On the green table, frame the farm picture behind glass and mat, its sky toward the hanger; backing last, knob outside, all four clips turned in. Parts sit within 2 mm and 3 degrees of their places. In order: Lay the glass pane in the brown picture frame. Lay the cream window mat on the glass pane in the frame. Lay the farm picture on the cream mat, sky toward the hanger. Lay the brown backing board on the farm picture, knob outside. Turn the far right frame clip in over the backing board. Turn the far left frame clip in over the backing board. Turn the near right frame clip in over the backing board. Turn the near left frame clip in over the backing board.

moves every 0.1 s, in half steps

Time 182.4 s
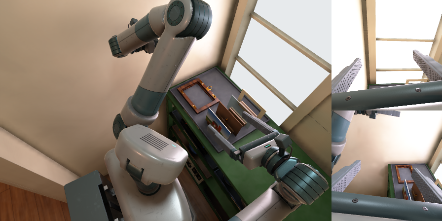C558 R544646331458539582591511541128e602698283 L511637433590513542544480412128e510579371

R498498497 L498498497
L482496483499502510500e488486477
L458494463497506528500e463460438
L426490440495510548500e444442398
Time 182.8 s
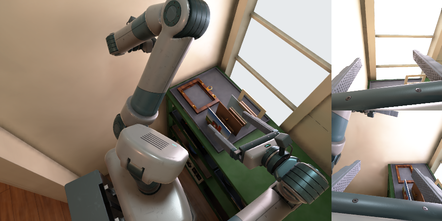C558 R544646332458539582591511541128e602698283 L508636430589520540543483412128e507576368

L404488424495514563500e456450386
L392488417495514567500
L391490418495514570500
L390490421493514571500e525504439
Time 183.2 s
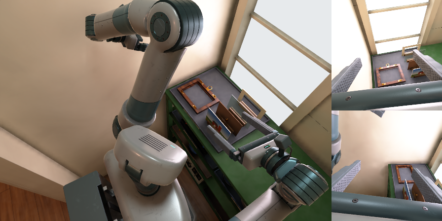C558 R544646331458539582591511541128e602698283 L491635417579553532540496409128e501569350

L390488421491516572500e531510452
L386486418491516572500
L384484418492516569500
L392486419493510564500
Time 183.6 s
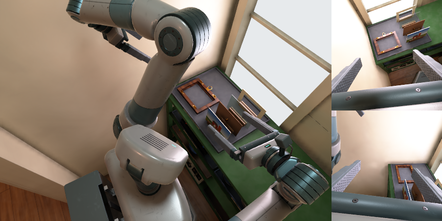C558 R544646331458539582591511541128e602698283 L472633404554581524532507405128e504570342

L406488427492504555500e544522484
L428498435491490541500e559530503
L448506441488476529500e569538520
L464516440488460519500e577546536
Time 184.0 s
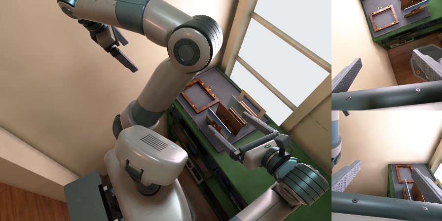C558 R544646331458539582591511541128e602698283 L460632394532592522536510407128e511574339

L472522437489448512500e582554550
L476526432490440506500e577554546
L479528433490436506500
L479528433489434505500
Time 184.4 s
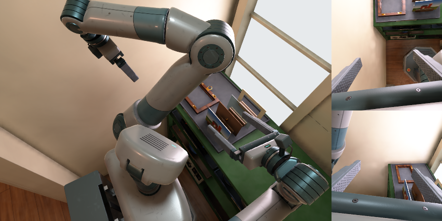C558 R544646331458539582591511541128e602698283 L456636383520594526564508424128e522581345

L480528432489432505500
L480528432490434504500
L480528435492438505500
L484522449493452504500
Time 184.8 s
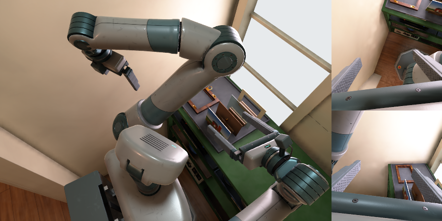C558 R544646331458539582591511541128e602698283 L453641372508596527587507452128e530587348

L490512469495470503500
hold
hold
hold
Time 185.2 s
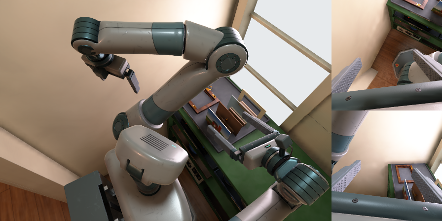C558 R544646331458539582591511541128e602698283 L452642370504596526591507460128e532590350

hold
L499500498
hold
L496498498
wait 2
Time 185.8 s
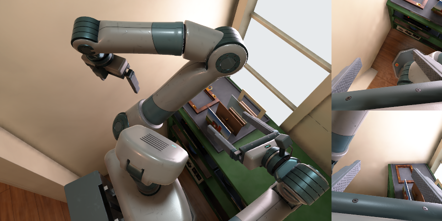C558 R544646331458539582591511541128e602698283 L452642370504596526591507460128e532590350

hold
hold
B500500501
B501502507
B501504519
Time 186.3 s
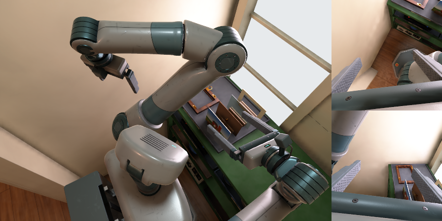C558 R544646332457539582590511542128e602698284 L451642369504596526592507461128e531590351

B502507532
L495502503499500498500 B503510544
B504513555
B504515565
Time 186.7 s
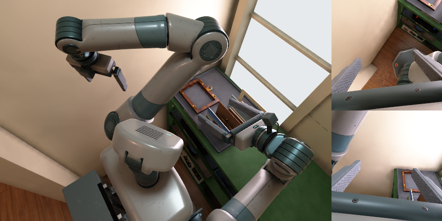C558 R535646346447539575584511554128e599698303 L438642371501597526596507473128e521589361

B505516572
B505517577
B505518580
B505518581
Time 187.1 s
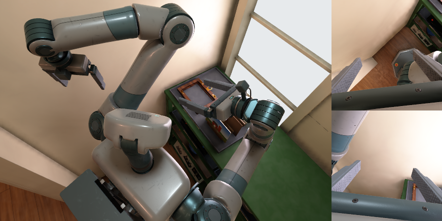C558 R516646366431539562570511571128e589698337 L416642369495597526600506495128e500589377

B505518580
B505517577
B504516571
B504514562
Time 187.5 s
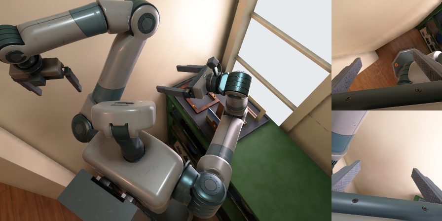C558 R494646381420539545553511584128e571698368 L396642362490597524598506516128e475589388

B504512552
B503509542
B502506530
B501504516
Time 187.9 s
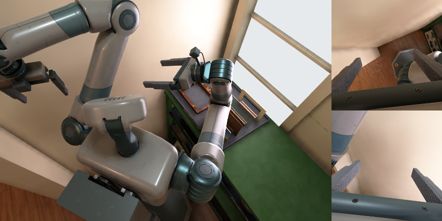C558 R481646386416539536544511589128e558698384 L386642357487597523596506527128e460589392

hold
hold
hold
hold
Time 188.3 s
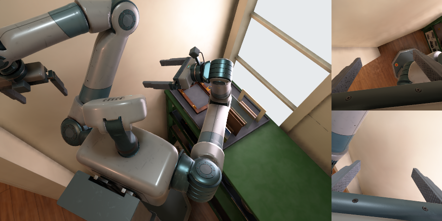C558 R481646386415539536544511589128e557698385 L386642357487597523596506527128e459589393

hold
hold
E492499
E469496
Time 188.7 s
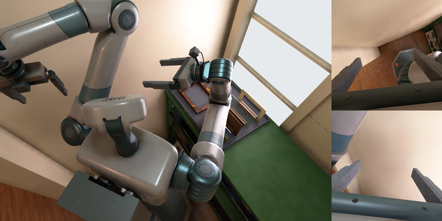C558 R481646386415539536544511589128e557698385 L386642357487597523596506527128e459589393

E435492
E401488
E376485
E366484
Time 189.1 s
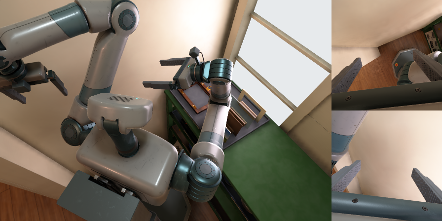C558 R481646386415539536544511589128e557698385 L386642357487597523596506527128e459589393

E374484
E398487
E434492
hold
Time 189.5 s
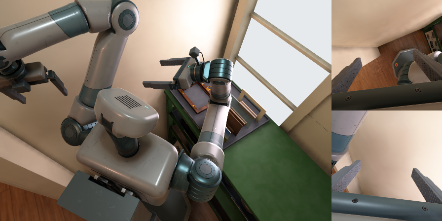C558 R481646386415539536544511589128e557698385 L386642357487597523596506527128e459589393

hold
hold
hold
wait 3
Re538498486
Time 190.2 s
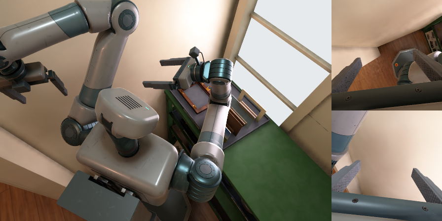C558 R481646386415539536544511589128e557698385 L386642357487597523596506527128e459589393

Re580488470
Re611476456
Re621468447
Re617462443
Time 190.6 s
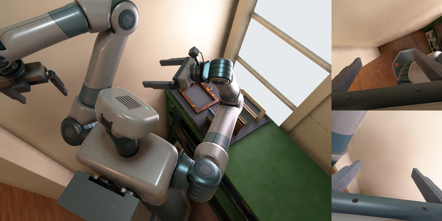C558 R481646386416539537544511589128e571694380 L386642357487597523596506527128e459589393

Re618458437
Re608450435
Re602442432
Re595436430
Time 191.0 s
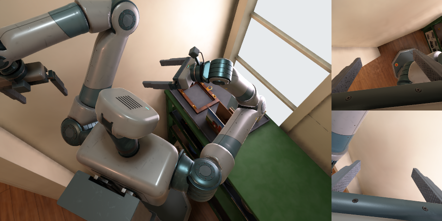C558 R481646386416539537544511589128e589685370 L386642357487597523596506527128e459589393

Re588432428
Re577430430
Re568424429
Re561424430
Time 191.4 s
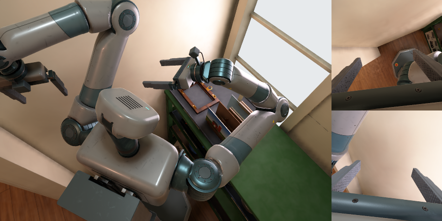C558 R481646386415539536544511589128e603673359 L386642357487597523596506527128e459589393

Re557422429
Re547416429
Re541420432
Re533416434
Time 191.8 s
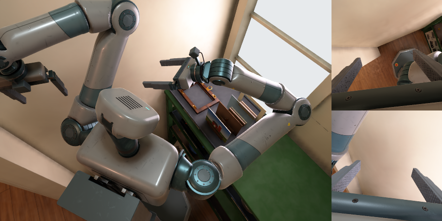C558 R481646386415539536544511589128e611659347 L386642357487597523596506527128e459589393

Re524420439
Re521420439
Re514422443
Re509422444
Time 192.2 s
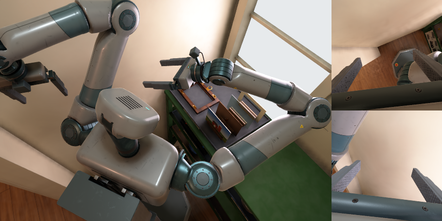C558 R481646386415539536543511589128e615645337 L386642357487597523596506527128e459589393

Re504422446
Re499426450
Re496428453
Re492432457
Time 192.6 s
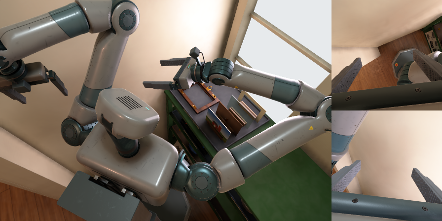C558 R482646386415539536543511589128e615633328 L386642357487597523596506527128e459589393

Re492446467
hold
hold
hold
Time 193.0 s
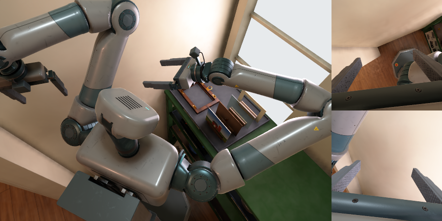C558 R482646386415539536543511589128e614626324 L386642357487597523596506527128e459589393

hold
R526516499497502497460
R555534499496504495460
R591554500495508491460
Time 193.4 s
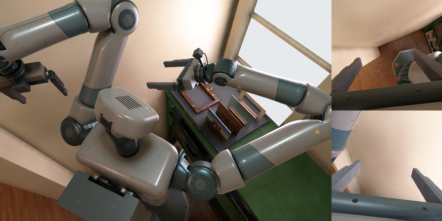C558 R487649386416541537545512589128e616628322 L386642357487597523596506527128e459589393

R609564500492510488500
R620570501490512485500
R622574502488512484500e537558415
R622574502487514482460e528550417
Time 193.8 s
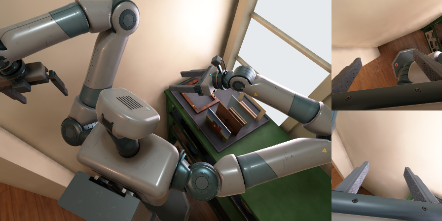C558 R507661387422548540551513585075e624641310 L387642357487597523596506527128e459589393

R622574502489516481460e521544421
R622574502487518479466e519542425
R625574503487518479500e513536430
R625576503487518479500e509528434
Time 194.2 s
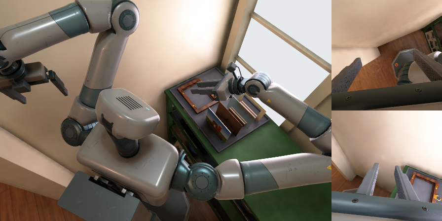C558 R527673387432559543561513579039e627648296 L386642357487597523596506527128e459589393

R626574504487520479500
R625574503487520476500
R625572503487520476500
R625572503489520478500
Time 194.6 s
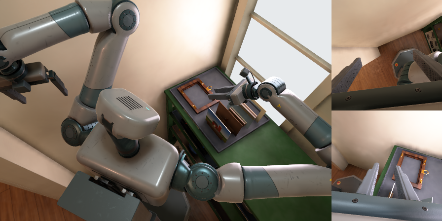C558 R548685388444569545570510571039e628653286 L386642357487597523596506527128e459589393

R625572503489520478500
R626574501490520479500
R626572501490520479500
R625572500490520482500
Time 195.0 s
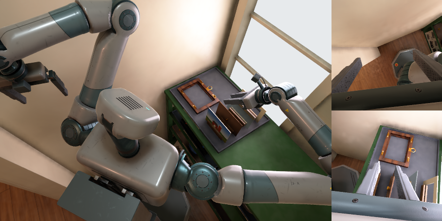C558 R570698388457577547578506562039e628657279 L386642357487597523596506527128e459589393

R625570500491518484500e498514473
R623570501492516485500
R620566501495514486500
R606560500495512488500
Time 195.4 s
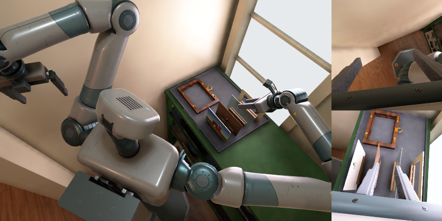C558 R590709389467582547584502555039e628660274 L386642357487597523596506527128e459589393

R585548500496510490500
R555530499
R526514499499504496500
hold
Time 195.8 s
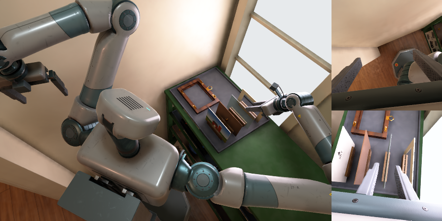C558 R600715389471584547585500552039e628662273 L386642357487597523596506527128e459589393

hold
R497496500
hold
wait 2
R494494500
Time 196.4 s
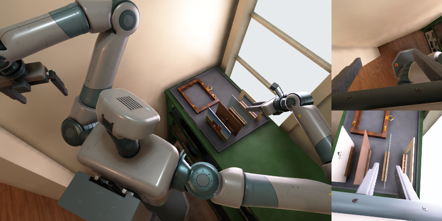C558 R600715389472584547586500552039e628662273 L386642357487597523596506527128e459589393

hold
hold
hold
R491516514
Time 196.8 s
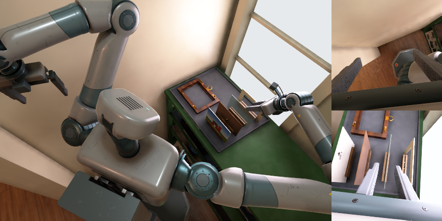C558 R599714389472584547586500552039e628662273 L386642357487597523596506527128e459589393

R484536527
R478558538
R476566542
R476566540
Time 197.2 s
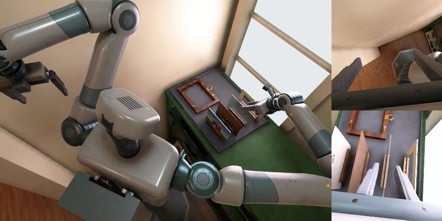C558 R596724395472584546586500552039e629663279 L386642357487597523596506527128e459590393

R476558534
R483540520e501500531
Re500498518
hold
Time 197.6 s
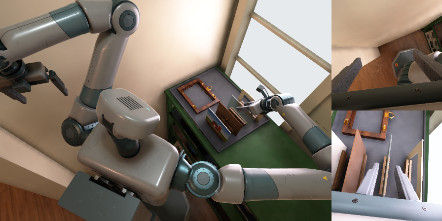C558 R594730399472584547586500552039e629664284 L386642357487597523596506527128e459590393

hold
hold
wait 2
R497498500500500500461
hold
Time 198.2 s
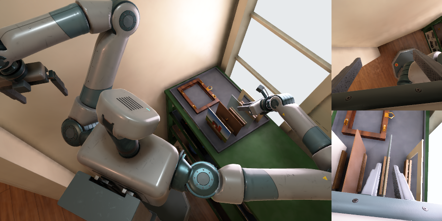C558 R594730399472584547586500552013e629664284 L386642357487597523596506527128e459590393

hold
hold
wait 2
R496464498
R494432502
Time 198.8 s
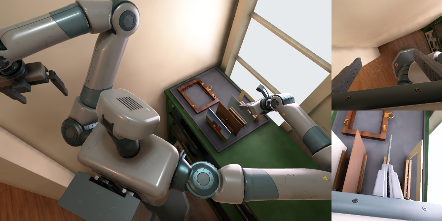C558 R594729399472584546586500551002e629663284 L387642357487597523596506527128e459590393

R481408527
R462410554
R445434586
R433458606
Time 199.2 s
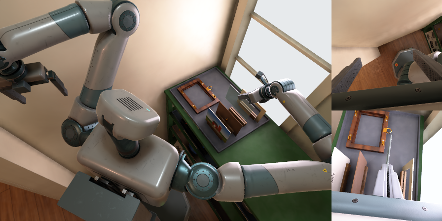C558 R589716408472584546586500552002e629659292 L386642356487596523596506527128e459590393

R427476617501502502500e483472632
R425484621500504506500e475476636
R425484621498506510500e468478634
R421486617495510515500e463490631
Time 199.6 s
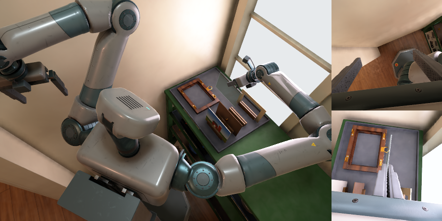C558 R577713428470584545587504550002e625654314 L386642357487597523596506527128e459589393

R408486604492512521500e458492625
R391486585490514525500e459498608
R374488547490516528500e463494585
R363494511488516526500e472494559
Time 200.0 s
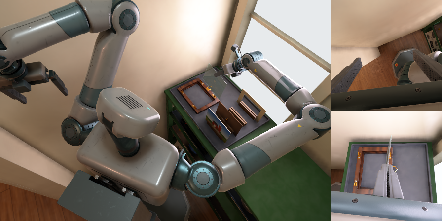C558 R559712441462582543589519542002e619653332 L386642357487597523596506527128e459589393

R364512481488514526500e480504541
R376532470489512523500e487512530
R412554476492508518500
R453564486494504511500
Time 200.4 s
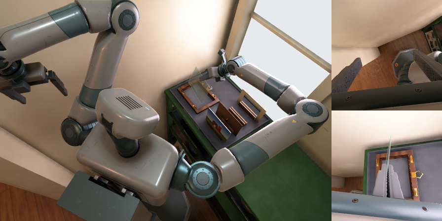C558 R541718438455579541588532534002e616654338 L386642357487597523596506527128e459589393

R482550495
hold
hold
hold
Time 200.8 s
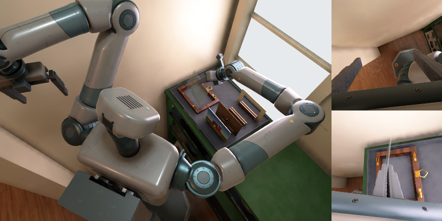C558 R540723438454579540588534534002e616657339 L386642357487597523596506527128e459589393

hold
hold
R499498498
hold
R499500496
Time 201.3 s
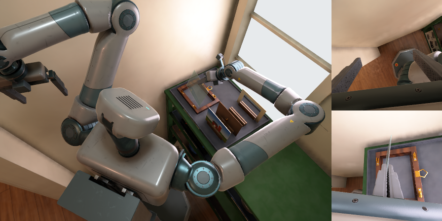C558 R540723438454579540588534534002e616657339 L386642357487597523596506527128e459589393

hold
hold
hold
hold
R499500498
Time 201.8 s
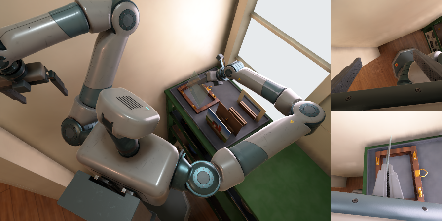C558 R540723437454579540588534534002e616657339 L386642357487597523596506527128e459589393

R499504498
R499508498
R497512500
R497512500
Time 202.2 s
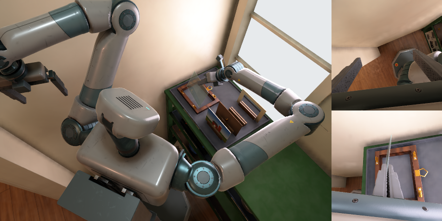C558 R540725437454579540588534534002e616658339 L386642357487597523596506527128e459589393

R497512500500500503500
R497512500
R497512497
R496510498500498500500
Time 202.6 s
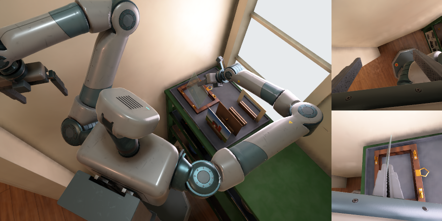C558 R540727437453579540587535534002e616660339 L386642357487597523596506527128e459589393

R492510497502494499500
R486506496502490499500
R483504496500486500500
R482502495500484500500
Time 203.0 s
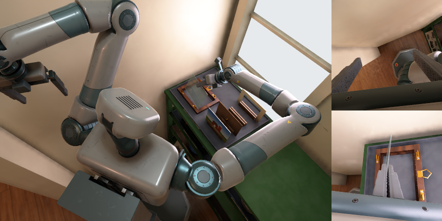C558 R538729437451579538585534539002e616662340 L386642357487597523596506527128e459589393

R482502495500484500500
R482504495500484500500
R482504495500486500500
R485504495500488500500
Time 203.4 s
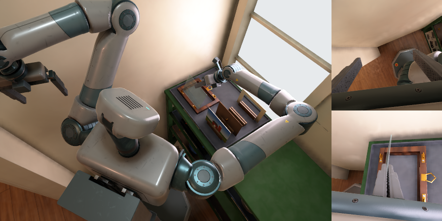C558 R536730436448579533582535546002e615664342 L386642357487597523596506527128e459589393

hold
hold
hold
R497498500500500500538
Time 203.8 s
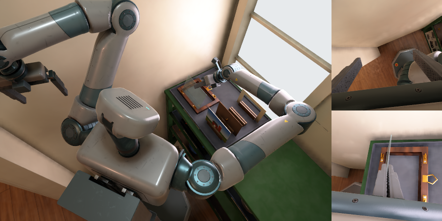C558 R535730436447579532581534548003e614665343 L386642357487597523596506527128e459589393

hold
hold
R497498497
R499498498
R510508505
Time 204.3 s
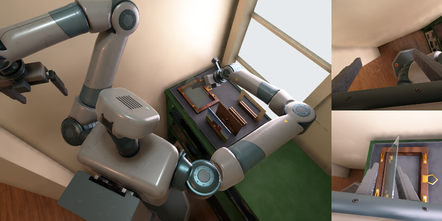C558 R535730436447579532581534548040e614665343 L386642357487597523596506527128e459589393

R525518513
R537530521
R544538526
R542542527
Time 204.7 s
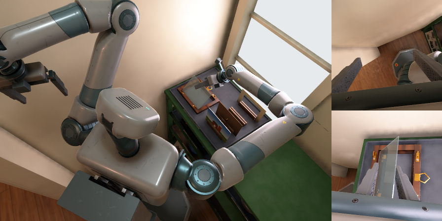C558 R541736440447579532581535548040e614668343 L386642357487597523596506527128e459589393

R537544524
R530540519
R523538514
R516532510e494518508
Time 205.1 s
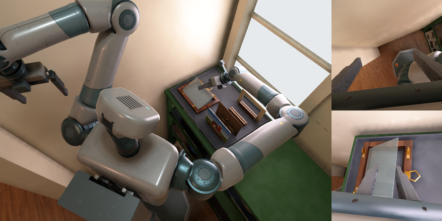C558 R547743443447579532580535548040e613673344 L386642357487597523596506527128e459589393

R512530508e494514508
R510524505
R510518505
R511510506
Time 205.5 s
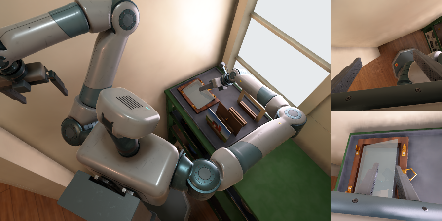C558 R549747445447579532581535548040e613675345 L386642357487597523596506527128e459589393

R511504506
R512500508
R512498508
R510498505
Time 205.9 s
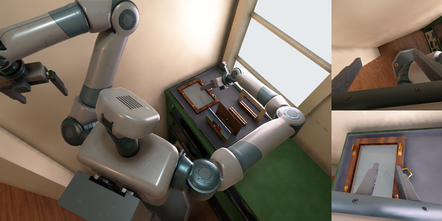C558 R551747446447579532581535548040e613676345 L386642357487597523596506527128e459589393

hold
hold
hold
R500466497
R505434493
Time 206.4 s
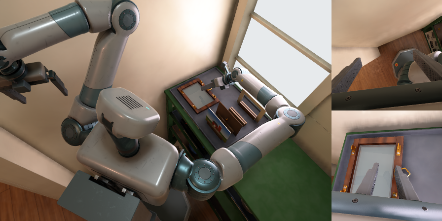C558 R552747446447579532581535548040e613676345 L386642357487597523596506527128e459589393

R521402484503500497500
R539392469505500493500
R563398453508500491500
R582412439508500488500
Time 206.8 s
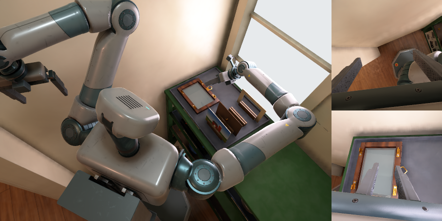C558 R557731442450579534582531549040e617668339 L386642357487597523596506527128e459589393

R595430430508500488500e540460412
R600440426508498485500
R603452423508498485500
R604458422510498484500
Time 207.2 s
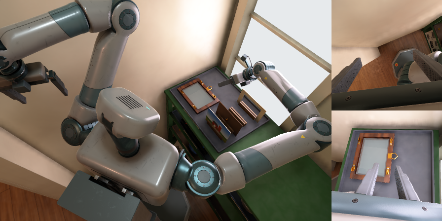C558 R574720431456581538584522550040e623662323 L386642357487597523596506527128e459589393

R609466421510500484500
R610474419510500484500
R612482418510500484500
R612488418508500482500e514502400
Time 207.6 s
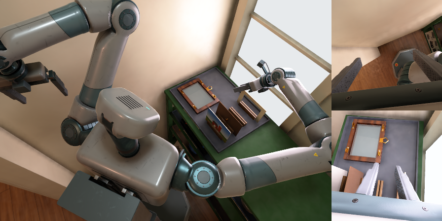C558 R592716418463583543585511551040e628661305 L386642357487597523596506527128e459589393

R610492419507500483500e509502404
R606494421507500486500e505502408
R594496428504500489500
R576496441503500492500
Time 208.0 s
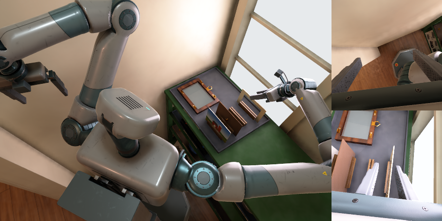C558 R610715405470583546586502552040e629662289 L386642357487597523596506527128e459589393

R545494463
R521496482
hold
hold
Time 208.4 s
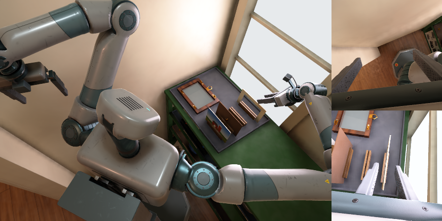C558 R616715400472584547586500552040e629662284 L386642357487597523596506527128e459590393

hold
hold
hold
hold
hold
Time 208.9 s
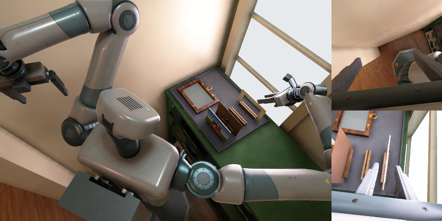C558 R617715400472584547586500552040e629662284 L386642357487597523596506527128e459590393

hold
R488516511
R482536521
R475558532
R475564538
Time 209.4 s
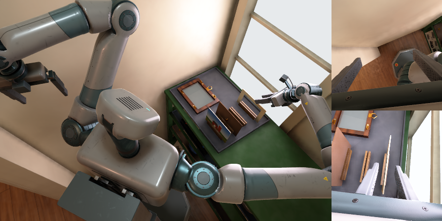C558 R615720403472584547586500552040e629663287 L386642357487597523596506527128e459590393

R476564537
R478556533
R483536520
R489518509
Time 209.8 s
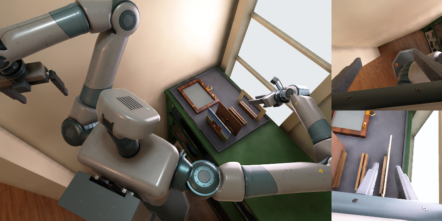C558 R611730409472584547586500552040e629666292 L386642357487597523596506527128e459590393

hold
hold
hold
hold
R497496500499500498460
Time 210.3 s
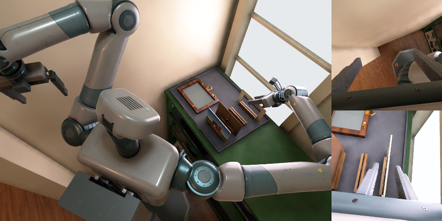C558 R611730409472584547586500552040e629667293 L386642357487597523596506527128e459590393

hold
hold
R496498498500500500500
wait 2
R499464498
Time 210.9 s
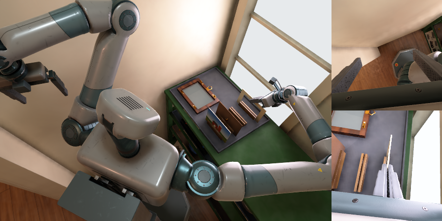C558 R611730409472584547586500552002e629666293 L386642357487597523596506527128e459590393

R499430498e498472501
R499388498
R497372497
R496362498
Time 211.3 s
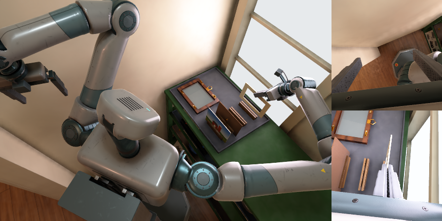C558 R611714409472584547586500551002e629661292 L386642357487597523596506527128e459590393

R494358500
R489358502500500503500
R477366507498502504500
R445394519498504507500e492452539
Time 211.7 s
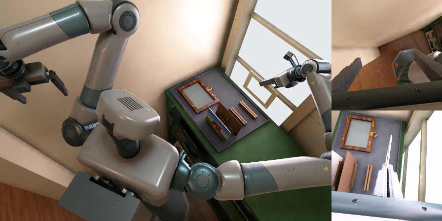C558 R609691410471584546586501551002e628655295 L386642357487597523596506527128e459590393

R409428532497504508500
R382468542495506510500
R369498548495506512500
R368512549495508515500
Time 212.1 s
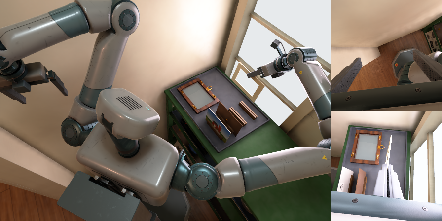C558 R591686417468583545587508548002e626649303 L386642357487597523596506527128e459589393

R368518549495508515500e486492568
R366520548495508515500e482490574
R365520549495508515500e479490577
R365520549493506517500e476494582
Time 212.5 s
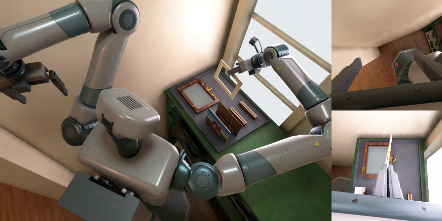C558 R570690425463582544589517543002e624647315 L386642357487596523596507527128e459589393

R365520549493508517500e472494586
R368524549493508517500e467498590
R374534547493508514500e466500586
R390558541493506514500
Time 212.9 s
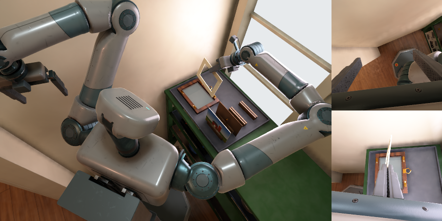C558 R549695434458581542589526538002e619646329 L386642357487597523596506527128e459589393

R411584532495506512500
R443610520495506512500
R471622509496506511500
R489614502
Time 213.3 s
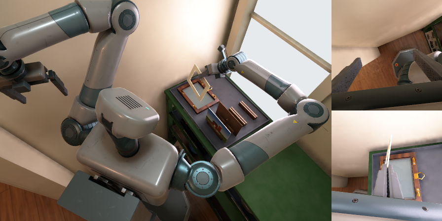C558 R540712437454579541588533535002e616653338 L386642357487597523596506527128e459589393

R499594498498502504500
R499560498e500526506
R499528498e500512503
hold
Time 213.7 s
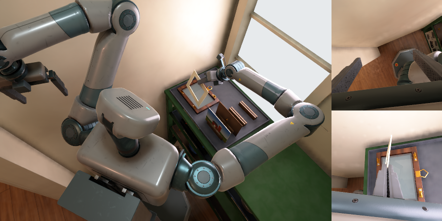C558 R540723437453578541587535534002e616660338 L386642357487597523596506527128e459589393

hold
hold
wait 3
R497502500
R499508498
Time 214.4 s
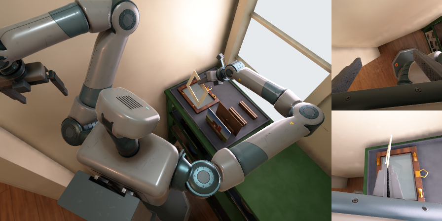C558 R540723437453579540587535534002e616660339 L386642357487597523596506527128e459589393

R499512498
R499514498
R499512498
R497512500502500499500
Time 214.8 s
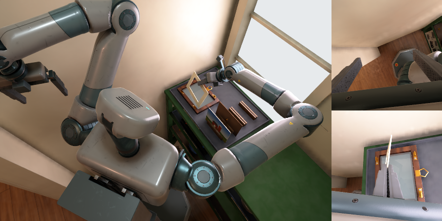C558 R540725437453579540587535534002e616661339 L386642357487597523596506527128e459589393

R497512500
R496514498
R496514498
R495510497500496500500
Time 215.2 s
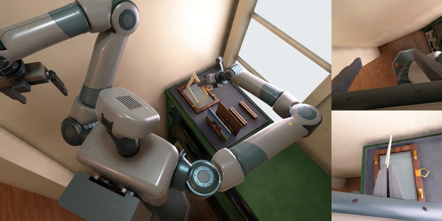C558 R540728437454579541588534534002e616662339 L386642357487597523596506527128e459589393

R489506496500490500500
R485502495500486500500
R480502496500484500500
R480502496500484500500
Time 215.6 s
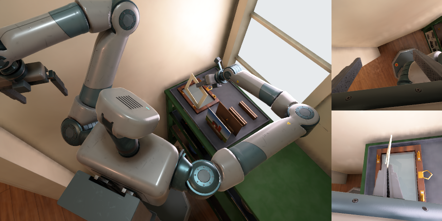C558 R538729437451579537585534541002e616664340 L386642357487597523596506527128e459589393

R480502496500484500500
R483502496500484500500
R485502495500486500500
R489502496
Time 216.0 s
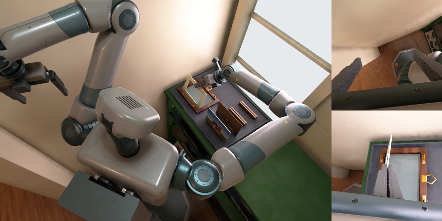C558 R535730437447579533581534548002e615666342 L386642357487597523596506527128e459589393

hold
hold
hold
R499498498500500500538
R500500500
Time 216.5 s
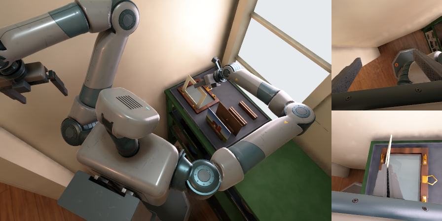C558 R535730436447579532580534549007e614666343 L386642357487597523596506527128e459589393

R514510509
R529520517
R540532524
R545538527
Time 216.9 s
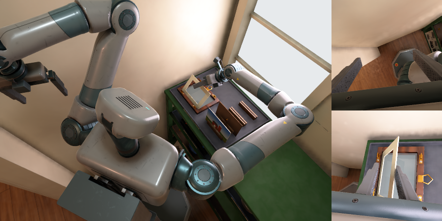C558 R539732439447579532580534549040e614669343 L386642357487597523596506527128e459589393

R541544525
R538544522
R529544517e494522508
R523538514e494518508
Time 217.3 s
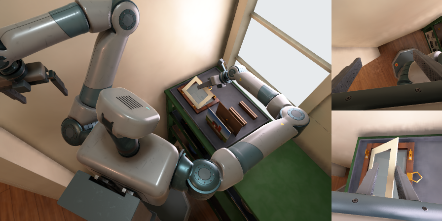C558 R546740443447579532580535549040e614674344 L386642357487597523596506527128e459589393

R516534510e494516508
R512528508e494522505
R510524505e495516504
R510518505e495518504
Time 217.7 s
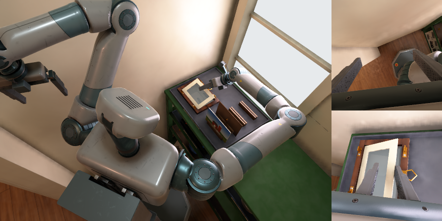C558 R548745444447579532580535549040e613676344 L386642357487597523596506527128e459589393

R510512505e495510507
R509506508e494512508
R512500508e495506507
R512498508
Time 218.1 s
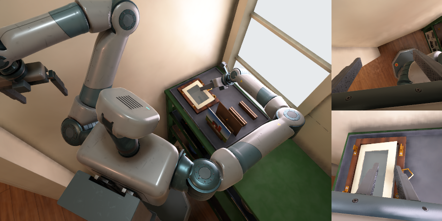C558 R550747446447579532580535549040e612678345 L386642357487597523596506527128e459589393

hold
R504498502
hold
hold
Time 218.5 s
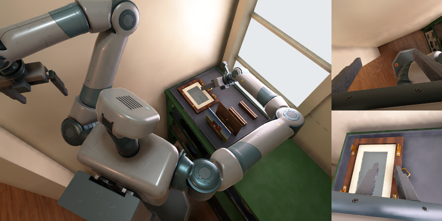C558 R552747446447579532580534549040e612678345 L386642357487597523596506527128e459589393

R500470497
R502438493499500498500
R507404483491498489500
R506390468482496479500
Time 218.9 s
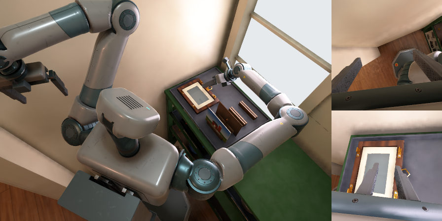C558 R553738445449581530581534548040e613674344 L386642357487597523596506527128e459589393

R505388445470492468500
R504398422460490458500
R505416400452488451500e459374538
R505436384447488445500
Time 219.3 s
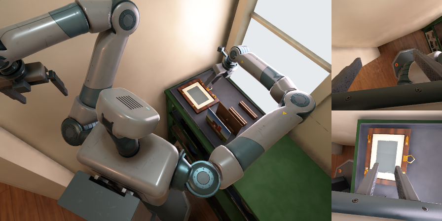C558 R554722433468594509585525546040e610655348 L386642357487597523596506527128e459589393

R507456374446488444500
R507468369444488442500
R508478363444486442500
R507484359446486444500
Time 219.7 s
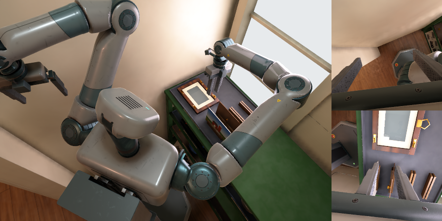C558 R555717412499598478588511547040e602640354 L386642357487597523596506527128e459589393

R505488357450488448500
R502488360455490454500e458464528
R501490377466492464500
R500492399475494474500
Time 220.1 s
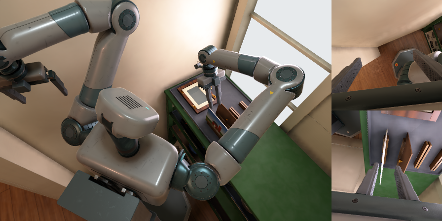C558 R556715390524587457586500550040e595633359 L386642357487597523596506527128e459589393

R500494436
hold
R498498489
hold
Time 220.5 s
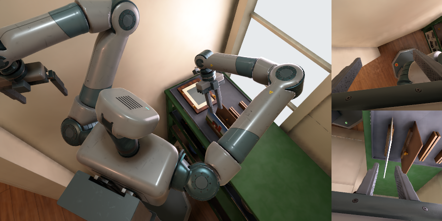C558 R556715385528584454586499551040e594632359 L386642357487597523596506527128e459589393

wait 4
R499500498
hold
hold
hold
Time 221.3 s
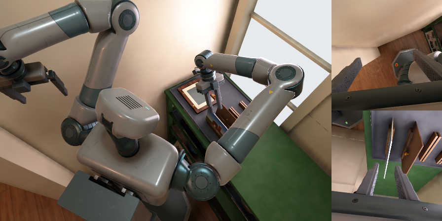C558 R556715385528584454586499551040e594632359 L386642357487597523596506527128e459589393

R507518486
R516536476
R522556465497500500500
R524564460
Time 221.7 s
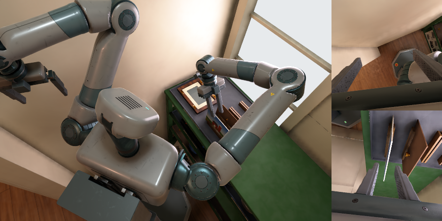C558 R558721381528584453586500551040e597635358 L386642357487597523596506527128e459589393

R522564462
R518556466
R511536477e515520492
Re507508496
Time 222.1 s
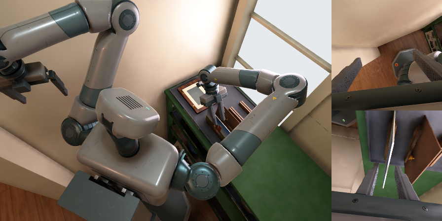C558 R561730376528583453586500551040e601641356 L386642357487597523596506527128e459589393

R500504494
hold
hold
hold
R499498498500500500460
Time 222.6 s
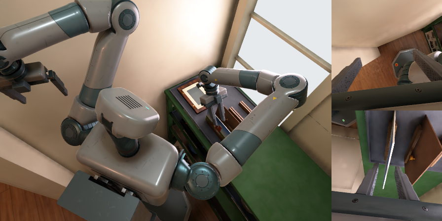C558 R561730376528583453586500551040e601641356 L386642357487597523596506527128e459589393

hold
hold
hold
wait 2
R499466498
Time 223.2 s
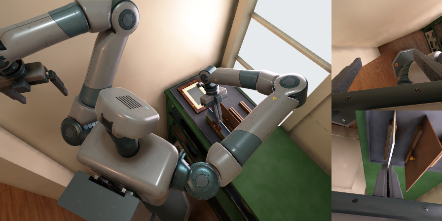C558 R561730376528583453586500551002e601641356 L386642357487597523596506527128e459589393

R497434503
R489406521504504499500
R478404538507512496500e473442502
R467426553515532492500e468448509
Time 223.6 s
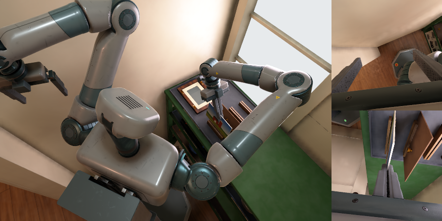C558 R560719378527584454587499549002e600634354 L386642357487597523596506527128e459589393

R459454557525552489500
R458478555529568488500
R461488553532574488500
R463492549532578491500
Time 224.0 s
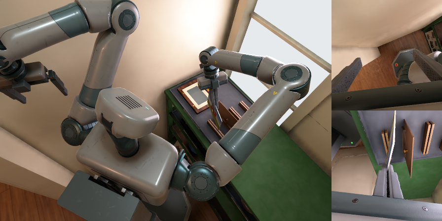C558 R554713388518589458598488517002e596628355 L386642357487597523596506527128e459589393

R464492547529578493500
R466492546529580496500e504484486
R466492546526580499500e505484485
R469494546523582501500e507486483
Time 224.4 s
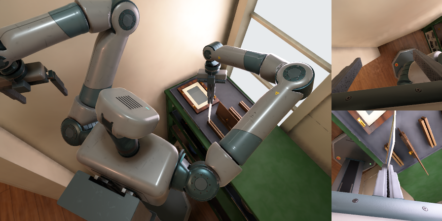C558 R548712396505595468595486471002e596625353 L386642357487597523596506527128e459589393

R469492546520582504500e508490482
R471492549517582507500e511494482
R473490551514582509500e511496482
R475490551511582512500e512498484
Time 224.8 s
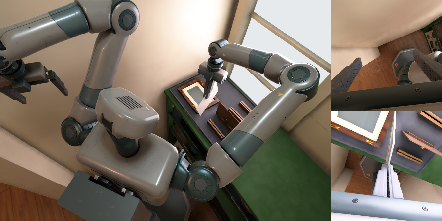C558 R544711404489597479571493430002e598623350 L386642357487597523596506527128e459589393

R477488552510582515500
R479486555506582516500
R482486556503582519500
R483486557500582521500
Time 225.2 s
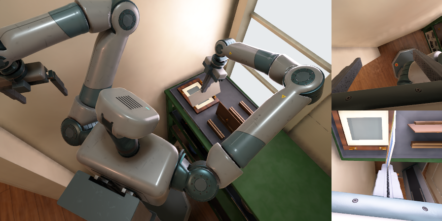C558 R540709413474596492532501405002e600623347 L386642357487597523596506527128e459589393

R485486559497582524500
R486486560494580527500
R489488560490578528500
R490492562488578529500
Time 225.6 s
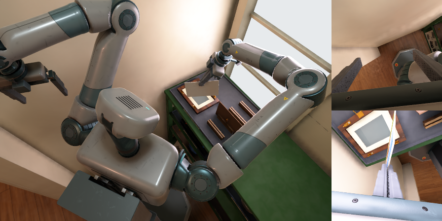C558 R538707423460591504486499401002e602624346 L386642357487597523596506527128e459589393

R492496563484576530500
R493504565482576531500
R493514565478574533500
R496538556478570533500
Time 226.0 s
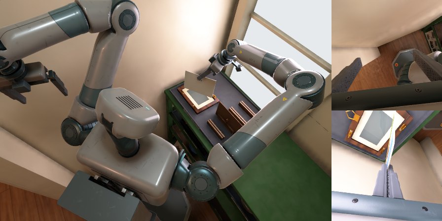C558 R537708434448584516447483417002e603628347 L386642357487597523596506527128e459589393

R500560545477562531500
R502576527484544522500
R502576511
R498554501498508504500
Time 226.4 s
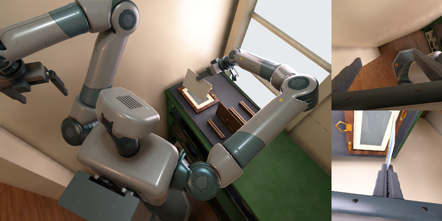C558 R538719440442578523430466438002e604636350 L386642357487597523596506527128e459589393

hold
hold
hold
R499498498
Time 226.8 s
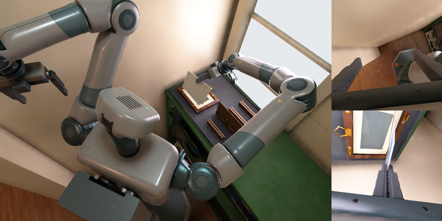C558 R537723440442578523429466438002e605638350 L386642357487597523596506527128e459589393

hold
hold
hold
R499502498
R497506497
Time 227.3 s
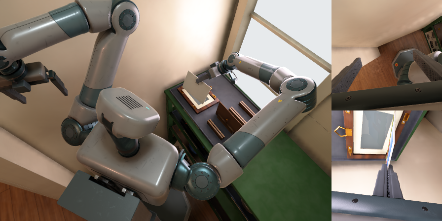C558 R538723440442578523429466438002e605638350 L386642357487597523596506527128e459589393

R499512498
R499512498499500498500
R499514498
R499512496
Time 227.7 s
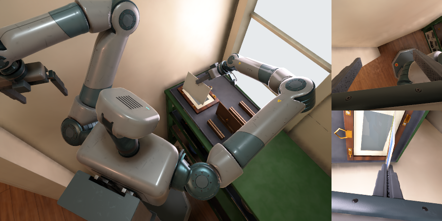C558 R538725440442579523429466438002e604639351 L386642357487597523596506527128e459589393

R499514496500502500500
R499512496
R497514497
R496510495500506500500
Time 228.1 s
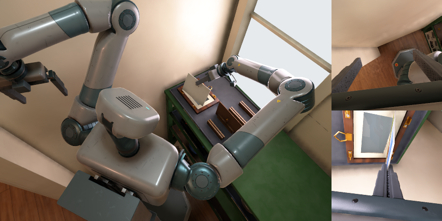C558 R538728440442578523429466439002e605640351 L386642357487597523596506527128e459589393

R493504492500510500500
R491500489500514500500
R489496488500514500500
R489498488500514500500
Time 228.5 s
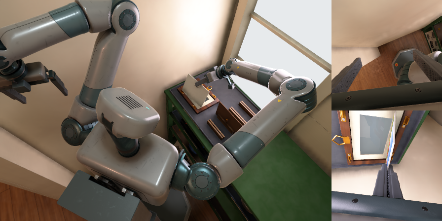C558 R537729438444578527425466443002e605638350 L386642357487597523596506527128e459589393

R491498489500514500500
R491500489500512500500
R491500489500512500500
R491500489500510500500
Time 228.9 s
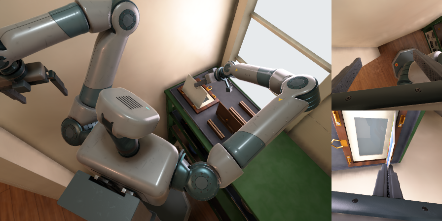C558 R535729437446578531421466449002e604634349 L386642357487597523596506527128e459589393

hold
hold
hold
hold
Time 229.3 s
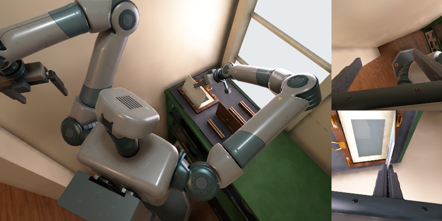C558 R535729436447578532420466451002e604632349 L386642357487597523596506527128e459589393

R499498498500500500538
hold
hold
hold
R504502502
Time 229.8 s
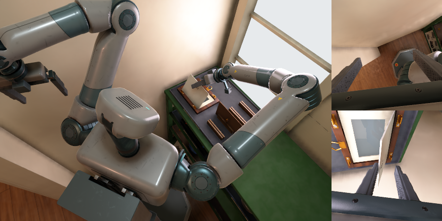C558 R535729436447578532420466452040e604632349 L386642357487597523596506527128e459589393

R516514510
R533526519
R542536524
R546542526
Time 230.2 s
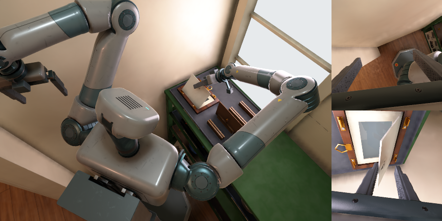C558 R539732439447578532420466451040e605637349 L386642357487597523596506527128e459589393

R542544524
R536546519
R527542516
R521538511
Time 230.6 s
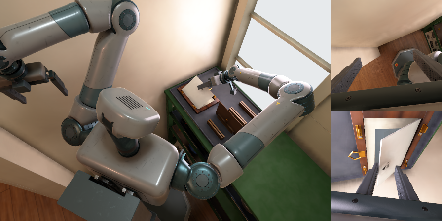C558 R546740443447578532420465451040e607645351 L386642357487597523596506527128e459589393

R516532510
R511530506
R508524506
R507518505
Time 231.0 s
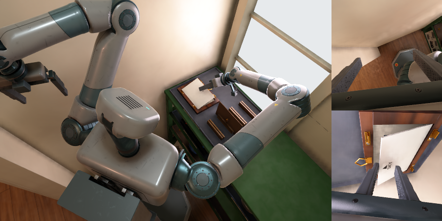C558 R548746444447578532420465452040e607650352 L386642357487597523596506527128e459589393

R510510505
R511506506
R514502507
R512500508
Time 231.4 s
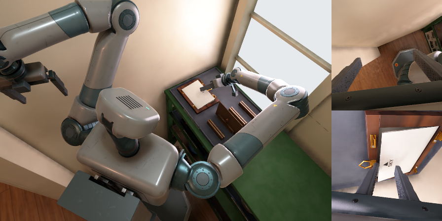C558 R550748445447578532420465451040e607652352 L386642357487597523596506527128e459589393

hold
hold
hold
hold
R500464497
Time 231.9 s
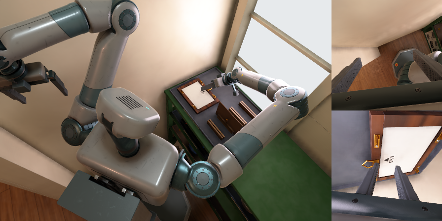C558 R551748446447578532420466451040e607653352 L386642357487597523596506527128e459589393

R505432493503498497500
R510406484514482488500
R513406470527462479500
R518416457539446471500
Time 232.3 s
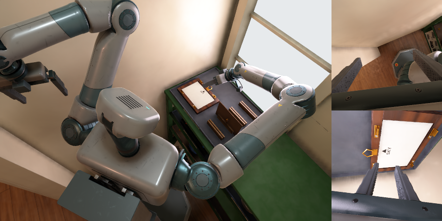C558 R553736444448579533422473443040e609645348 L386642357487597523596506527128e459589393

R522432449543438467500
R524446445543436465500
R521454445543436465500
R519462443542436463500
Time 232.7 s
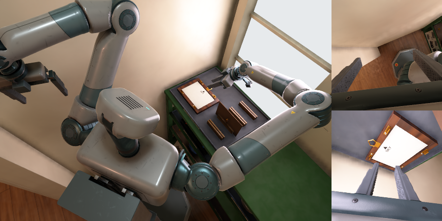C558 R557726436451580535445504416040e614640336 L386642357487597523596506527128e459589393

R521466445542436463500
R521470445542436463500
R521472445541436464500
R521476445539434463500
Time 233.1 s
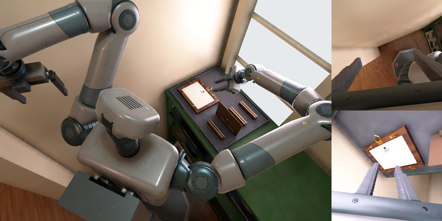C558 R561721427455581538482533407040e619640325 L386642357487597523596506527128e459589393

R519478446538434461500
R520480448538434461500
R519482446537434460500
R519484446537434460500
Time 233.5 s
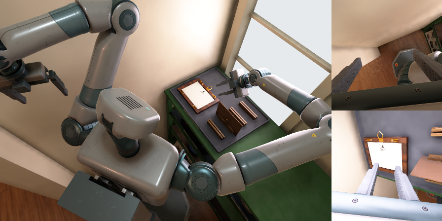C558 R565718418458582539525552418040e623642314 L386642357487597523596506527128e459589393

R521486445537434460500e515510439
R521488445537434460500
R522490443534434460500
R519492443533434458500
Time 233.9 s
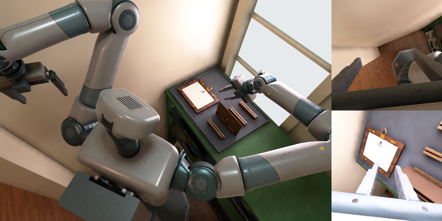C558 R569716409462583542564556447040e626645303 L386642357487597523596506527128e459589393

R521492442533434458500
R521496439531434457500
R524496439531434457500
R524496436530434458500
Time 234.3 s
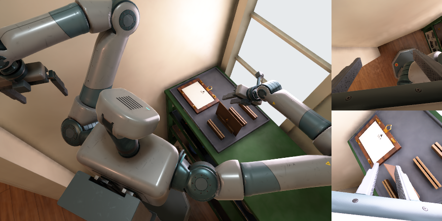C558 R573715399466583544589543486040e627649292 L386642357487597523596506527128e459589393

R524496434528432457500e504524425
R526496429528432457500e501528419
R528496425527434455500e497528415
R528496425525438459500
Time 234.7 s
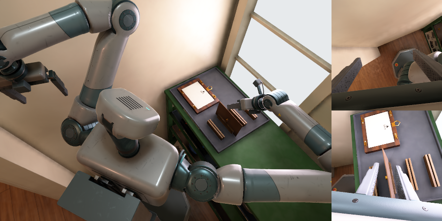C558 R577715388470584546594519527040e628653278 L386642357487597523596506527128e459589393

R525496428521446463500
R517496450513462475500
hold
R501498492
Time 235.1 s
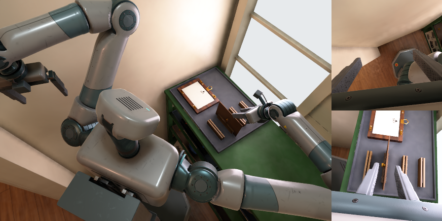C558 R581714379472584547586500551040e627658267 L386642356487596523596506527128e459589393

hold
R496500498500500500500
hold
R493508504
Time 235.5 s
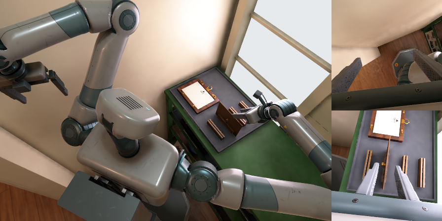C558 R581715379472584546586500551040e627659267 L386642357487597523596506527128e459589393

R489526515
R481548527
R476562537
R475566538
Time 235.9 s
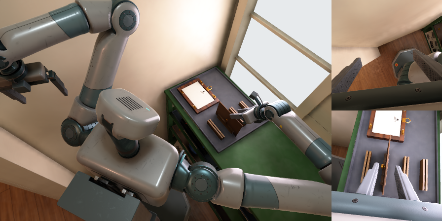C558 R579721383472584546586500551040e627658272 L386642357487597523596506527128e459590393

R475564535
R480548526
R486528515
hold
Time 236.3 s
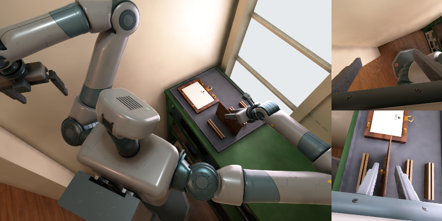C558 R576730388472584546586500551040e628658280 L386642357487597523596506527128e459589393

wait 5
R499496498
hold
hold
hold
R497498500501500502460
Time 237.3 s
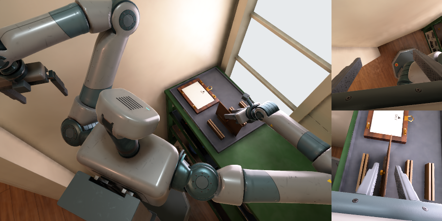C558 R576730388472584547586500551040e628658280 L386642357487597523596506527128e459589393

Re498492504
hold
hold
hold
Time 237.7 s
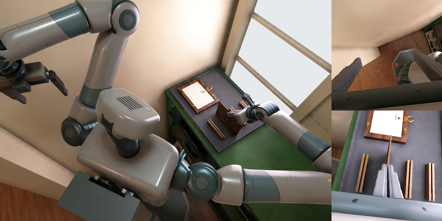C558 R576730388472584547586500551002e628657280 L386642357487597523596506527128e459589393

hold
R497466500
R494436502
R483410517
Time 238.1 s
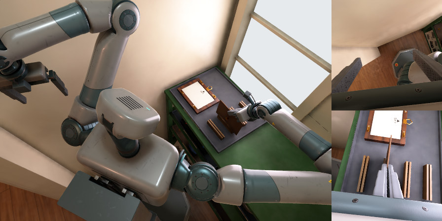C558 R576725388472584547586500551002e628656279 L387642357487597523596506527128e459589393

R465406536
R443428566497504505500
R427456590494506511500e490446623
R419480605492510518500e484452639
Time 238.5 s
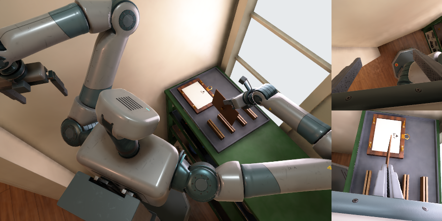C558 R567714399470584545587504550002e628649291 L386642357487596523596506527128e459589393

R416488611492512521500e476460640
R418490609493512522500e470474638
R418490609491512524500e466482634
R418492609490512522500
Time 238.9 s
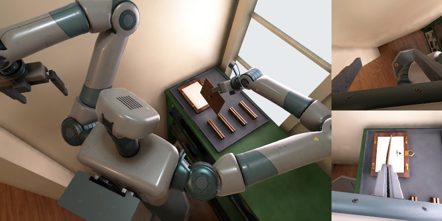C558 R554713417462582543588518543002e623643314 L386642357487596523596506527128e459589393

R418496609490514522500
R421512604490512519500
R429530594492512518500
R450550565493508514500
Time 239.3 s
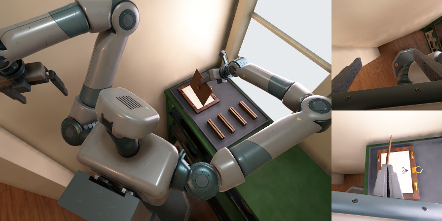C558 R542716435456580540588531535002e616644334 L386642357487597523596506527128e459589393

R474560534
R492546509500502506500
hold
R500506497
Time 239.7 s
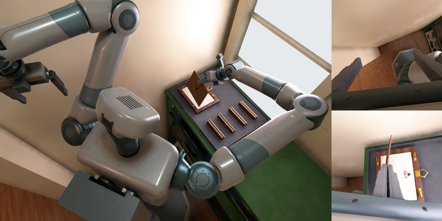C558 R540723437454579540588534534002e614649340 L386642357487597523596506527128e459589393

hold
hold
hold
R499502498e495496507
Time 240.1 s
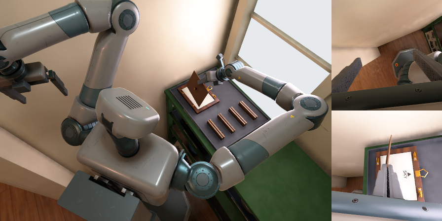C558 R540723437454579540588534534002e614649340 L386642357487597523596506527128e459589393

R499508498e495498507
R497510500e497500505
R497514500e497508508
R497512500e498510507
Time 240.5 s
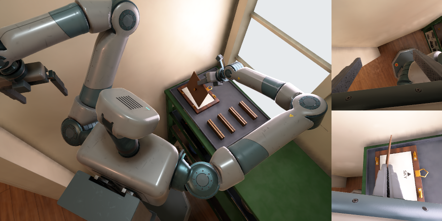C558 R540725438454579540588534534002e614649340 L386642357487597523596506527128e459589393

R499514498e498510507
R497512497e498512507
R492510497500496500500
R486506496500490500500
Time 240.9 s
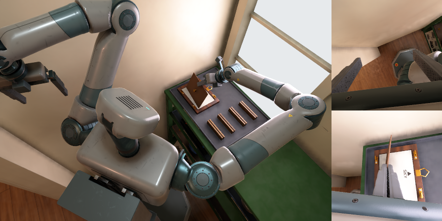C558 R539727437453579540587534535002e614650341 L386642357487597523596506527128e459589393

R483504496500486500500
R482500495500482500500
R482500495500482500500
R480498496500484500500
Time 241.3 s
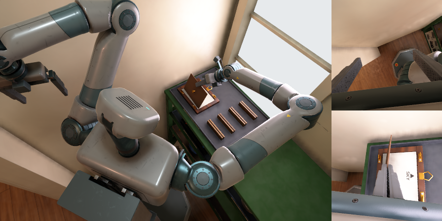C558 R537728437450579535584534543002e614653342 L386642357487597523596506527128e459589393

R479500494500484500500
hold
hold
hold
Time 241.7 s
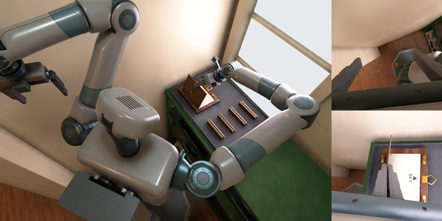C558 R535728436448579532581534548002e613655344 L386642357487597523596506527128e459589393

hold
R497498497499498498500
R496498498499498498538
hold
R497500500500500500500
R499498498
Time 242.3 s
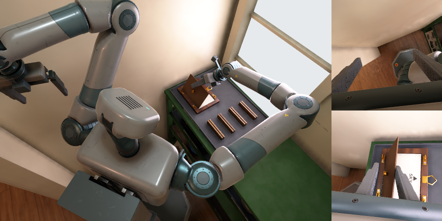C558 R535728436448579531581534548040e613655344 L386642357487597523596506527128e459589393

hold
R510506505
R525518513
R538532522
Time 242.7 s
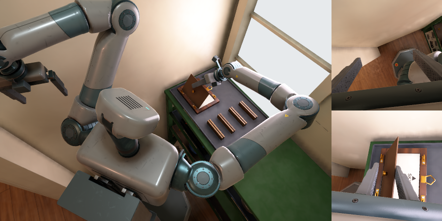C558 R536729437448579532581534548040e613656344 L386642357487597523596506527128e459589393

R545540527
R544544526
R540548524
R533548519
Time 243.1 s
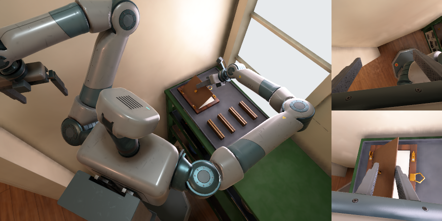C558 R544737442447579531581534548040e613663345 L386642357487597523596506527128e459589393

R524544516
R518538511
R512532508
R510528505
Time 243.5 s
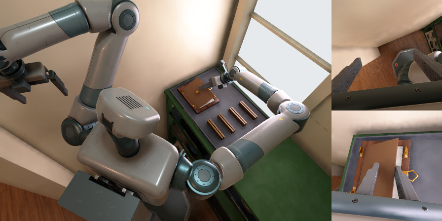C558 R548744444447579531580535548040e612668346 L386642357487597523596506527128e459589393

R510522505
R508516503
R510510505
R511504506
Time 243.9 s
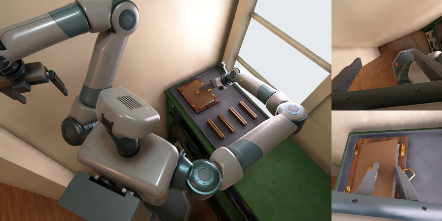C558 R549747445447579531581534548040e612671346 L386642357487597523596506527128e459589393

R512502508
R508498506
hold
hold
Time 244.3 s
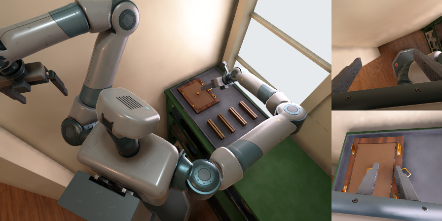C558 R551747446448579532581534548040e612672347 L386642357487597523596506527128e459589393

R499498498
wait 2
R505478493498500491482
R512462484491498481500e492440512
R531466465477492456500
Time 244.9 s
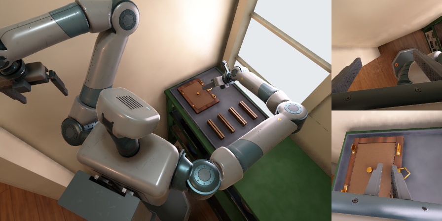C558 R552745446450581530582532548022e612668347 L387642357487597523596506527128e459589393

R552486444466488434500
R567510431457486418500
R574522430456486416500
R559534449466490437500
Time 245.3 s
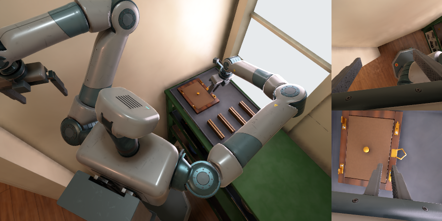C558 R562745436484598510586509550022e604651356 L386642357487596523596506527128e459589393

R536542468478494463500
R517536486e476506527
hold
hold
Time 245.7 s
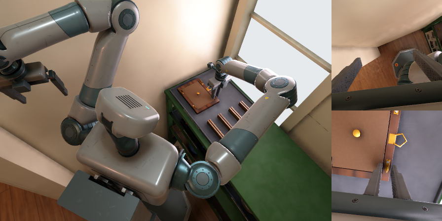C558 R566751432500600500586500552022e599649361 L386642357487597523596506527128e459589393

hold
hold
hold
R499498498500500500478
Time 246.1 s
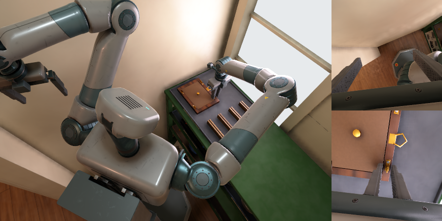C558 R566751432500600500586500552022e598649361 L386642357487597523596506527128e459589393

hold
hold
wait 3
R500504497
R500510497502506499500
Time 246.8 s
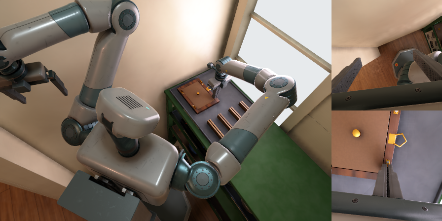C558 R566751432500600500586500552002e598649361 L386642357487597523596506527128e459589393

R496510495502526499500
R493510495500550500500
R489510494500576500500
R486510493500594500500
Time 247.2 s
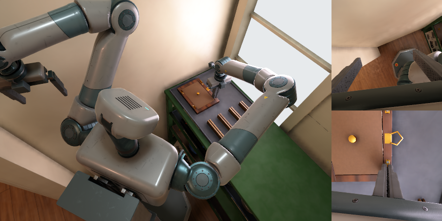C558 R566751432500600500595500531002e598648362 L386642356487597523596506527128e459589393

R485510495500604500500e485490513
R483510499501608502500e482490516
R484510500501608502500e489504512
R484510503500608500500e492516512
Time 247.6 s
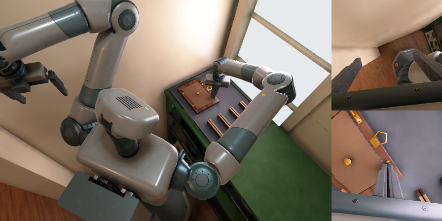C558 R563751432500600500596500473002e596646363 L386642357487597523596506527128e459589393

R486510505500604500500e492516512
R487510506500598500500e488506513
R490510506501586502500e486498512
R491510505501570502500e488498511
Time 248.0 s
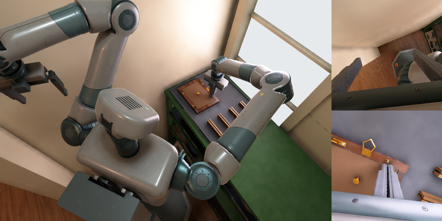C558 R561751433500600500567500426002e594646365 L386642357487597523596506527128e459589393

R494504502500546500500e491500508
R496500501500524500500
hold
hold
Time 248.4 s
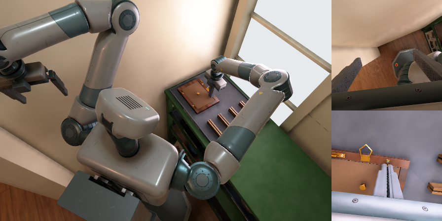C558 R561751434500600500551500414002e593645365 L386642357487597523596506527128e459589393

R497498497
hold
hold
R497498497500500500520
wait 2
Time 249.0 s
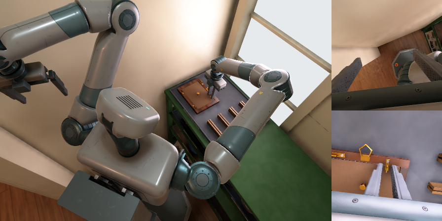C558 R561751434500600500551500414022e594645365 L386642357487597523596506527128e459589393

hold
R498494501500502500500
R497470505500512500500
R493446514500528500500
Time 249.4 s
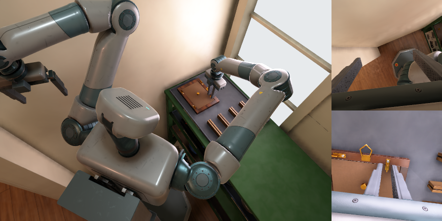C558 R560749434500600500548500412022e593644365 L386642357487597523596506527128e459589393

R483444536500560500500
R471464558500590500500
R465486573500610500500
R464498577500620500500e435524557
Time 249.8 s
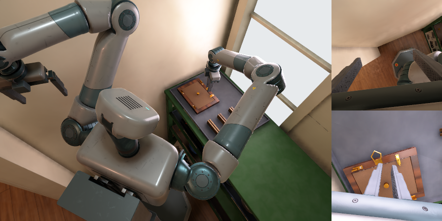C558 R556744443500600500501500400022e587641370 L386642357487597523596506527128e459589393

R467502574500622500500e437530553
R467502574503622500500
R465504578503622500500
R465510578502618499500
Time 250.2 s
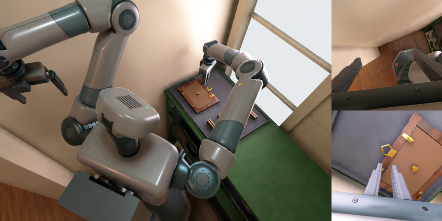C558 R551744456500600500437500423022e576645379 L386642357487597523596506527128e459589393

R469530562500592500500
R479546540500558500500
R490542516503528500500
R498524504503510500500
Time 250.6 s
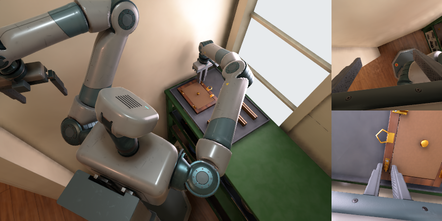C558 R548751463500600500414500449022e566653385 L386642357487597523596506527128e459589393

hold
hold
hold
hold
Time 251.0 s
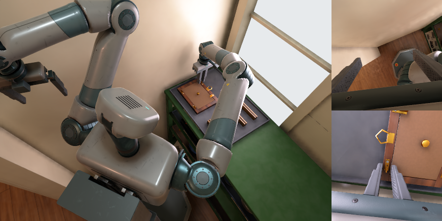C558 R548751463500600500414500449022e566653385 L386642357487597523596506527128e459589392

R500498500500500500478
hold
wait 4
R500504497
R500508497500494497500
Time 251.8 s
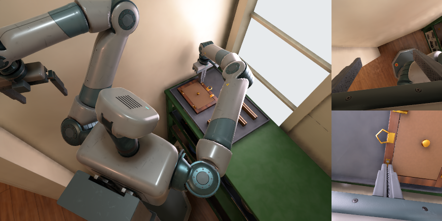C558 R548751463500600500414500449002e566653385 L386642357487597523596506527128e459589393

R498510494500474497500
R495510491499448498500
R492510488499422498500
R492510485499406498500
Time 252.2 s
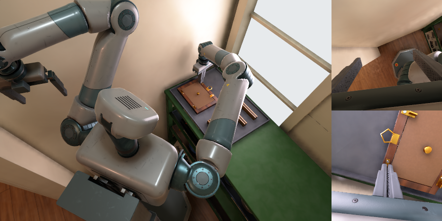C558 R547751463500600500428501431002e566654385 L386642357487597523596506527128e459589393

R494510484499398498500
R495510483499392498500
R497510481499390498500
R500510482499390498500
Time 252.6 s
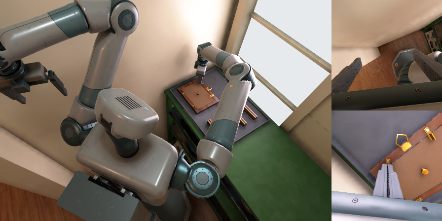C558 R546751461500600500478500402002e569655384 L386642357487597523596506527128e459589393

R503510482499396498500
R504510483499402498500
R505510485500414500500
R505508488500428500500
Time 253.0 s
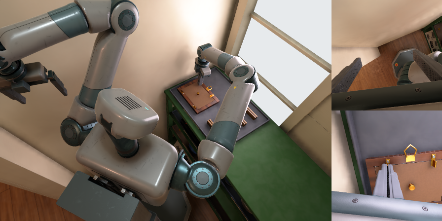C558 R546751458500600500533500406002e573656382 L386642357487597523596506527128e459589393

R503504492500452500500
R503498495
hold
hold
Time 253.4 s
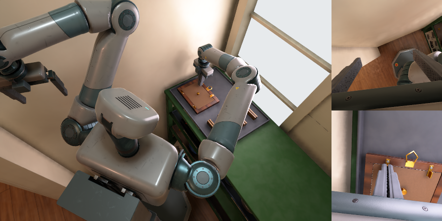C558 R546751457500600500552500414002e574656382 L386642357487597523596506527128e459589393

hold
hold
R502498499500500500520
hold
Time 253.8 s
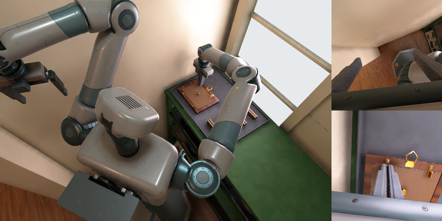C558 R546751457501600500552500414019e574656381 L386642357487597523596506527128e459589393

hold
hold
R496480493500494500500
R495452486500484500500
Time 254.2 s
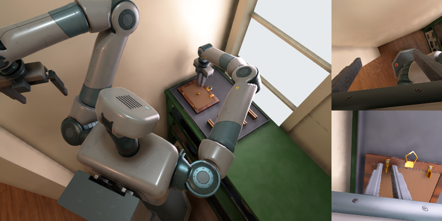C558 R546750457500600500553500415022e574656381 L386642357487597523596506527128e459589393

R490438461500460500500
R481452424500428500500e546452462
R473478393500398500500e560462453
R470496380500380500500e561474452
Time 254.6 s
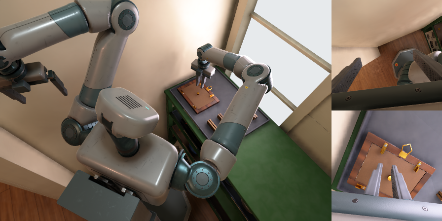C558 R543743445501600501582500443022e581648376 L386642357487597523596506527128e459589393

R470502380498374501500
R469502383497372500500
R470504380497374500500
R467506375497376500500
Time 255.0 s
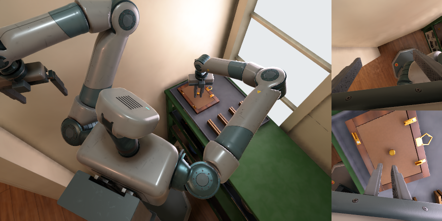C558 R539744426501600501599499512022e590645368 L386642357487597523596506527128e459589393

R471520387498396501500e535504470
R477540419498428501500e524522485
R487548455498462501500e510530499
R493536480498484501500e501524504
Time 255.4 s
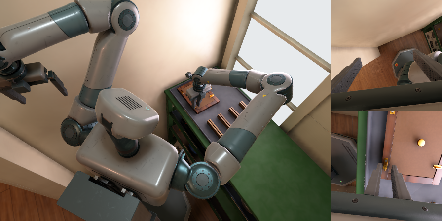C558 R535750413500600500586500551022e595647364 L386642357487597523596506527128e459589393

R498516494e498512504
hold
hold
hold
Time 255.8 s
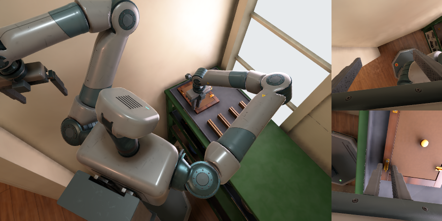C558 R535751413500600500586500552022e595648364 L386642357487597523596506527128e459589393

hold
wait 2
R500500497
hold
hold
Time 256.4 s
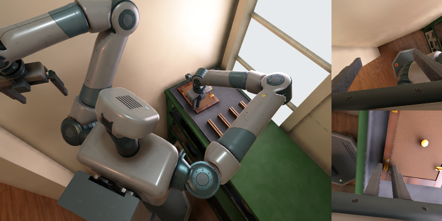C558 R535751413500600500586500552022e595648364 L386642357487597523596506527128e459589393

R499498498500500500478
hold
hold
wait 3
R496504501
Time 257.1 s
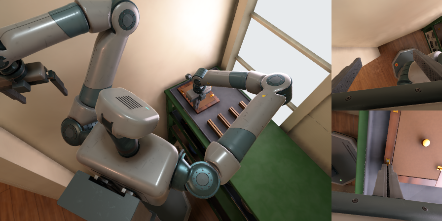C558 R535751413500600500586500552002e595648364 L386642357487597523596506527128e459589393

R494510502500498497500
R495510504500478497500
R500510506499452498500
R502510509497424500500
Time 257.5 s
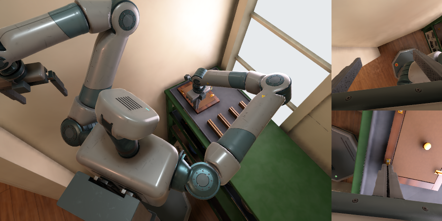C558 R536751413501600500578499563002e595649365 L386642356487596523596506527128e459589393

R503510513498404501500
R502510514500396500500e497512505
R500510516500392500500
R498510515500390500500
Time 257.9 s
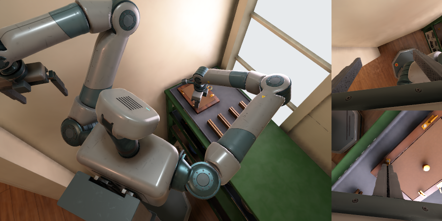C558 R537751416501600500530500595002e595650365 L386642356487596523596506527128e459589393

R496510517500390500500
R492510515500394500500
R491510514500402500500
R488510511500414500500e492512509
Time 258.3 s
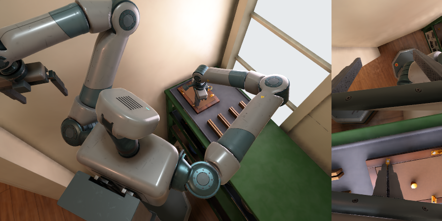C558 R537751418501600500473500596002e595652366 L386642357487597523596506527128e459589393

R488510508498430501500e492510509
R488504505498454501500
R490500501
R492498499501490502500
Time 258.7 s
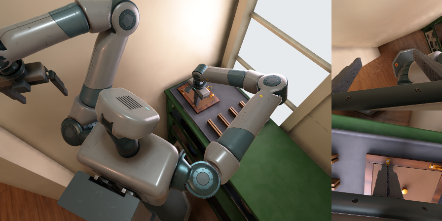C558 R537751420501600500449501586002e594652367 L386642357487597523596506527128e459589393

hold
hold
hold
R495498497500500500520
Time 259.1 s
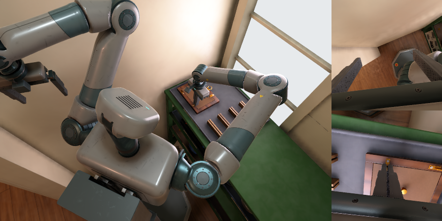C558 R536751420501600500449500586003e594652366 L386642357487597523596506527128e459589393

hold
R497498497
hold
R498482501500494500500
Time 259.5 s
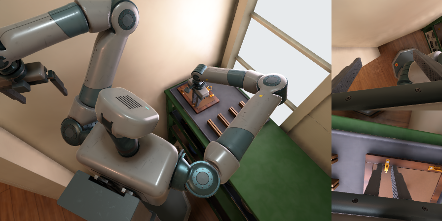C558 R536751419501600500449500586022e594652367 L386642357487597523596506527128e459589393

R494454505500482500500
R483442520500458500500
R465454539498424501500
R450478555498398501500
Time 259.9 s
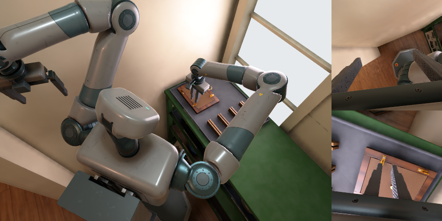C558 R533744423500600500427500569022e592649367 L386642356487597523596506527128e459589393

R443494563498382501500e443518550
R443500563500378500500
R446502563501376502500
R445504562501376502500
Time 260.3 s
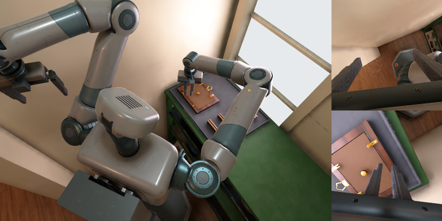C558 R524744434500600499400500507022e583652376 L386642357487597523596506527128e459589393

R442506567501376502500
R448520559503394500500
R460540543503424500500
R477546523503458500500
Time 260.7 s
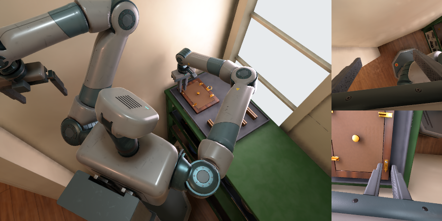C558 R516748443499600499412499452022e573659383 L386642357487597523596506527128e459589393

R491534508
R498514501
hold
hold
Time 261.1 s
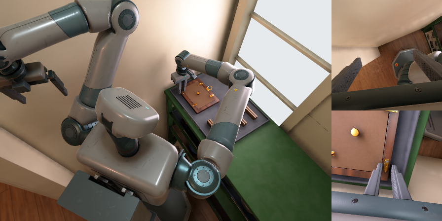C558 R515751444499600500414499448022e571662384 L386642357487597523596506527128e459589393

hold
R499498498500500500478
hold
hold
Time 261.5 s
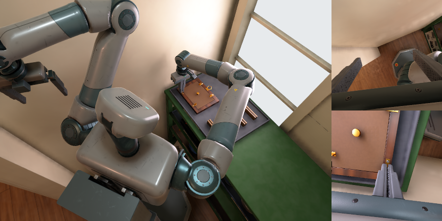C558 R515751444499600500414499448002e571662384 L386642357487597523596506527128e459589393

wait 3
R502504499
R504508499502504499500
R508510501502524499500e495502504
R511510504502550499500e497500503
R515510502500578500500e498498501 Le504508505
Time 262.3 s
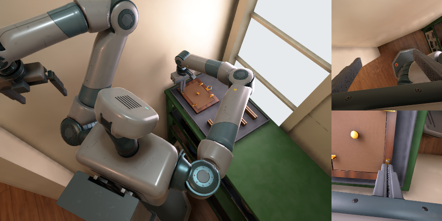C558 R516751444500600500410500457002e571661384 L386642356487597523596506527128e459588393

R518510503500594500500
R518510500500602500500
R520510498500608500500
R519510494499610498500
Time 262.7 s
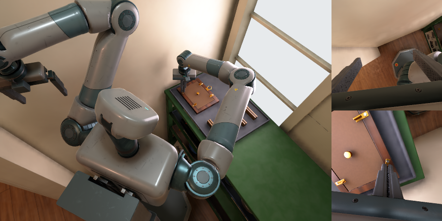C558 R518751445500600500401500511002e572660383 L386642357487597523596506527128e459589393

R517510493499608498500
R516510491499604498500
R515510490500598500500e506494498
R512510489500586500500e505490496
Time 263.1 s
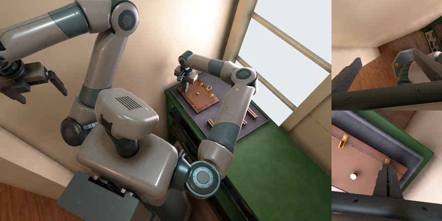C558 R521751444500600500424500565002e573659382 L386642357487597523596506527128e459589393

R511508491500572500500
R508504493500548500500
R505500496
R503498497
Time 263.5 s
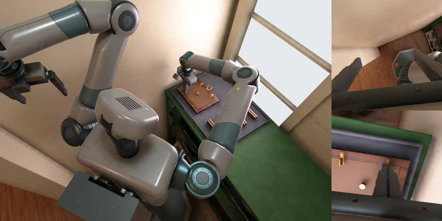C558 R522751443500600500448500585002e574657382 L386642357487597523596506527128e459590393

hold
hold
R502498499500502500540
R502498499500502500540
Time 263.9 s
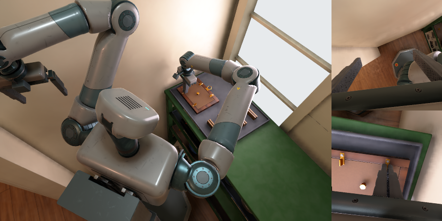C558 R522751443500600500449500586014e574656381 L386642357487597523596506527128e459590393

R502498499500500500540
R499498498500500500518
hold
hold
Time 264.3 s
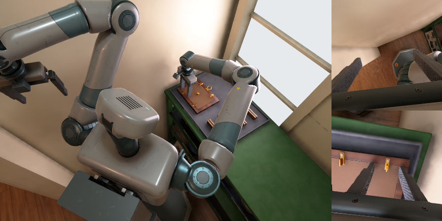C558 R522751443500600500449500586060e574656382 L386642357487597523596506527128e459590392

R500494497
R500466497
R502432499503500500500
R509396508513500499500
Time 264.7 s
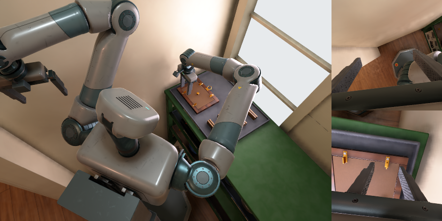C558 R522745443500600501449499586060e575654381 L386642357487597523596506527128e459590392

R520378514524500500500
R537374527535500501500
R550382533541500501500
R552398535538500501500e555446444
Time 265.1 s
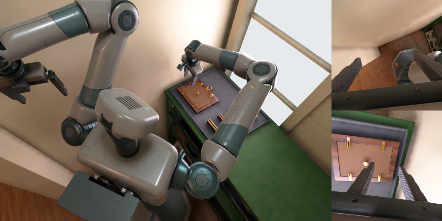C558 R528726448500598520449483584060e582642373 L386642357487597523596506527128e459590392

R546418529531500499500e543458455
R530448519518500500500e524476473
hold
R504492502503500500500
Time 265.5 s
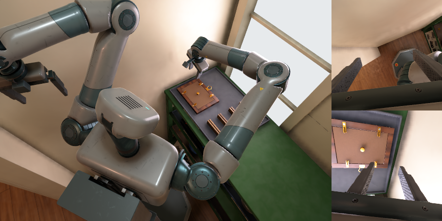C558 R533717451500595530449474582060e588637367 L386642357487597523596506527128e459589393

R500496500
hold
hold
hold
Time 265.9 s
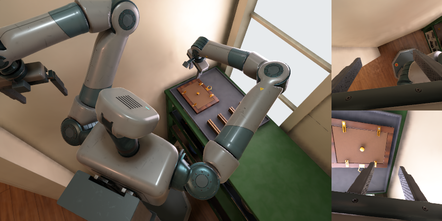C558 R533717451500595531449473582060e588636367 L386642357487597523596506527128e459589393

hold
R497498497
hold
hold
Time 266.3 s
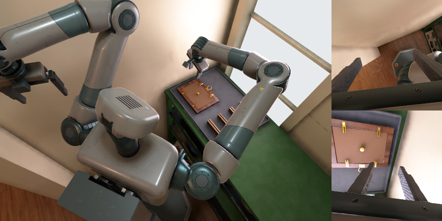C558 R533717451500595531449473582060e588636367 L386642357487597523596506527128e459589393

done
